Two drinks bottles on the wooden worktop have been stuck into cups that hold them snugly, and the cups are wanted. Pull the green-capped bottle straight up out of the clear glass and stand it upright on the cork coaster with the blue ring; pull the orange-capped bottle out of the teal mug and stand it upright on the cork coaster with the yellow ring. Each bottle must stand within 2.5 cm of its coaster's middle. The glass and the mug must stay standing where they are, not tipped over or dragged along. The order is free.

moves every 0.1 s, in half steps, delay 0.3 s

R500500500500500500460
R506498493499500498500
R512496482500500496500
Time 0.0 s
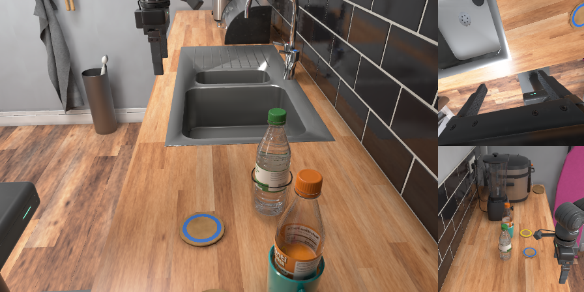C532 R468566445499600500504500400110e379498399

R528490461501502491500
R545484440501504485500
R562480421499504481500
R569476411500504477500
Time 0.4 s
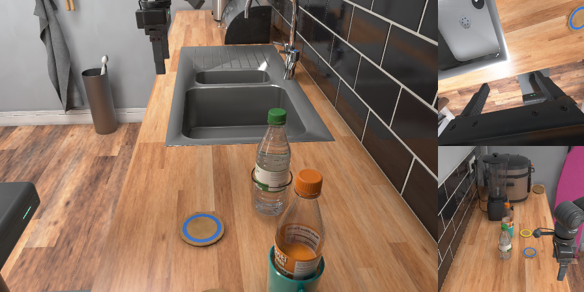C532 R470565442501600500504500400094e379498399

R573476405500506477500
R572474404499506475500
R574476403499506475500
R573474405499504475500
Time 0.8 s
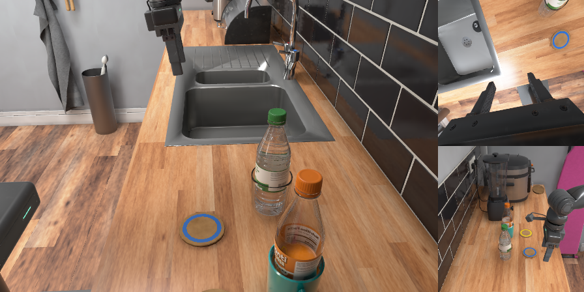C532 R483561426515599500500500400070e378498395

R575476405500504477500
R575478405500504477500
R575482407499506475500
R577488410499506475500
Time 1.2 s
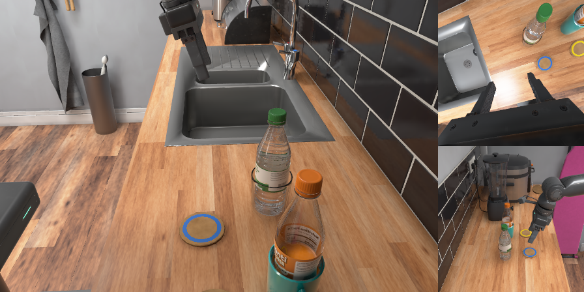C532 R497556407531595498497499400070e379497392

R570500421499504481500
R561510436499502487500
R545514461499502492500
R529516480
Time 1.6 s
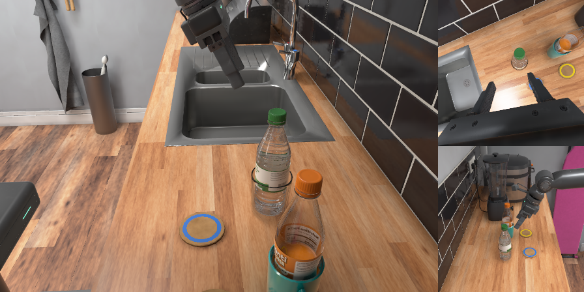C532 R515554386547588497493500400070e386499389

R513512495
R504506499
hold
hold
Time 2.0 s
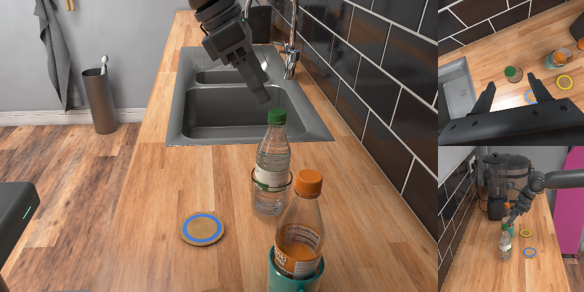C532 R521557381550587496492500400070e391501388

R500502500
R504510500
R511522502
R520538503
R526550501500500500486
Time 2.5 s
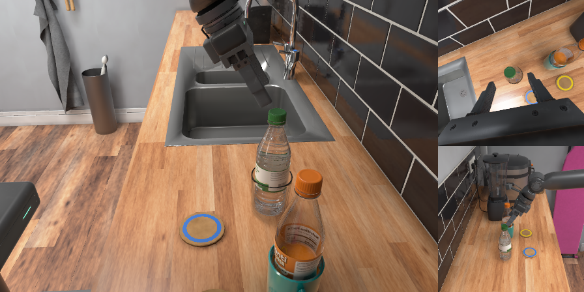C532 R521557381550586496492500400070e391501388

R525550499
R523542498500500500476
R516528498
R510518498
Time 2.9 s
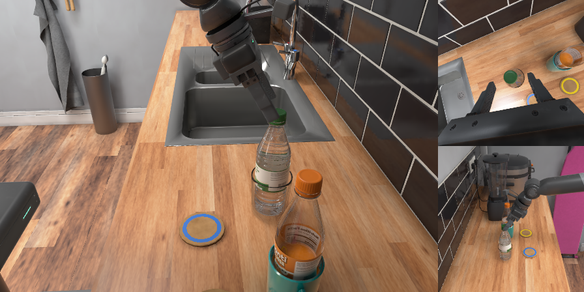C532 R525565381550587496492500400070e395503389

R504506500
hold
hold
R499500498500500500460
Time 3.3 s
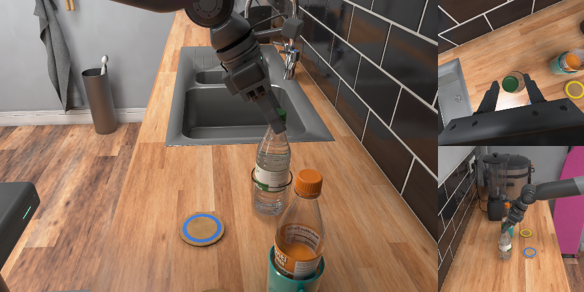C532 R528571381550587496492500400049e399505389

R499500498500500500460
R500498500500500500463
R500498500
hold
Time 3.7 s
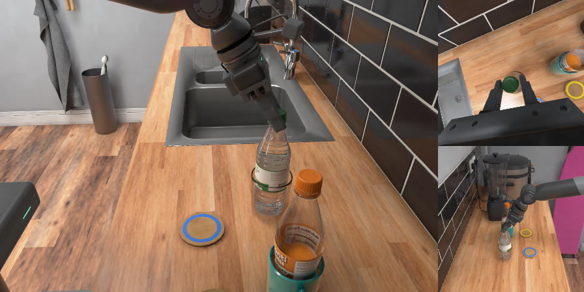C532 R529571381550587496492500400033e400505389

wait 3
R500496500
hold
hold
R500488500
R498480501
R497462499
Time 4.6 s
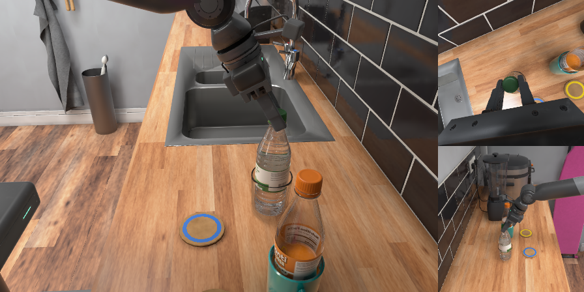C532 R529571381550587496492500400031e400505389

R497448499
R499428498
R498422501
R498420501
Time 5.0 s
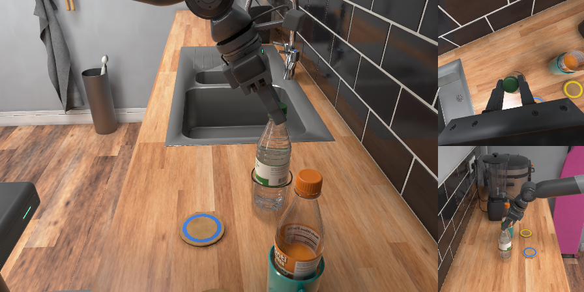C532 R529567381550587496492500400031e399505389

R498428501
R500444500
R500464500
R500482500
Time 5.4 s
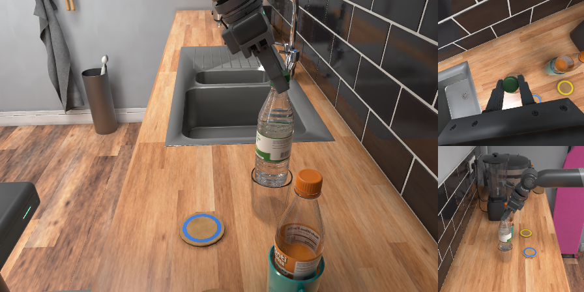C532 R528552381550587496492500400031e398505388

hold
hold
hold
hold
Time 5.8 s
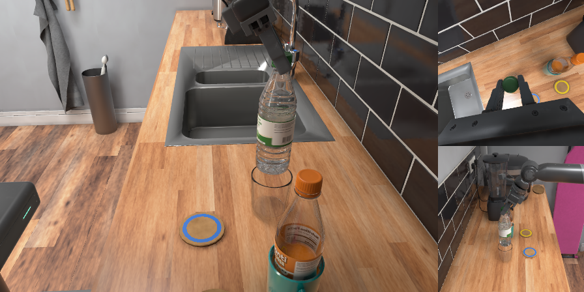C532 R528546381550587496492500400031e399505388

R490496497
R480496493
R462496485
R446498478
R426500469
R414506465
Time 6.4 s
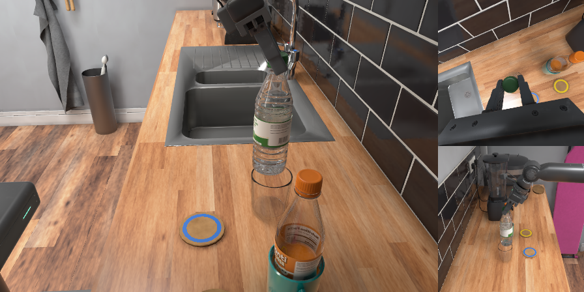C532 R526546380550587496492500400031e397504388

R404516462
R407528463
R419548467
R434562474
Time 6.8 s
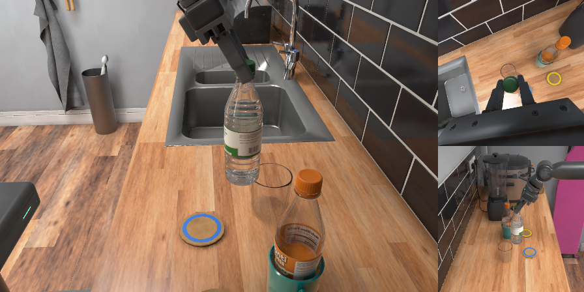C532 R511547374550586496492500400031e383498386

R457568482
R475564490
R490556497
R497544499
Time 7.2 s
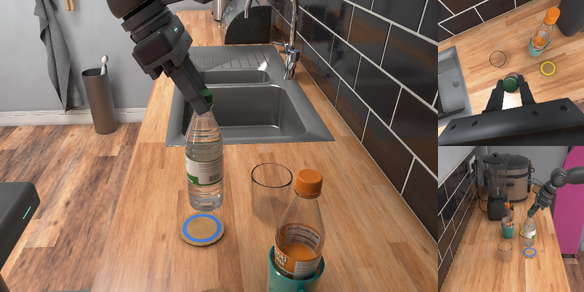C532 R496558367550587496492500400031e368495384

R499528498
R500516500
R498504501
hold
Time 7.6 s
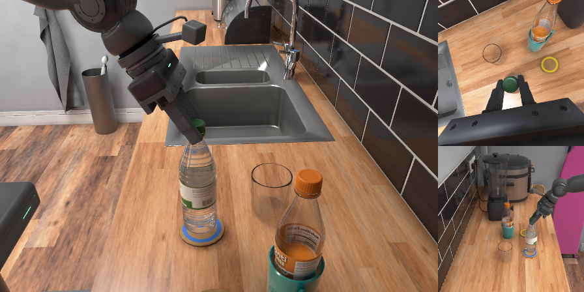C532 R494569367550587496492500400031e367495384

hold
hold
R500500500
R500504500
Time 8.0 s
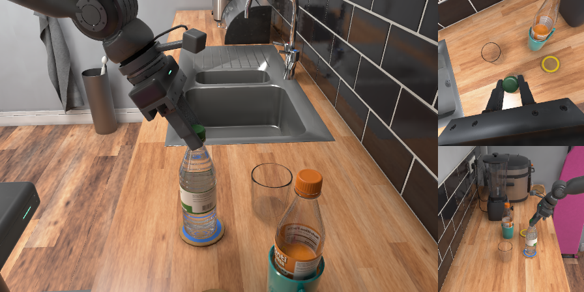C532 R494571367550587496492500400031e368495384

R500508500
R499508498
R497510499
R498496501
hold
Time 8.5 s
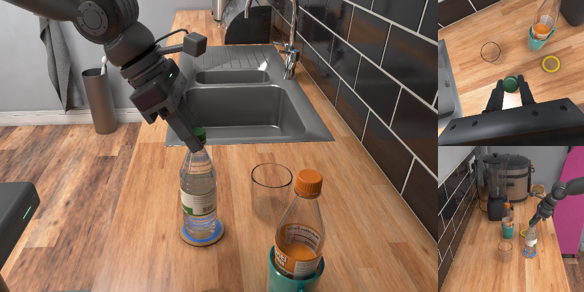C532 R494572367550587496492500400031e368495384

hold
hold
hold
hold
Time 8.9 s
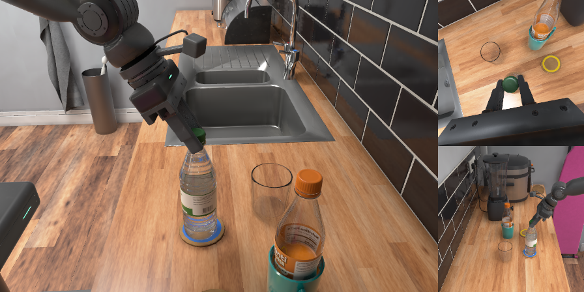C532 R494572367550587496492500400031e368495384

R500500500500500500512
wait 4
R499500498
hold
hold
hold
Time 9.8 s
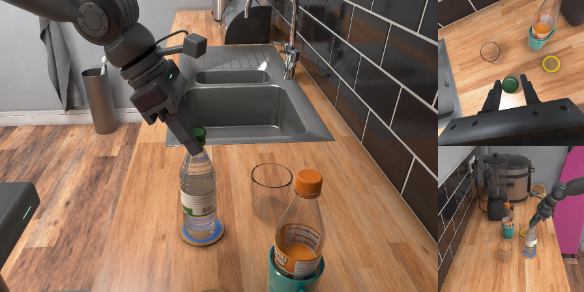C532 R494572367550587496492500400043e368495384

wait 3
R501500502
hold
R500500500
hold
hold
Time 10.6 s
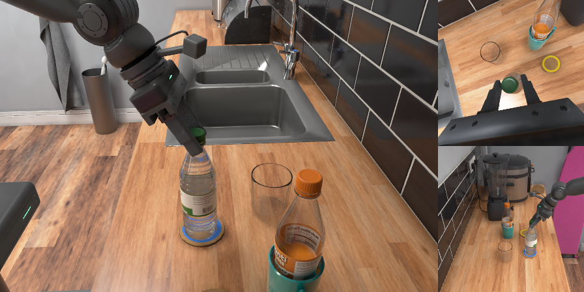C532 R494573367550587496492500400043e368495384

R498490501500500500528
R496474501
R494448500500502500500
R494430496500506500500
R508420477500510500500
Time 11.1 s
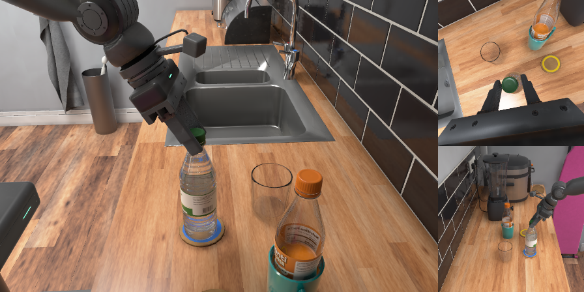C532 R493571367550587496492500400043e368495384

R528424457500514500500
R550444436502516499500
R564468426502518499500
R572488419500518500500
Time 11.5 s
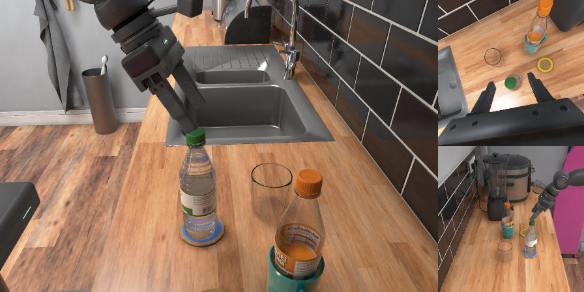C532 R495556362549587493486500401071e367495384

R571496417498516501500
R570502420499516498500
R566504427499516498500
R558508439499512498500
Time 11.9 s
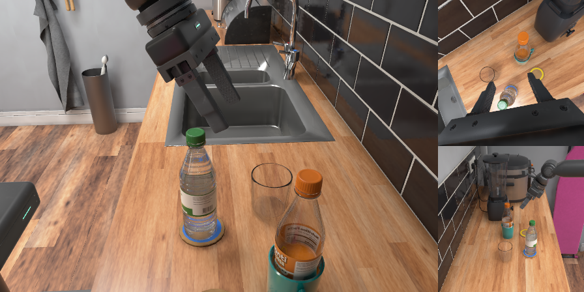C532 R507551349548587488475500403071e379497382

R547510454
R529512470499504498500
R518512485
hold
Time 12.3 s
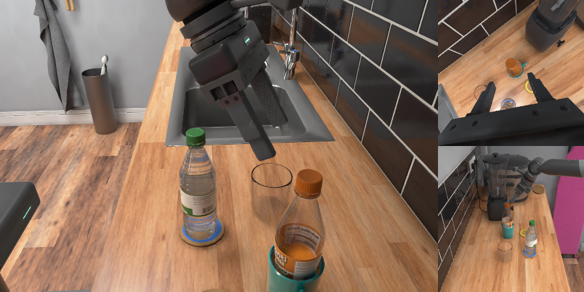C532 R519553335547587484466500406071e395503379

R502504499
hold
hold
hold
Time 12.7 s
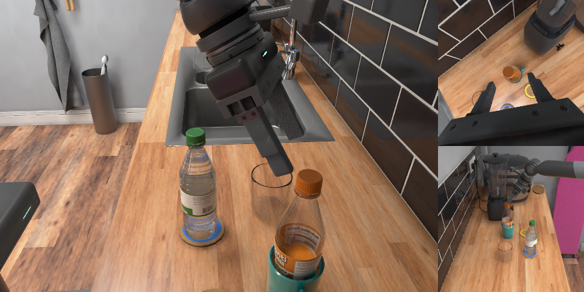C532 R523555332547586483465500406071e400506377

R506510500
R513522499
R523538498
R528546496500500500486
R528550494
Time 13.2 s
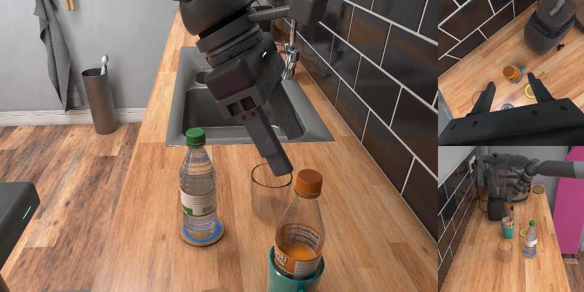C532 R523555332547586483465500406071e400506377

R523542493500500500476
R515528494
R509516496
R504506499
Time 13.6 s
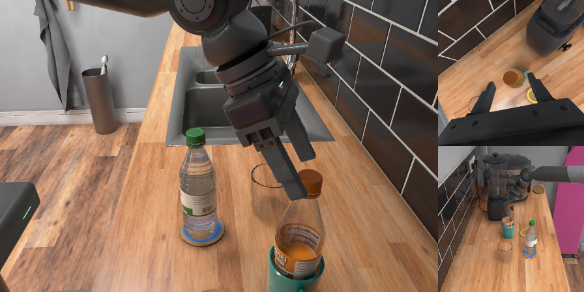C532 R528565331547586483465500406071e407510376

hold
hold
R500498500500500500460
R500498500500500500460
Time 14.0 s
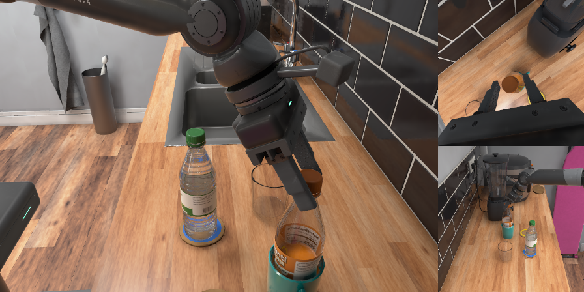C532 R530568330547586483465500406047e408510376

R500500500500500500463
hold
hold
hold
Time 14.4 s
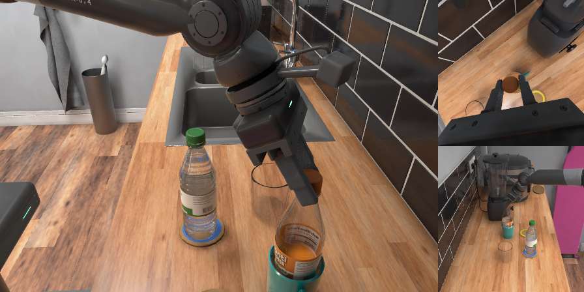C532 R530568330547586483465500406032e408510376

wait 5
R500500500
R500498500
R499496498
hold
R500494500
hold
hold
hold
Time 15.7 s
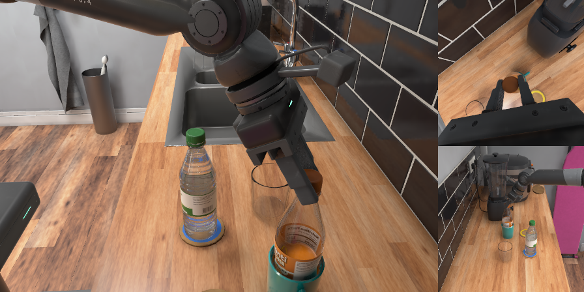C532 R530568330547587483465500406031e408510376

hold
hold
hold
hold
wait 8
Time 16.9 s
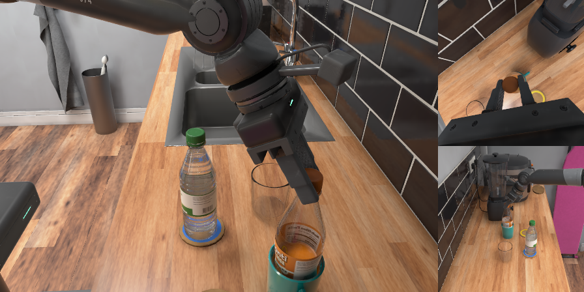C532 R530568330547587483465500406031e408511376

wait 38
R500496500
hold
hold
hold
hold
hold
hold
hold
hold
hold
hold
hold
hold
hold
hold
hold
hold
hold
hold
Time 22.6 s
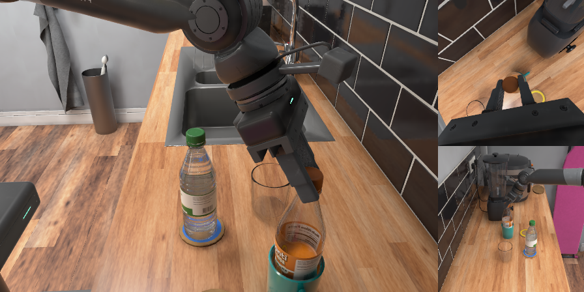C532 R530567331547587483465500406031e408511376

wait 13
R499496498
hold
R500494500
hold
hold
R498496501
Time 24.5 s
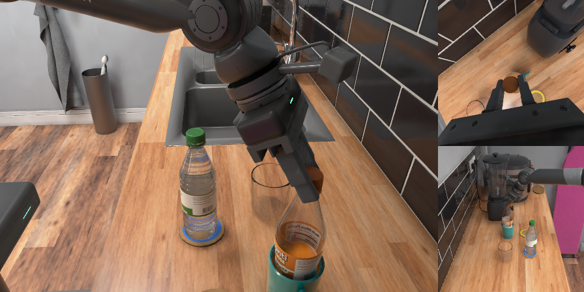C532 R530567330547587483465500406031e408511376

hold
hold
hold
hold
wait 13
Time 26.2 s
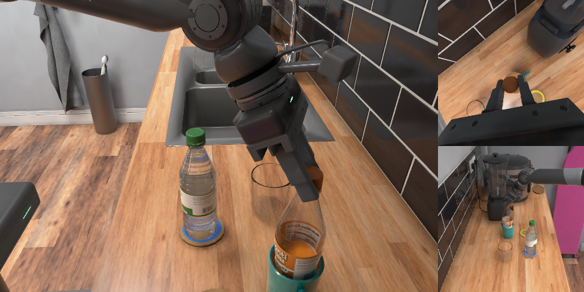C532 R530567330547587483465500406031e408510376

hold
hold
hold
hold
hold
hold
R500494500
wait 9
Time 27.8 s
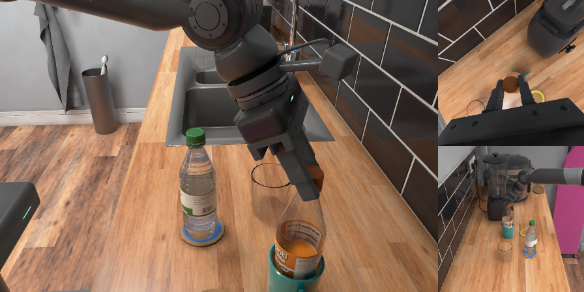C532 R530567330547587483465500406031e408511376

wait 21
R497494499
hold
hold
hold
hold
hold
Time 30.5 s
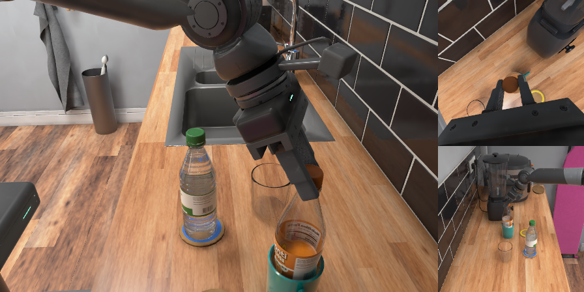C532 R530566330547587483465500406031e408510376

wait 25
R500496500
hold
hold
R498496501
hold
hold
hold
hold
hold
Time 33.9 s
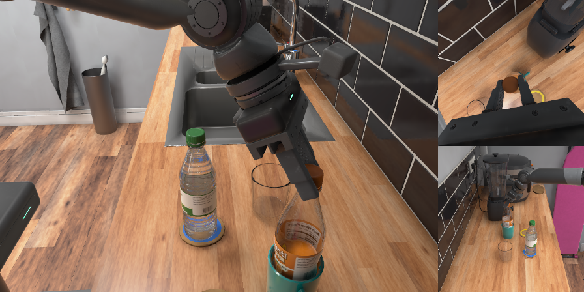C532 R530566330547587483465500406031e408510376

hold
hold
R500496500
hold
hold
hold
hold
hold
hold
R498496501
hold
hold
hold
R500496500
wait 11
R498496501
hold
hold
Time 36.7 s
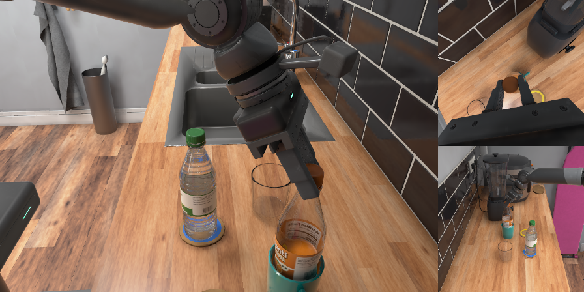C532 R530566330547587483465500406031e408510376

R500496500
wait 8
R500496500
hold
hold
hold
R498496501
hold
hold
hold
hold
hold
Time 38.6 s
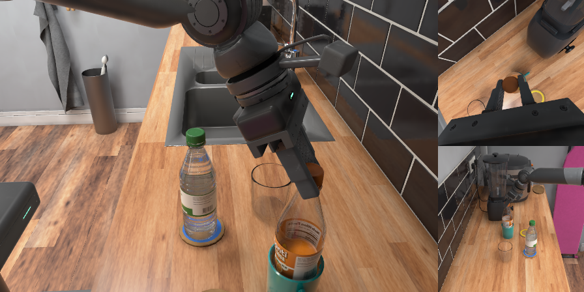C532 R530566330547587483465500406031e408510376

hold
hold
hold
hold
hold
hold
R500496500
hold
hold
hold
hold
hold
hold
R498496501
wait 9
R500496500
hold
hold
hold
hold
hold
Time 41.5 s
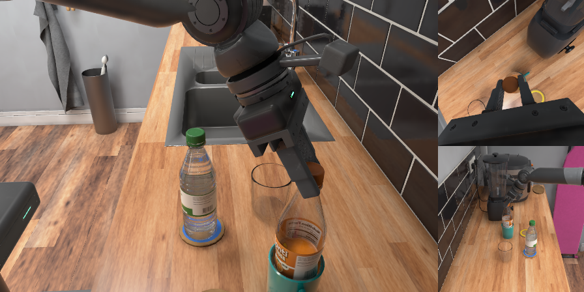C532 R530565330547587483465500406031e408510376

hold
hold
hold
hold
hold
R498496501
hold
hold
hold
hold
R499496498
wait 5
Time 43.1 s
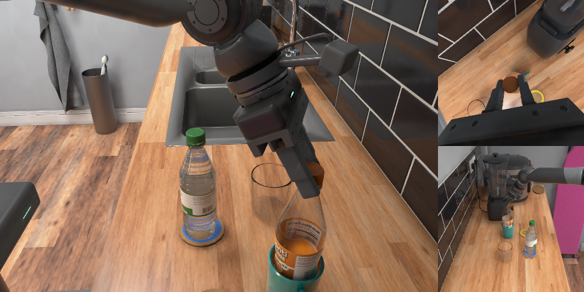C532 R530565330547587483465500406031e408510376

hold
hold
hold
hold
hold
hold
hold
R500496500
hold
hold
R498496501
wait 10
R500496500
hold
hold
hold
R498496501
hold
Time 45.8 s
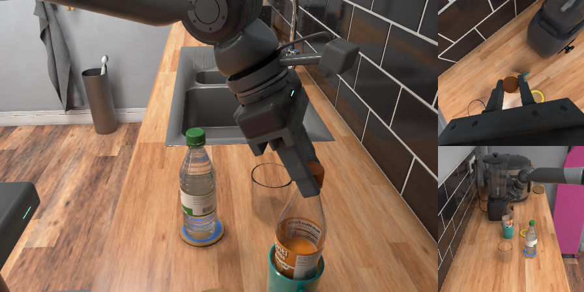C532 R530565330547587483465500406031e408510376

hold
hold
hold
hold
hold
hold
R500496500
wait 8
R498496501
hold
hold
R500496500
hold
hold
hold
hold
hold
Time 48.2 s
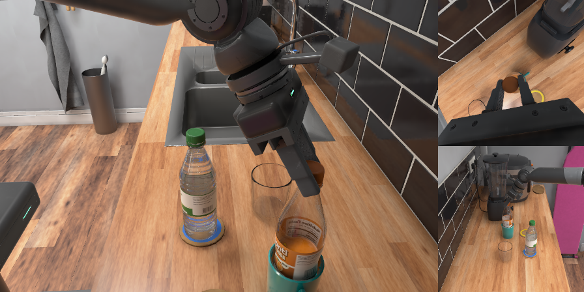C532 R530565330547587483465500406031e408510376

hold
hold
hold
hold
hold
hold
hold
hold
hold
R498496501
hold
hold
R500496500
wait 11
R500496500
hold
hold
hold
hold
hold
R498496501
hold
hold
hold
hold
hold
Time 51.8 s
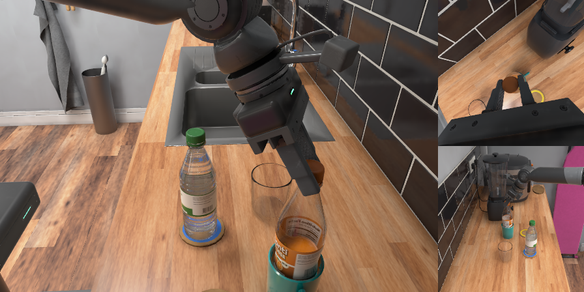C532 R530564331547587483465500406031e408510376

hold
R500494500
hold
hold
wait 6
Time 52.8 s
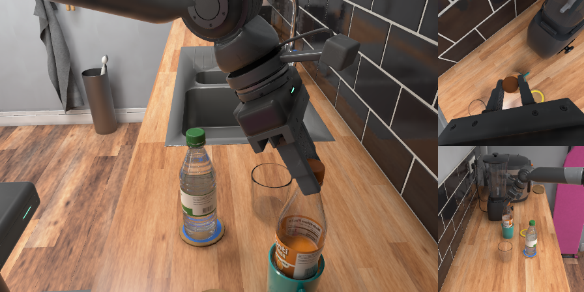C532 R530564330547587483465500406031e408510376

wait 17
R497494499
hold
hold
hold
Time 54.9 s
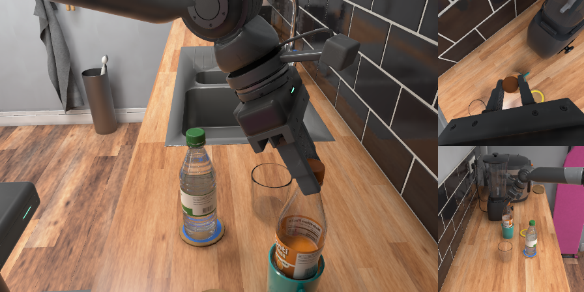C532 R530564330547587483465500406031e408510376

hold
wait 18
R500494500
hold
hold
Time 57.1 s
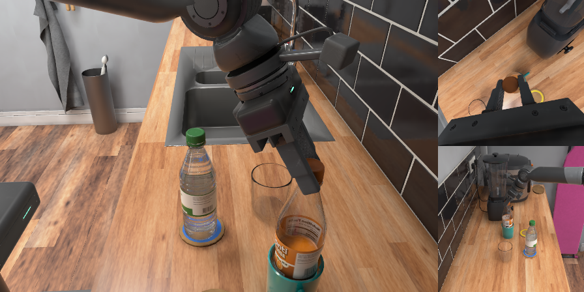C532 R530564330547587483465500406031e408510376

hold
hold
hold
hold
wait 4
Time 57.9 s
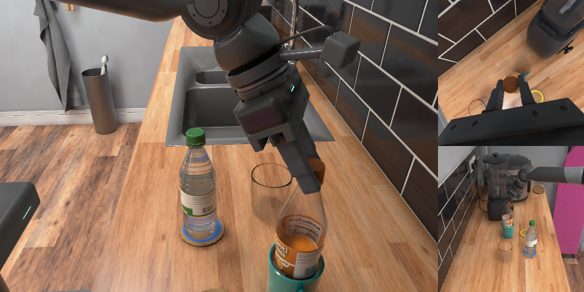C532 R530564330547587483465500406031e408510376

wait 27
R498494501
hold
hold
hold
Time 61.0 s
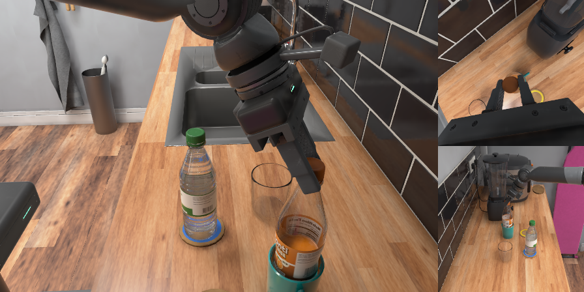C532 R530564330547587483465500406031e408510376

hold
hold
hold
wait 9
R500496500
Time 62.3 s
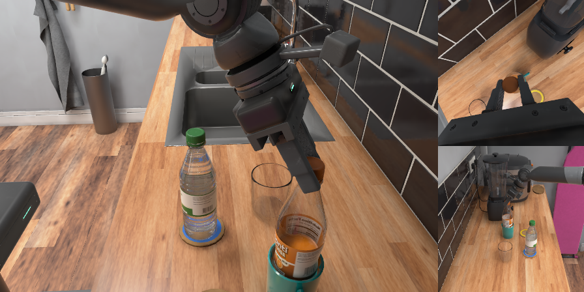C532 R530563330547587483465500406031e408510376

hold
hold
hold
hold
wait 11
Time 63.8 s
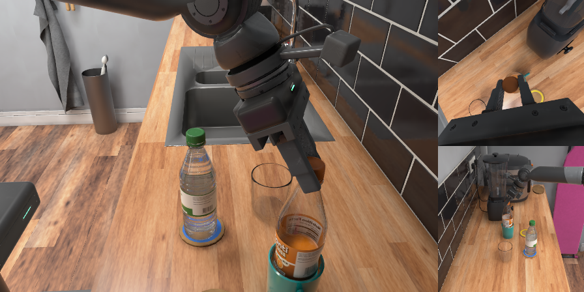C532 R530563330547587483465500406031e408510376

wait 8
R498494501
hold
hold
hold
hold
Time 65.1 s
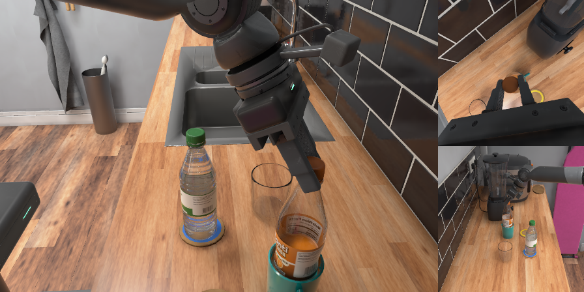C532 R530563330547587483465500406031e408510376

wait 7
R500496500
hold
hold
hold
hold
hold
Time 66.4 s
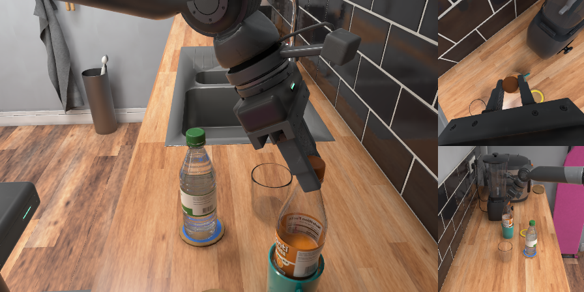C532 R530563330547587483465500406031e408510376

hold
hold
hold
hold
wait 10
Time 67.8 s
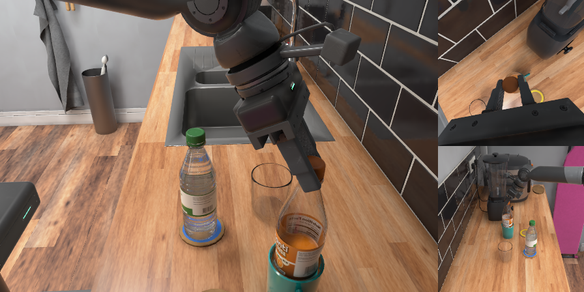C532 R530563330547587483465500406031e408510376

hold
hold
hold
hold
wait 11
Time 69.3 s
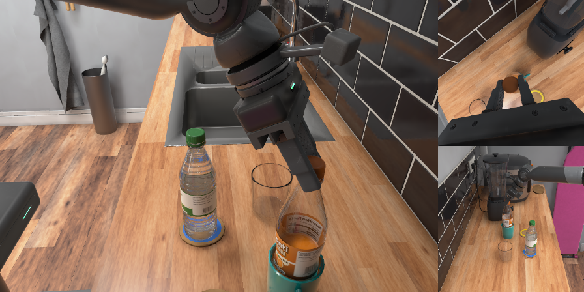C532 R530563330547587483465500406031e408510376

hold
hold
R498496501
hold
hold
R500496500
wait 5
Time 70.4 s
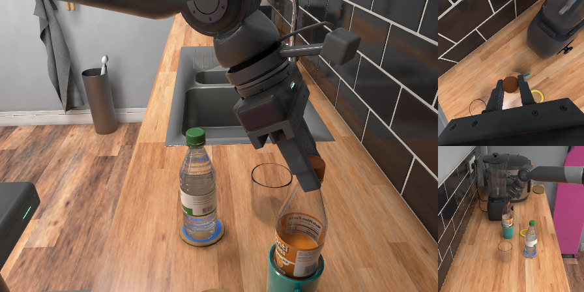C532 R530563330547587483465500406031e408510376

hold
hold
hold
hold
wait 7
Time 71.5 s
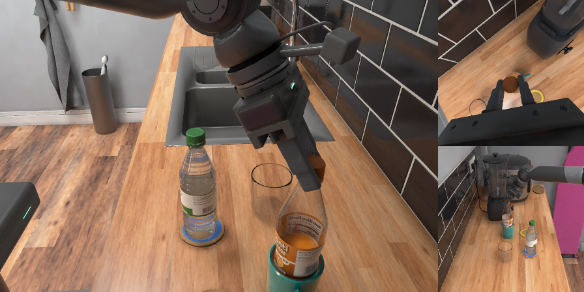C532 R530563330547587483465500406031e408510376

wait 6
R500496500
hold
hold
hold
R498496501
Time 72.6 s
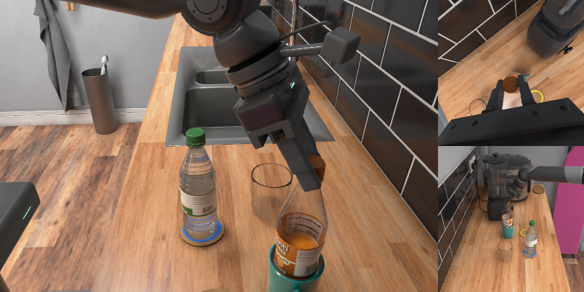C532 R530563330547586483465500406031e408510376

hold
hold
hold
hold
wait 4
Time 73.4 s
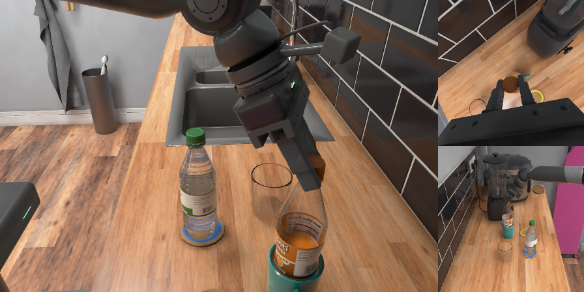C532 R530563330547587483465500406031e408510376

hold
hold
hold
hold
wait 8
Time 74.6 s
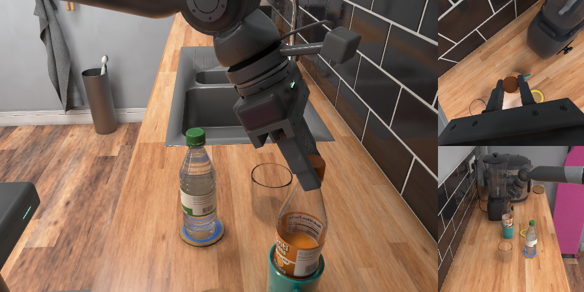C532 R530563330547586483465500406031e408510376

hold
hold
hold
hold
R500496500
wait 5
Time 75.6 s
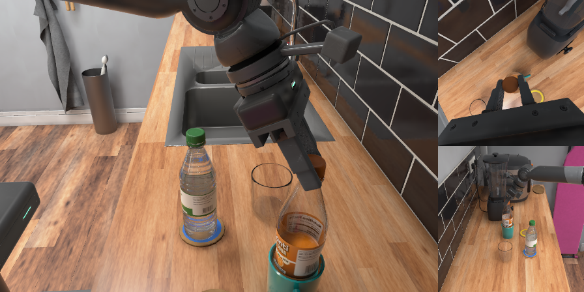C532 R531563330547587483465500406031e408510376

hold
hold
hold
hold
hold
R498496501
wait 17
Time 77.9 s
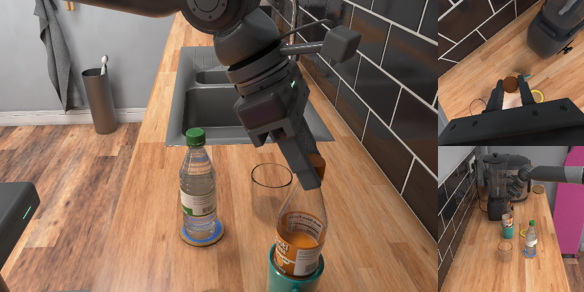C532 R530562331547587483465500406031e408510376

hold
hold
R499496498
hold
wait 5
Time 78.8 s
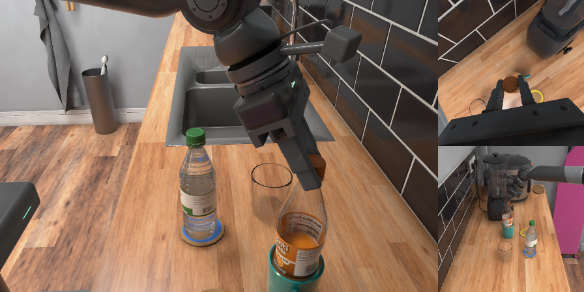C532 R530562330547587483465500406031e408510376

hold
hold
hold
R498496501
hold
hold
hold
hold
hold
hold
hold
hold
hold
hold
hold
hold
hold
hold
hold
hold
R500496500
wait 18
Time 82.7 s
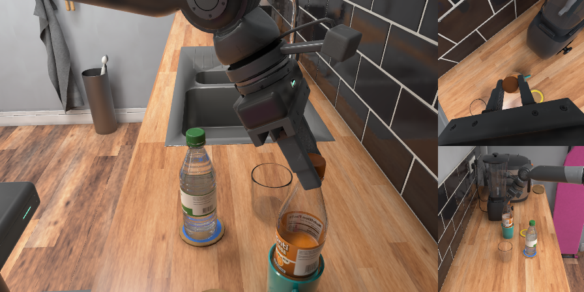C532 R530562330547587483465500406031e408510376

hold
hold
hold
hold
hold
hold
hold
hold
hold
hold
hold
hold
hold
hold
hold
hold
hold
R498496501
hold
hold
R500496500
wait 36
R500496500
hold
hold
hold
hold
hold
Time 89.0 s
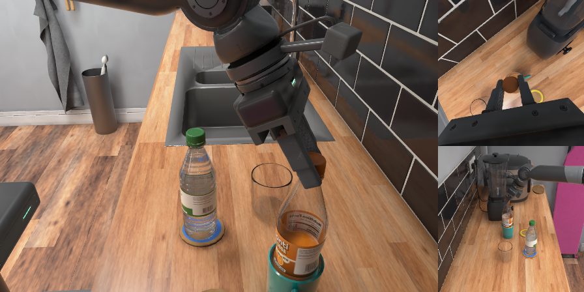C532 R530562330547587483465500406031e408510376

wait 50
R498498501
hold
hold
R500498500
hold
hold
hold
hold
hold
hold
hold
hold
hold
hold
hold
hold
R500498500
hold
hold
hold
hold
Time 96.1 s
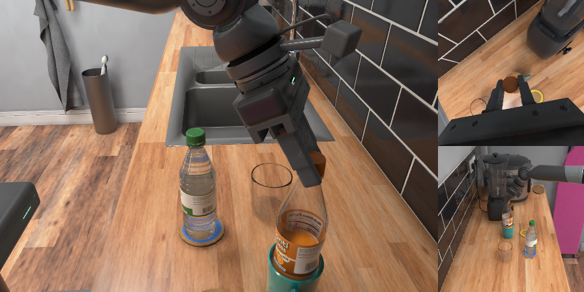C532 R530561330547587483465500406031e408510376

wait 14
R500498500
hold
hold
R498496501
hold
hold
R500494500
hold
hold
hold
hold
hold
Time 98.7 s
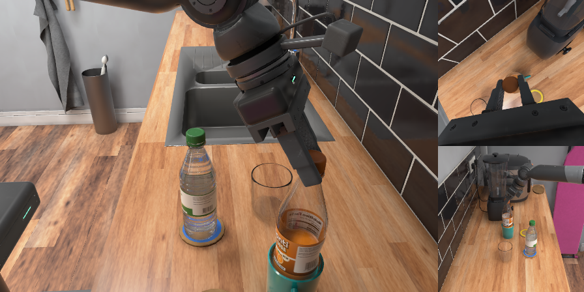C532 R530561330547587483465500406031e408510376

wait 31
R498494501
hold
hold
hold
hold
hold
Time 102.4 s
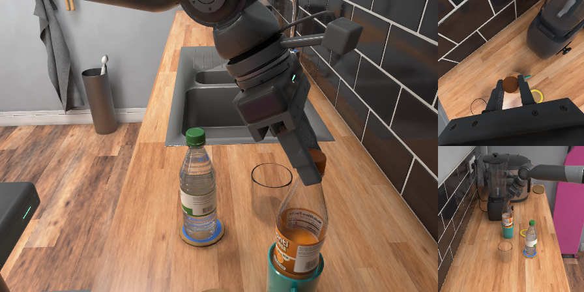C532 R530561330547587483465500406031e408510376

hold
hold
hold
hold
hold
hold
hold
R500496500
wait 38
R498494501
hold
hold
hold
hold
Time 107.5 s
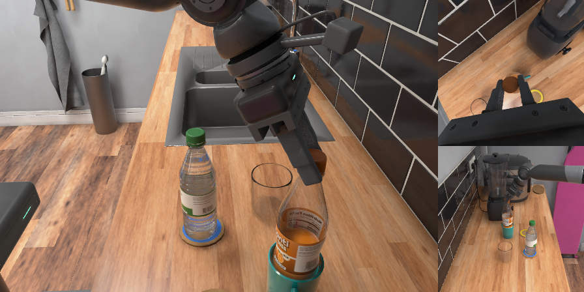C532 R530560330547587483465500406031e408510376

hold
hold
hold
hold
hold
hold
hold
hold
hold
hold
hold
hold
hold
hold
hold
hold
hold
hold
hold
hold
R500496500
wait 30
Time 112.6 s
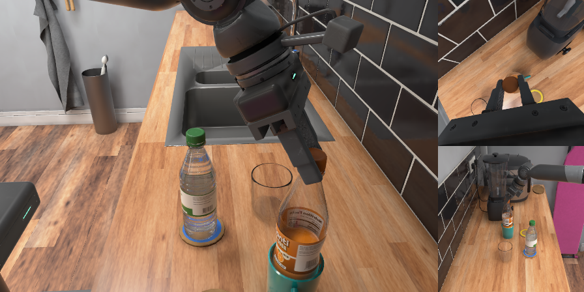C532 R530560330547587483465500406031e408510376

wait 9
R498494501
hold
hold
hold
hold
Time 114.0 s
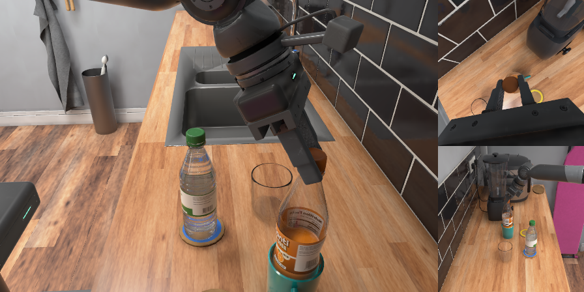C532 R530560331547587483465500406031e408510376

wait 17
R499496498
hold
hold
hold
hold
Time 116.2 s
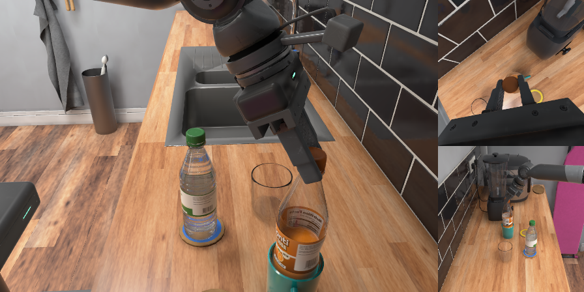C532 R530560330547587483465500406031e408510375

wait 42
R498494501
hold
hold
hold
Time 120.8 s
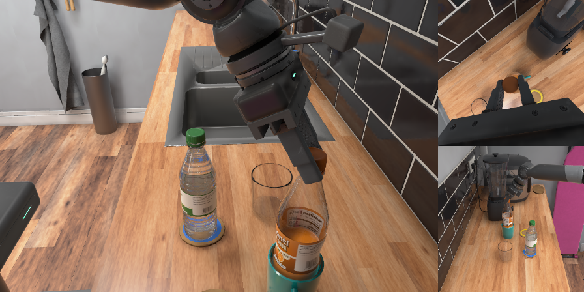C532 R530560330547587483465500406031e408510375

hold
hold
hold
hold
hold
hold
hold
hold
hold
R500496500
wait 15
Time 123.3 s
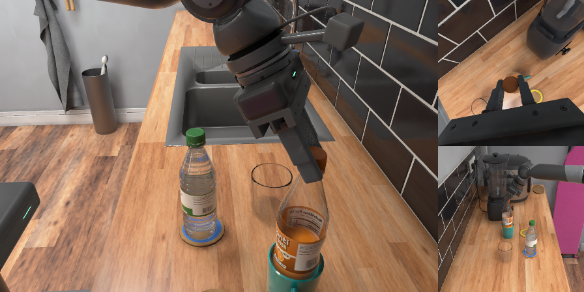C532 R530560330547587483465500406031e408510375

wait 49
R500494500
hold
R498496501
hold
hold
hold
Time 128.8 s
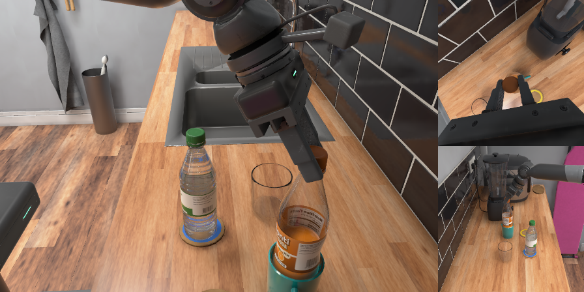C532 R530559330547587483465500406031e408510375

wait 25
R500494500
hold
hold
R498498501
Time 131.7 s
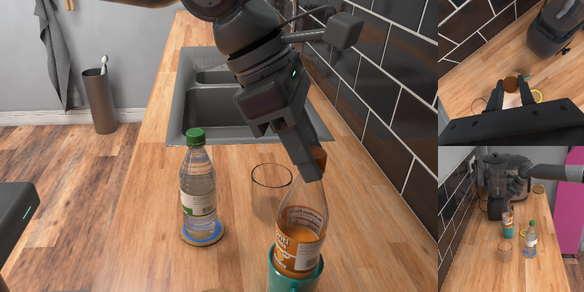C532 R530559330547587483465500406031e408510375

hold
hold
hold
hold
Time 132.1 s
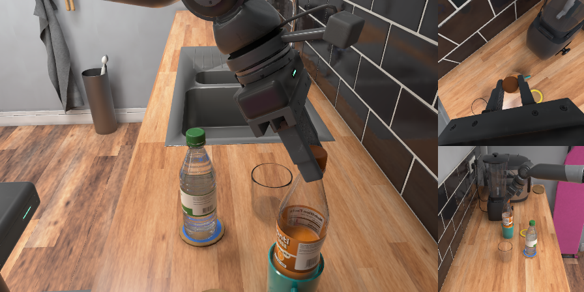C532 R530559330547587483465500406031e408510375

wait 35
R500494500
hold
hold
hold
hold
hold
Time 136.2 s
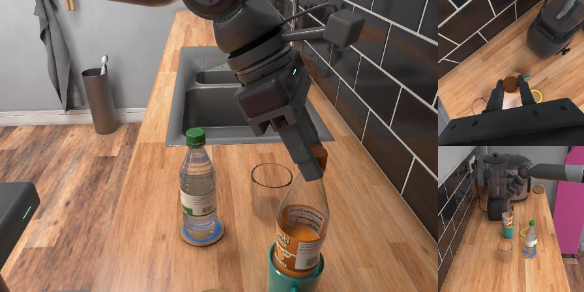C532 R530559330547587483465500406031e408510375

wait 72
R498496501
hold
hold
hold
hold
hold
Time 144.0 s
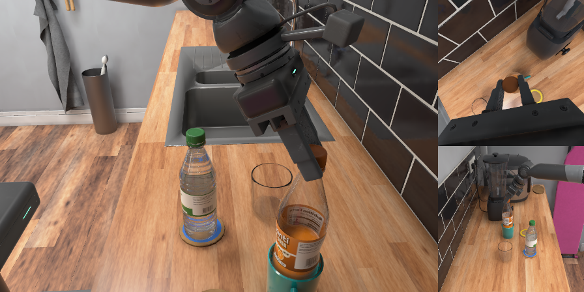C532 R530559330547587483465500406031e408510375

hold
hold
hold
hold
hold
hold
hold
hold
hold
hold
hold
R500496500
hold
hold
hold
hold
hold
hold
hold
hold
hold
hold
hold
hold
hold
hold
hold
hold
hold
hold
R498496501
hold
hold
hold
hold
hold
hold
hold
hold
hold
hold
hold
hold
R500496500
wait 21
R498496501
hold
hold
hold
hold
hold
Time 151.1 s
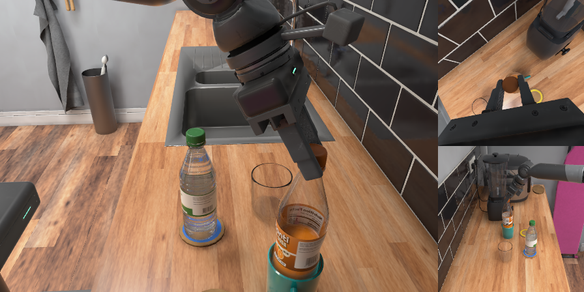C532 R530559330547587483465500406031e408510375

hold
hold
hold
hold
hold
hold
hold
hold
hold
hold
hold
hold
R500496500
hold
hold
hold
hold
hold
hold
hold
hold
hold
hold
hold
hold
hold
hold
hold
hold
hold
hold
hold
hold
hold
hold
hold
hold
hold
R498496501
hold
hold
hold
hold
hold
hold
hold
hold
hold
hold
hold
hold
hold
hold
hold
hold
hold
R500496500
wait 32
R499496498
hold
hold
hold
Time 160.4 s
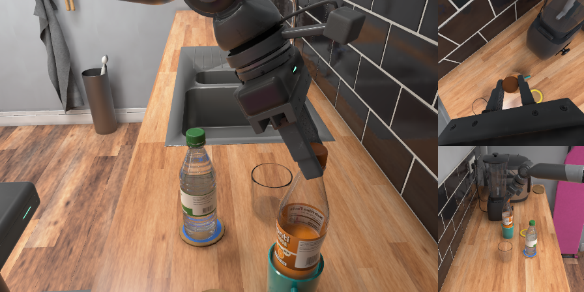C532 R530558330547587483465500406031e408510375

R498496501
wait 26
R500496500
hold
hold
R498496501
hold
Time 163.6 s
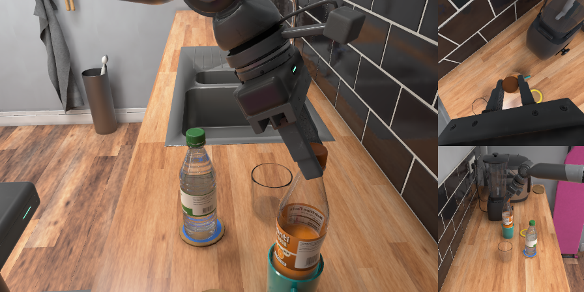C532 R530558330547587483465500406031e408510375

hold
hold
hold
hold
hold
hold
hold
hold
hold
hold
hold
hold
hold
hold
hold
hold
hold
hold
hold
hold
hold
hold
hold
R500496500
hold
hold
hold
hold
hold
hold
hold
hold
hold
hold
hold
R498496501
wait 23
R500496500
hold
hold
hold
hold
hold
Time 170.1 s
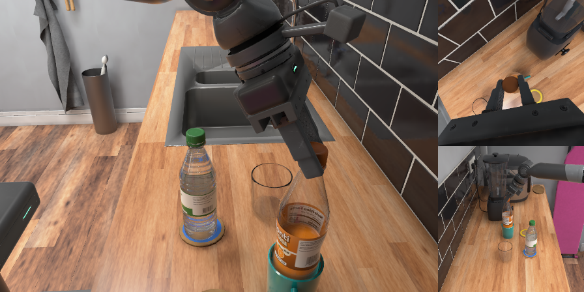C532 R530558330547587483465500406031e408510375

hold
hold
hold
hold
hold
hold
hold
hold
hold
hold
R498496501
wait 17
R500496500
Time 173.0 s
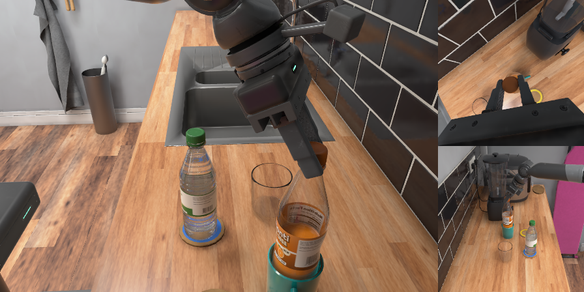C532 R530558330547587483465500406031e408510375

hold
hold
hold
hold
hold
hold
hold
hold
hold
hold
hold
hold
hold
hold
hold
hold
hold
hold
hold
hold
hold
hold
hold
hold
R498496501
hold
hold
hold
hold
hold
hold
hold
hold
hold
hold
hold
hold
hold
hold
R500496500
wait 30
R498496501
hold
hold
R500496500
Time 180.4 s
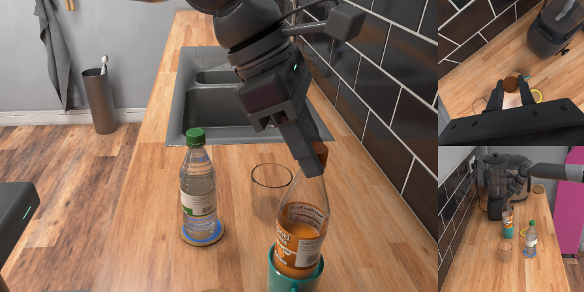C532 R530558330547587483465500406031e408510375

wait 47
R498496501
hold
hold
hold
hold
hold
R500496500
hold
hold
hold
hold
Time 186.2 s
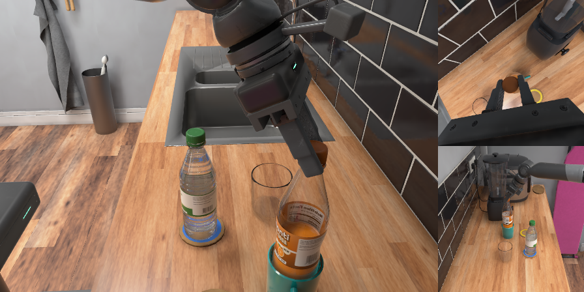C532 R530558330547587483465500406031e408510375

hold
hold
hold
hold
hold
hold
hold
hold
hold
hold
hold
hold
hold
hold
hold
hold
hold
hold
hold
hold
hold
hold
hold
hold
hold
hold
hold
hold
hold
hold
hold
hold
hold
hold
hold
hold
hold
hold
hold
hold
hold
hold
hold
hold
R500496500
hold
hold
hold
hold
hold
hold
hold
hold
hold
hold
hold
hold
hold
hold
hold
hold
hold
hold
hold
hold
hold
hold
hold
hold
R498496501
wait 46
R500496500
hold
hold
hold
hold
hold
hold
hold
hold
hold
hold
hold
hold
hold
hold
hold
hold
hold
hold
hold
hold
hold
hold
hold
hold
hold
hold
hold
hold
hold
hold
hold
hold
hold
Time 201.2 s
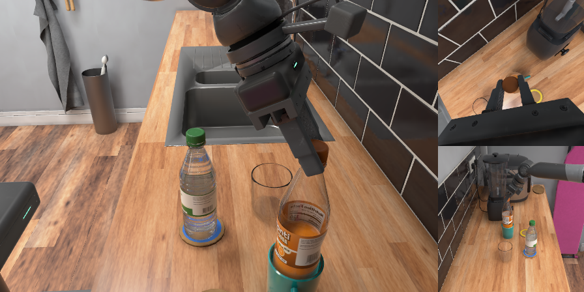C532 R530557330547587483465500406031e408510375

hold
hold
hold
R497496499
hold
hold
hold
hold
hold
hold
hold
hold
hold
hold
hold
hold
hold
hold
hold
hold
hold
hold
hold
hold
hold
hold
hold
hold
hold
hold
hold
R500496500
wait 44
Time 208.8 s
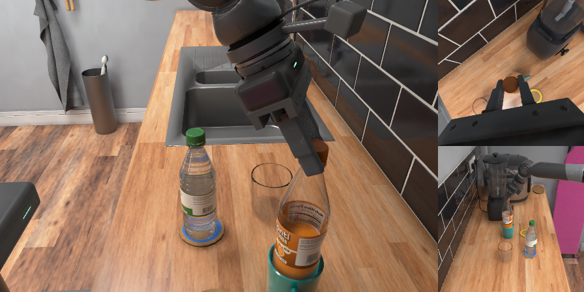C532 R530557330547587483465500406031e408510375

hold
hold
hold
hold
R498496501
hold
hold
hold
R500496500
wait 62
R500496500
hold
hold
R498496501
hold
hold
hold
hold
hold
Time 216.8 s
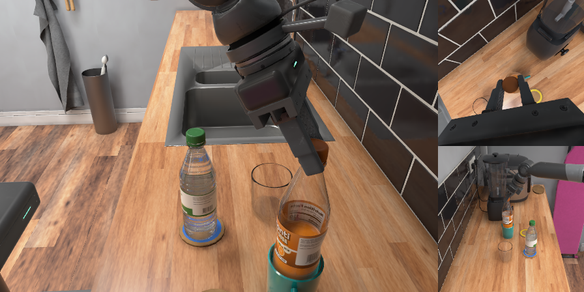C532 R530557330547587483465500406031e408510375

hold
hold
hold
hold
hold
hold
hold
hold
hold
hold
hold
hold
hold
hold
hold
hold
hold
hold
hold
hold
hold
hold
hold
hold
hold
hold
hold
hold
hold
hold
hold
hold
hold
hold
hold
hold
hold
hold
hold
hold
hold
hold
hold
hold
hold
R500496500
hold
hold
R498496501
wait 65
R500496500
hold
hold
hold
hold
hold
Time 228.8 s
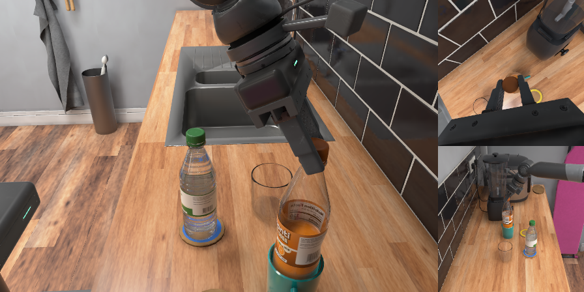C532 R530557330547587483465500406031e408510375

hold
hold
hold
hold
hold
hold
R498496501
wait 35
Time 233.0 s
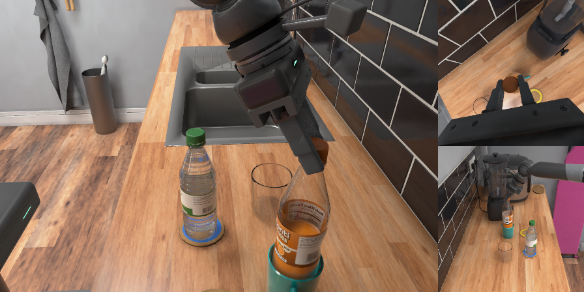C532 R530557330547587483465500406031e408510375

hold
hold
hold
hold
hold
hold
hold
hold
hold
hold
hold
hold
hold
hold
hold
hold
hold
R500496500
hold
hold
hold
hold
hold
hold
hold
hold
hold
hold
hold
hold
hold
hold
hold
hold
hold
hold
hold
hold
hold
hold
hold
hold
hold
hold
hold
hold
hold
hold
hold
hold
hold
hold
hold
hold
R498496501
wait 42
R500496500
hold
hold
hold
hold
hold
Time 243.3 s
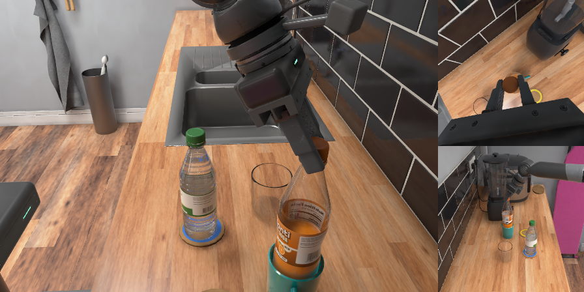C532 R530556330547587483465500406031e408510375

hold
hold
hold
hold
hold
hold
hold
hold
hold
hold
hold
hold
hold
hold
hold
hold
hold
hold
hold
hold
hold
hold
hold
hold
hold
hold
hold
hold
hold
hold
hold
hold
hold
hold
hold
hold
hold
hold
hold
hold
hold
hold
R498496501
hold
hold
hold
hold
hold
hold
hold
hold
hold
hold
hold
hold
hold
hold
hold
hold
hold
hold
hold
hold
hold
hold
hold
hold
hold
hold
hold
hold
hold
hold
hold
hold
hold
hold
hold
hold
hold
hold
hold
hold
hold
hold
hold
R500496500
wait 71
R498496501
hold
hold
hold
hold
hold
hold
hold
hold
hold
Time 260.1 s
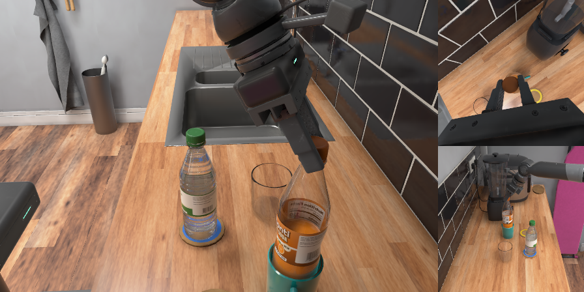C532 R530556331547587483465500406031e408510375

hold
hold
hold
hold
hold
hold
hold
hold
hold
hold
hold
hold
hold
hold
hold
hold
hold
hold
hold
hold
hold
hold
hold
hold
hold
hold
hold
hold
hold
hold
hold
hold
hold
hold
hold
R500496500
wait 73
R497496499
hold
hold
hold
R500496500
hold
hold
hold
hold
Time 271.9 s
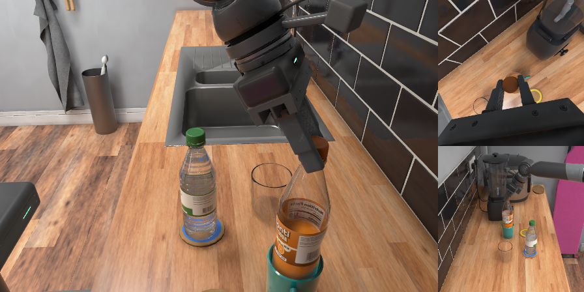C532 R530556330547587483465500406031e408510375

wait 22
R500494500
hold
hold
R498498501
hold
hold
hold
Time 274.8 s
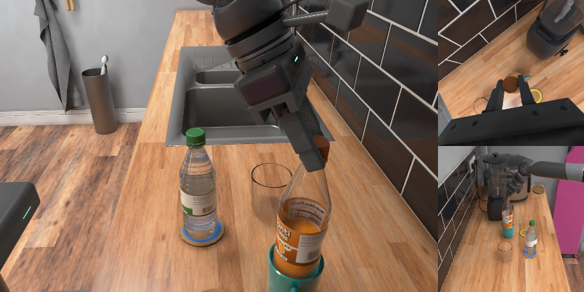C532 R530556330547587483465500406031e408510375

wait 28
R500494500
hold
hold
hold
hold
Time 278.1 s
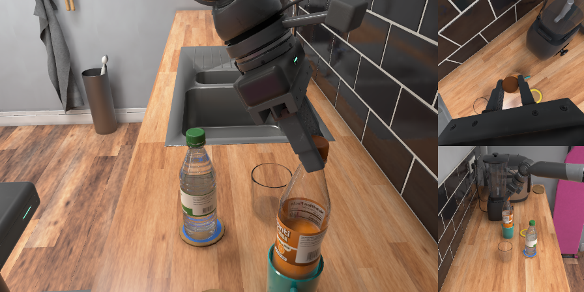C532 R530556330547587483465500406031e408510375

hold
hold
hold
hold
hold
hold
hold
hold
hold
hold
hold
hold
hold
hold
hold
hold
hold
hold
hold
hold
hold
hold
hold
hold
hold
hold
hold
hold
R498496501
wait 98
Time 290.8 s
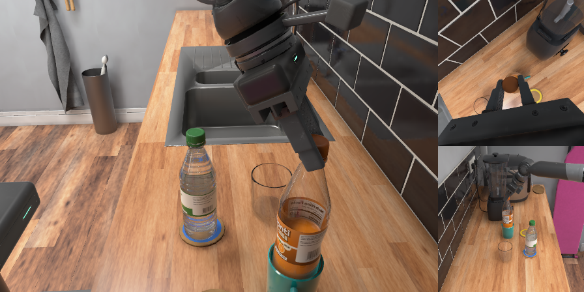C532 R530555330547587483465500406031e408510375

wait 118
R500494500
hold
hold
hold
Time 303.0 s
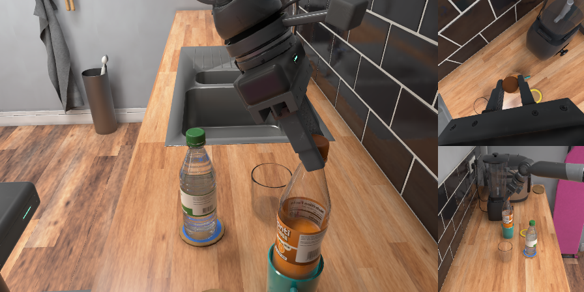C532 R530555330547587483465500406031e408510375

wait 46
R498496501
hold
hold
hold
hold
hold
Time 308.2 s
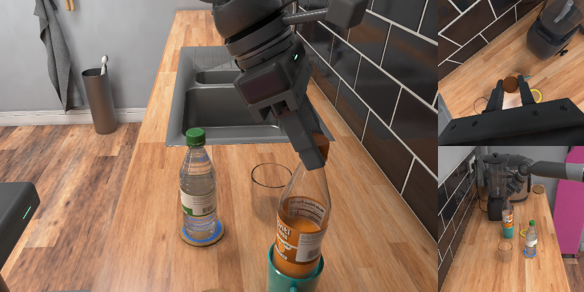C532 R530555330547587483465500406031e408510375

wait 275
R500494500
hold
hold
hold
hold
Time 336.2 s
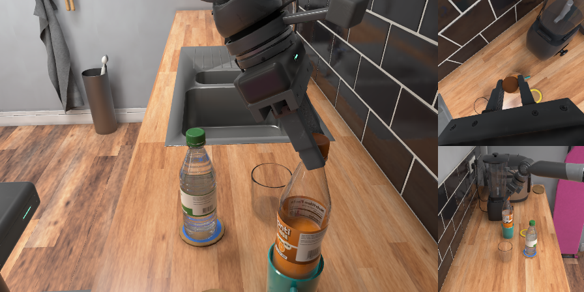C532 R530555330547587483465500406031e408510375

hold
hold
hold
hold
hold
hold
hold
hold
hold
hold
hold
hold
hold
hold
hold
hold
hold
hold
hold
hold
hold
hold
hold
hold
hold
hold
hold
hold
hold
hold
hold
hold
hold
hold
hold
hold
hold
hold
hold
hold
hold
hold
hold
hold
hold
hold
hold
hold
hold
hold
hold
hold
hold
hold
hold
hold
hold
hold
hold
hold
hold
hold
hold
hold
hold
hold
hold
hold
hold
hold
hold
hold
hold
hold
hold
hold
R498496501
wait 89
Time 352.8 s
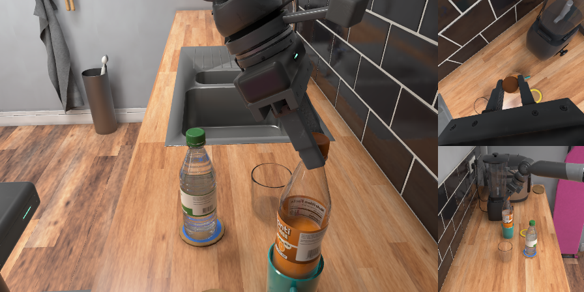C532 R530555330547587483465500406031e408510375

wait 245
R500494500
hold
hold
hold
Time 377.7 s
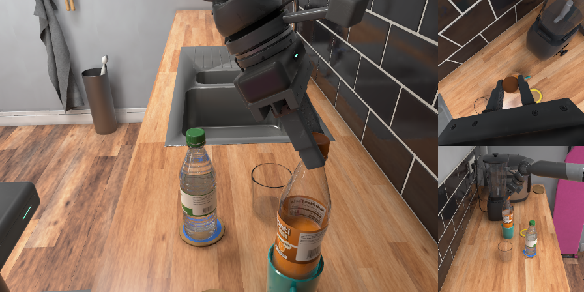C532 R530555330547587483465500406031e408510375

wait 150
R498496501
hold
hold
hold
hold
hold
hold
hold
hold
hold
hold
hold
hold
hold
hold
hold
hold
hold
hold
hold
hold
hold
hold
hold
hold
hold
hold
hold
hold
hold
hold
hold
hold
hold
hold
hold
hold
hold
hold
hold
hold
hold
hold
hold
hold
hold
hold
hold
hold
hold
hold
hold
hold
hold
hold
hold
hold
hold
hold
hold
hold
hold
hold
hold
hold
hold
hold
hold
hold
hold
hold
hold
hold
hold
hold
hold
hold
hold
hold
hold
hold
hold
hold
hold
hold
hold
hold
hold
hold
hold
hold
hold
hold
hold
hold
hold
hold
hold
hold
hold
hold
hold
hold
hold
hold
hold
hold
hold
hold
hold
hold
hold
hold
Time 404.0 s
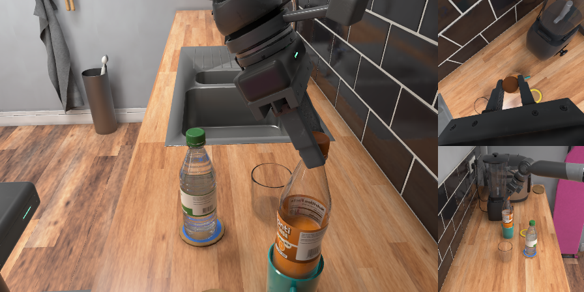C532 R530555330547587483465500406031e408510375

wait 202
R500494500
hold
hold
hold
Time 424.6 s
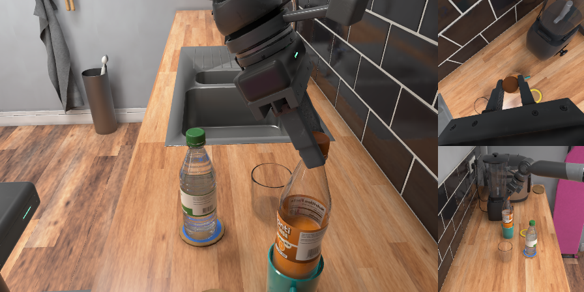C532 R530555330547587483465500406031e408510375

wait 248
R497496499
hold
hold
hold
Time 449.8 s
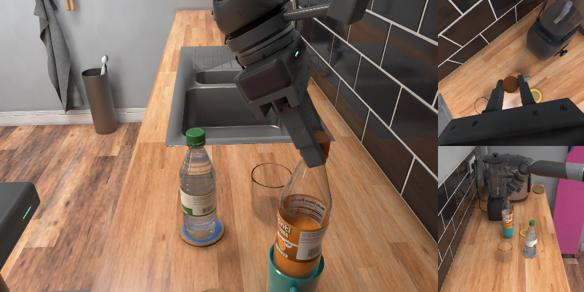C532 R530554330547587483465500406031e408511375

hold
hold
hold
hold
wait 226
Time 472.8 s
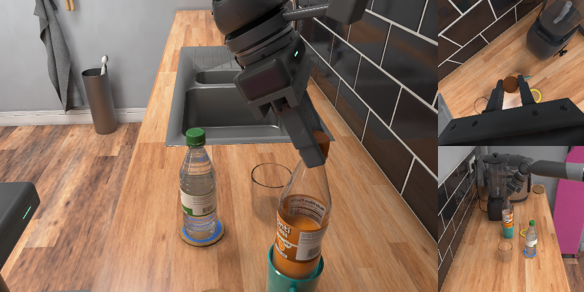C532 R530554330547587483465500406031e408510375

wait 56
R500494500
hold
hold
R498498501
hold
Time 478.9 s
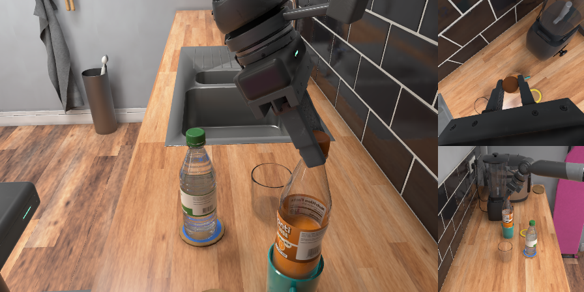C532 R530554330547587483465500406031e408511375

hold
hold
hold
hold
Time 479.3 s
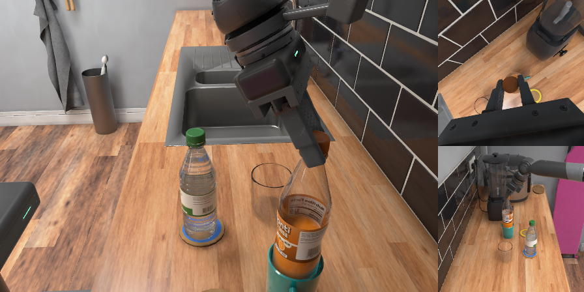C532 R530554330547587483465500406031e408511375

hold
hold
hold
hold
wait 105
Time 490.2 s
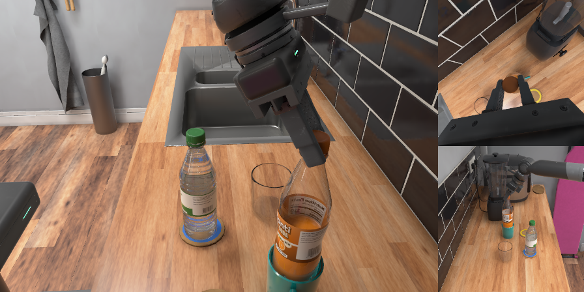C532 R530554330547586483465500406031e408510375

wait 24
R500496500
hold
hold
hold
hold
hold
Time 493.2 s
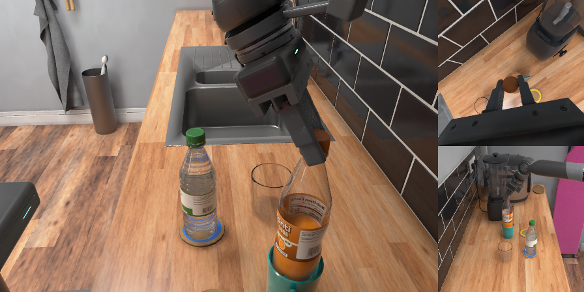C532 R530554330547586483465500406031e408511375

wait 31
R498496501
hold
R500496500
hold
hold
hold
hold
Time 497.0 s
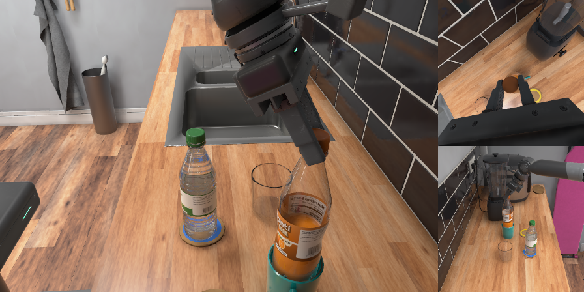C532 R530553330547586483465500406031e408510375

hold
R498496501
hold
R498494501
hold
R500496500
hold
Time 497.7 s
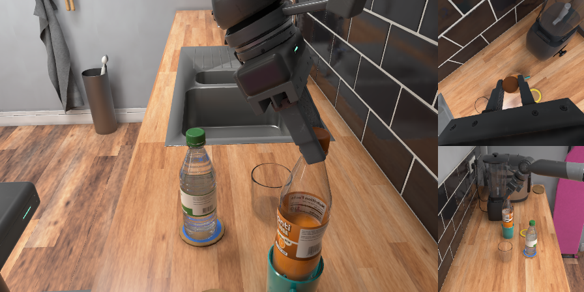C532 R530553330547586483465500406031e408510375

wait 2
R500490500
R498480501
R498462501
R500452500
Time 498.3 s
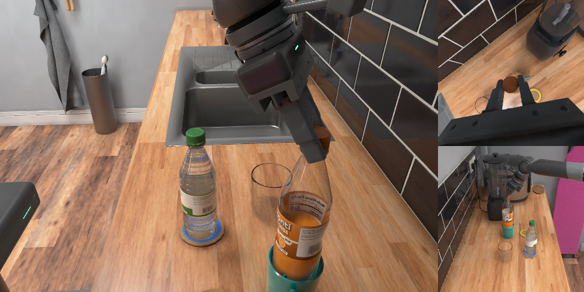C532 R530552330547587483465500406031e408511375

R500454500
R500466500
R497480499
hold
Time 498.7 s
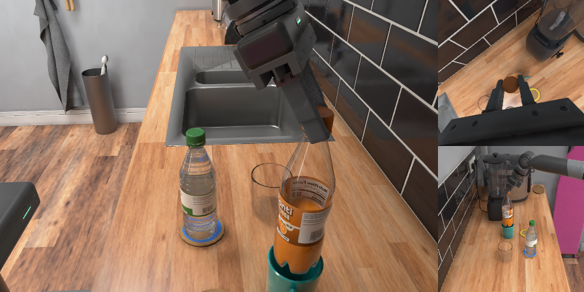C532 R530545330547587483465500406031e409511375

hold
hold
R493498498
R481498495
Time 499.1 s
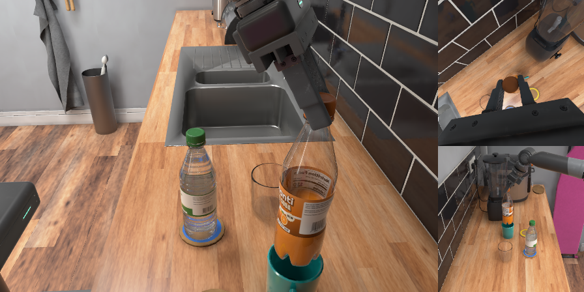C532 R530542330547587483465500406031e410511374

R462496489
R445498485
R423496478
R408500473
R401504472
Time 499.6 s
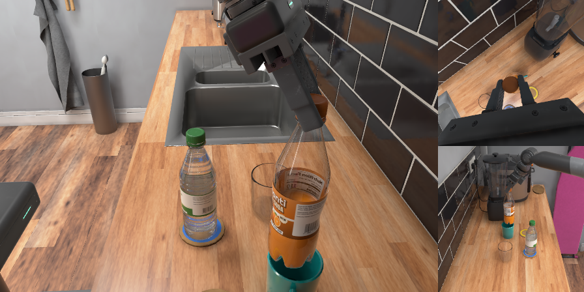C532 R527542329547586483465500406031e406509374

R407518476
R435546482
R466574490
R490586497
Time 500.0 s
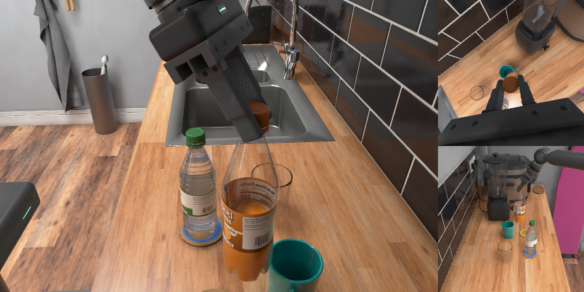C532 R507543324548586483465500406031e386500376

R496572500
R501558502
R500544500
R500530500
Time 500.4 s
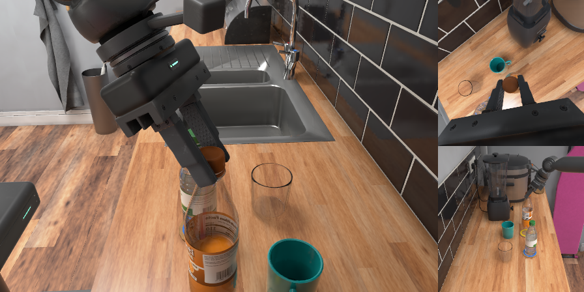C532 R500555322547586483465500406031e382498376

R498518501
hold
hold
R500498500
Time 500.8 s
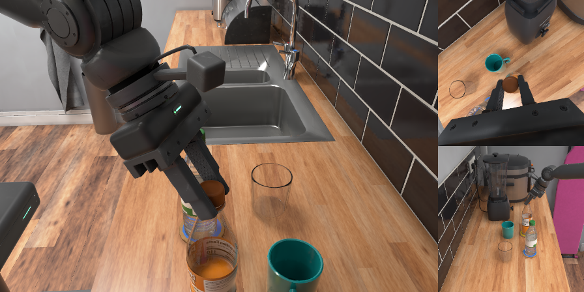C532 R500566322547586483465500406031e383499376

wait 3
R500500500
R500504500
R500510500
R500510500
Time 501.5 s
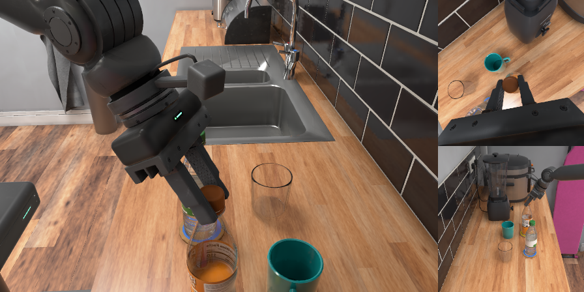C532 R500567322547586483465500406031e384499376

R500498500
R500498500
hold
hold
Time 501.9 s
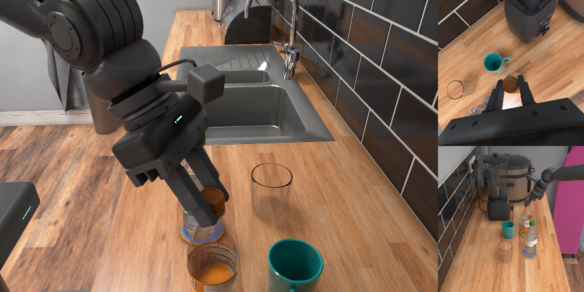C532 R500568322547586483465500406031e384499376

hold
hold
R500500500500500500512
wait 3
R500498500500500500540
R496492501500500500540
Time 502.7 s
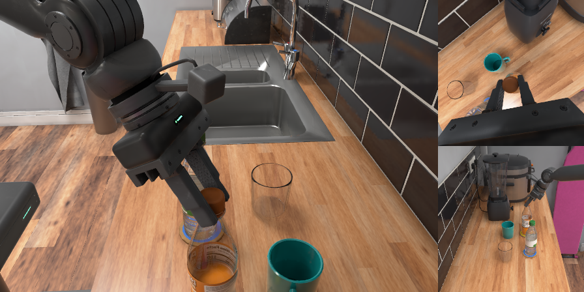C532 R500568322547586483465500406031e384499376

R490484502500500500539
R481464505
R474444510
R474424510
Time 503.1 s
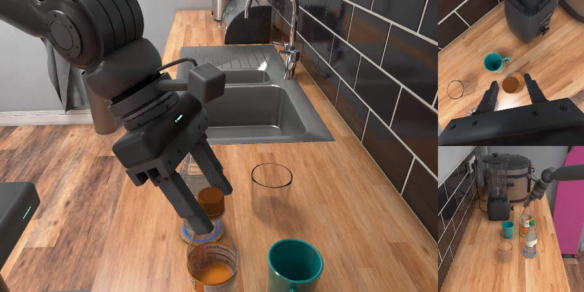C532 R500567322547586483465500406061e384499376

R479418508
R489422504
R496434501
R500456500
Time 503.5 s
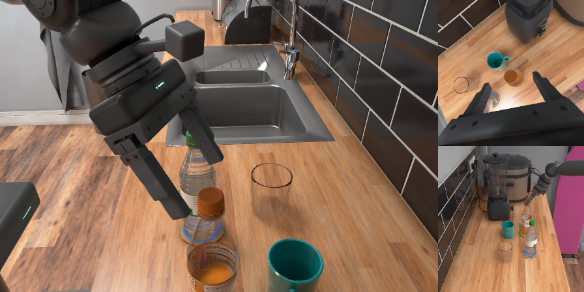C532 R496557324547586483465500406091e378497378

R500472500
R500486500
hold
hold
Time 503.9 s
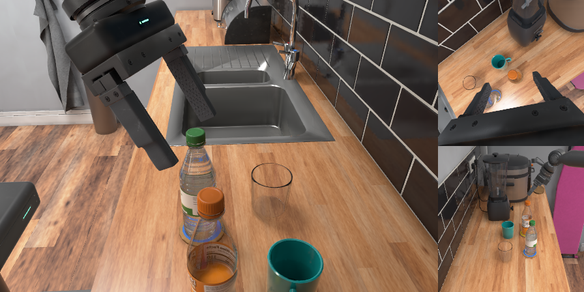C532 R494544324547586483465500406091e376497378

hold
hold
hold
hold
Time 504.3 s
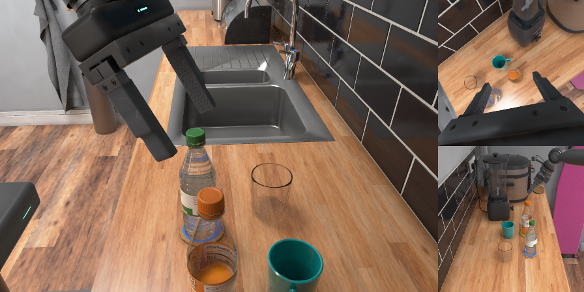C532 R494542324547587483465500406091e376497378

hold
hold
hold
hold
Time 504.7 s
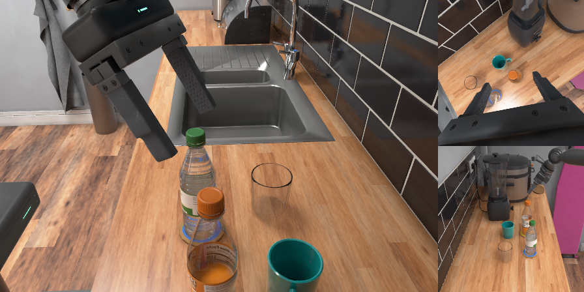C532 R494542324547586483465500406091e376497378

hold
hold
hold
hold
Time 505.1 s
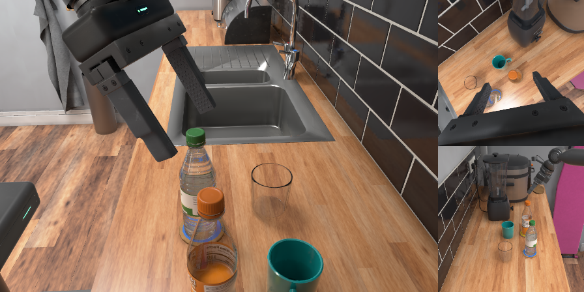C532 R494542324547586483465500406091e376497378

done
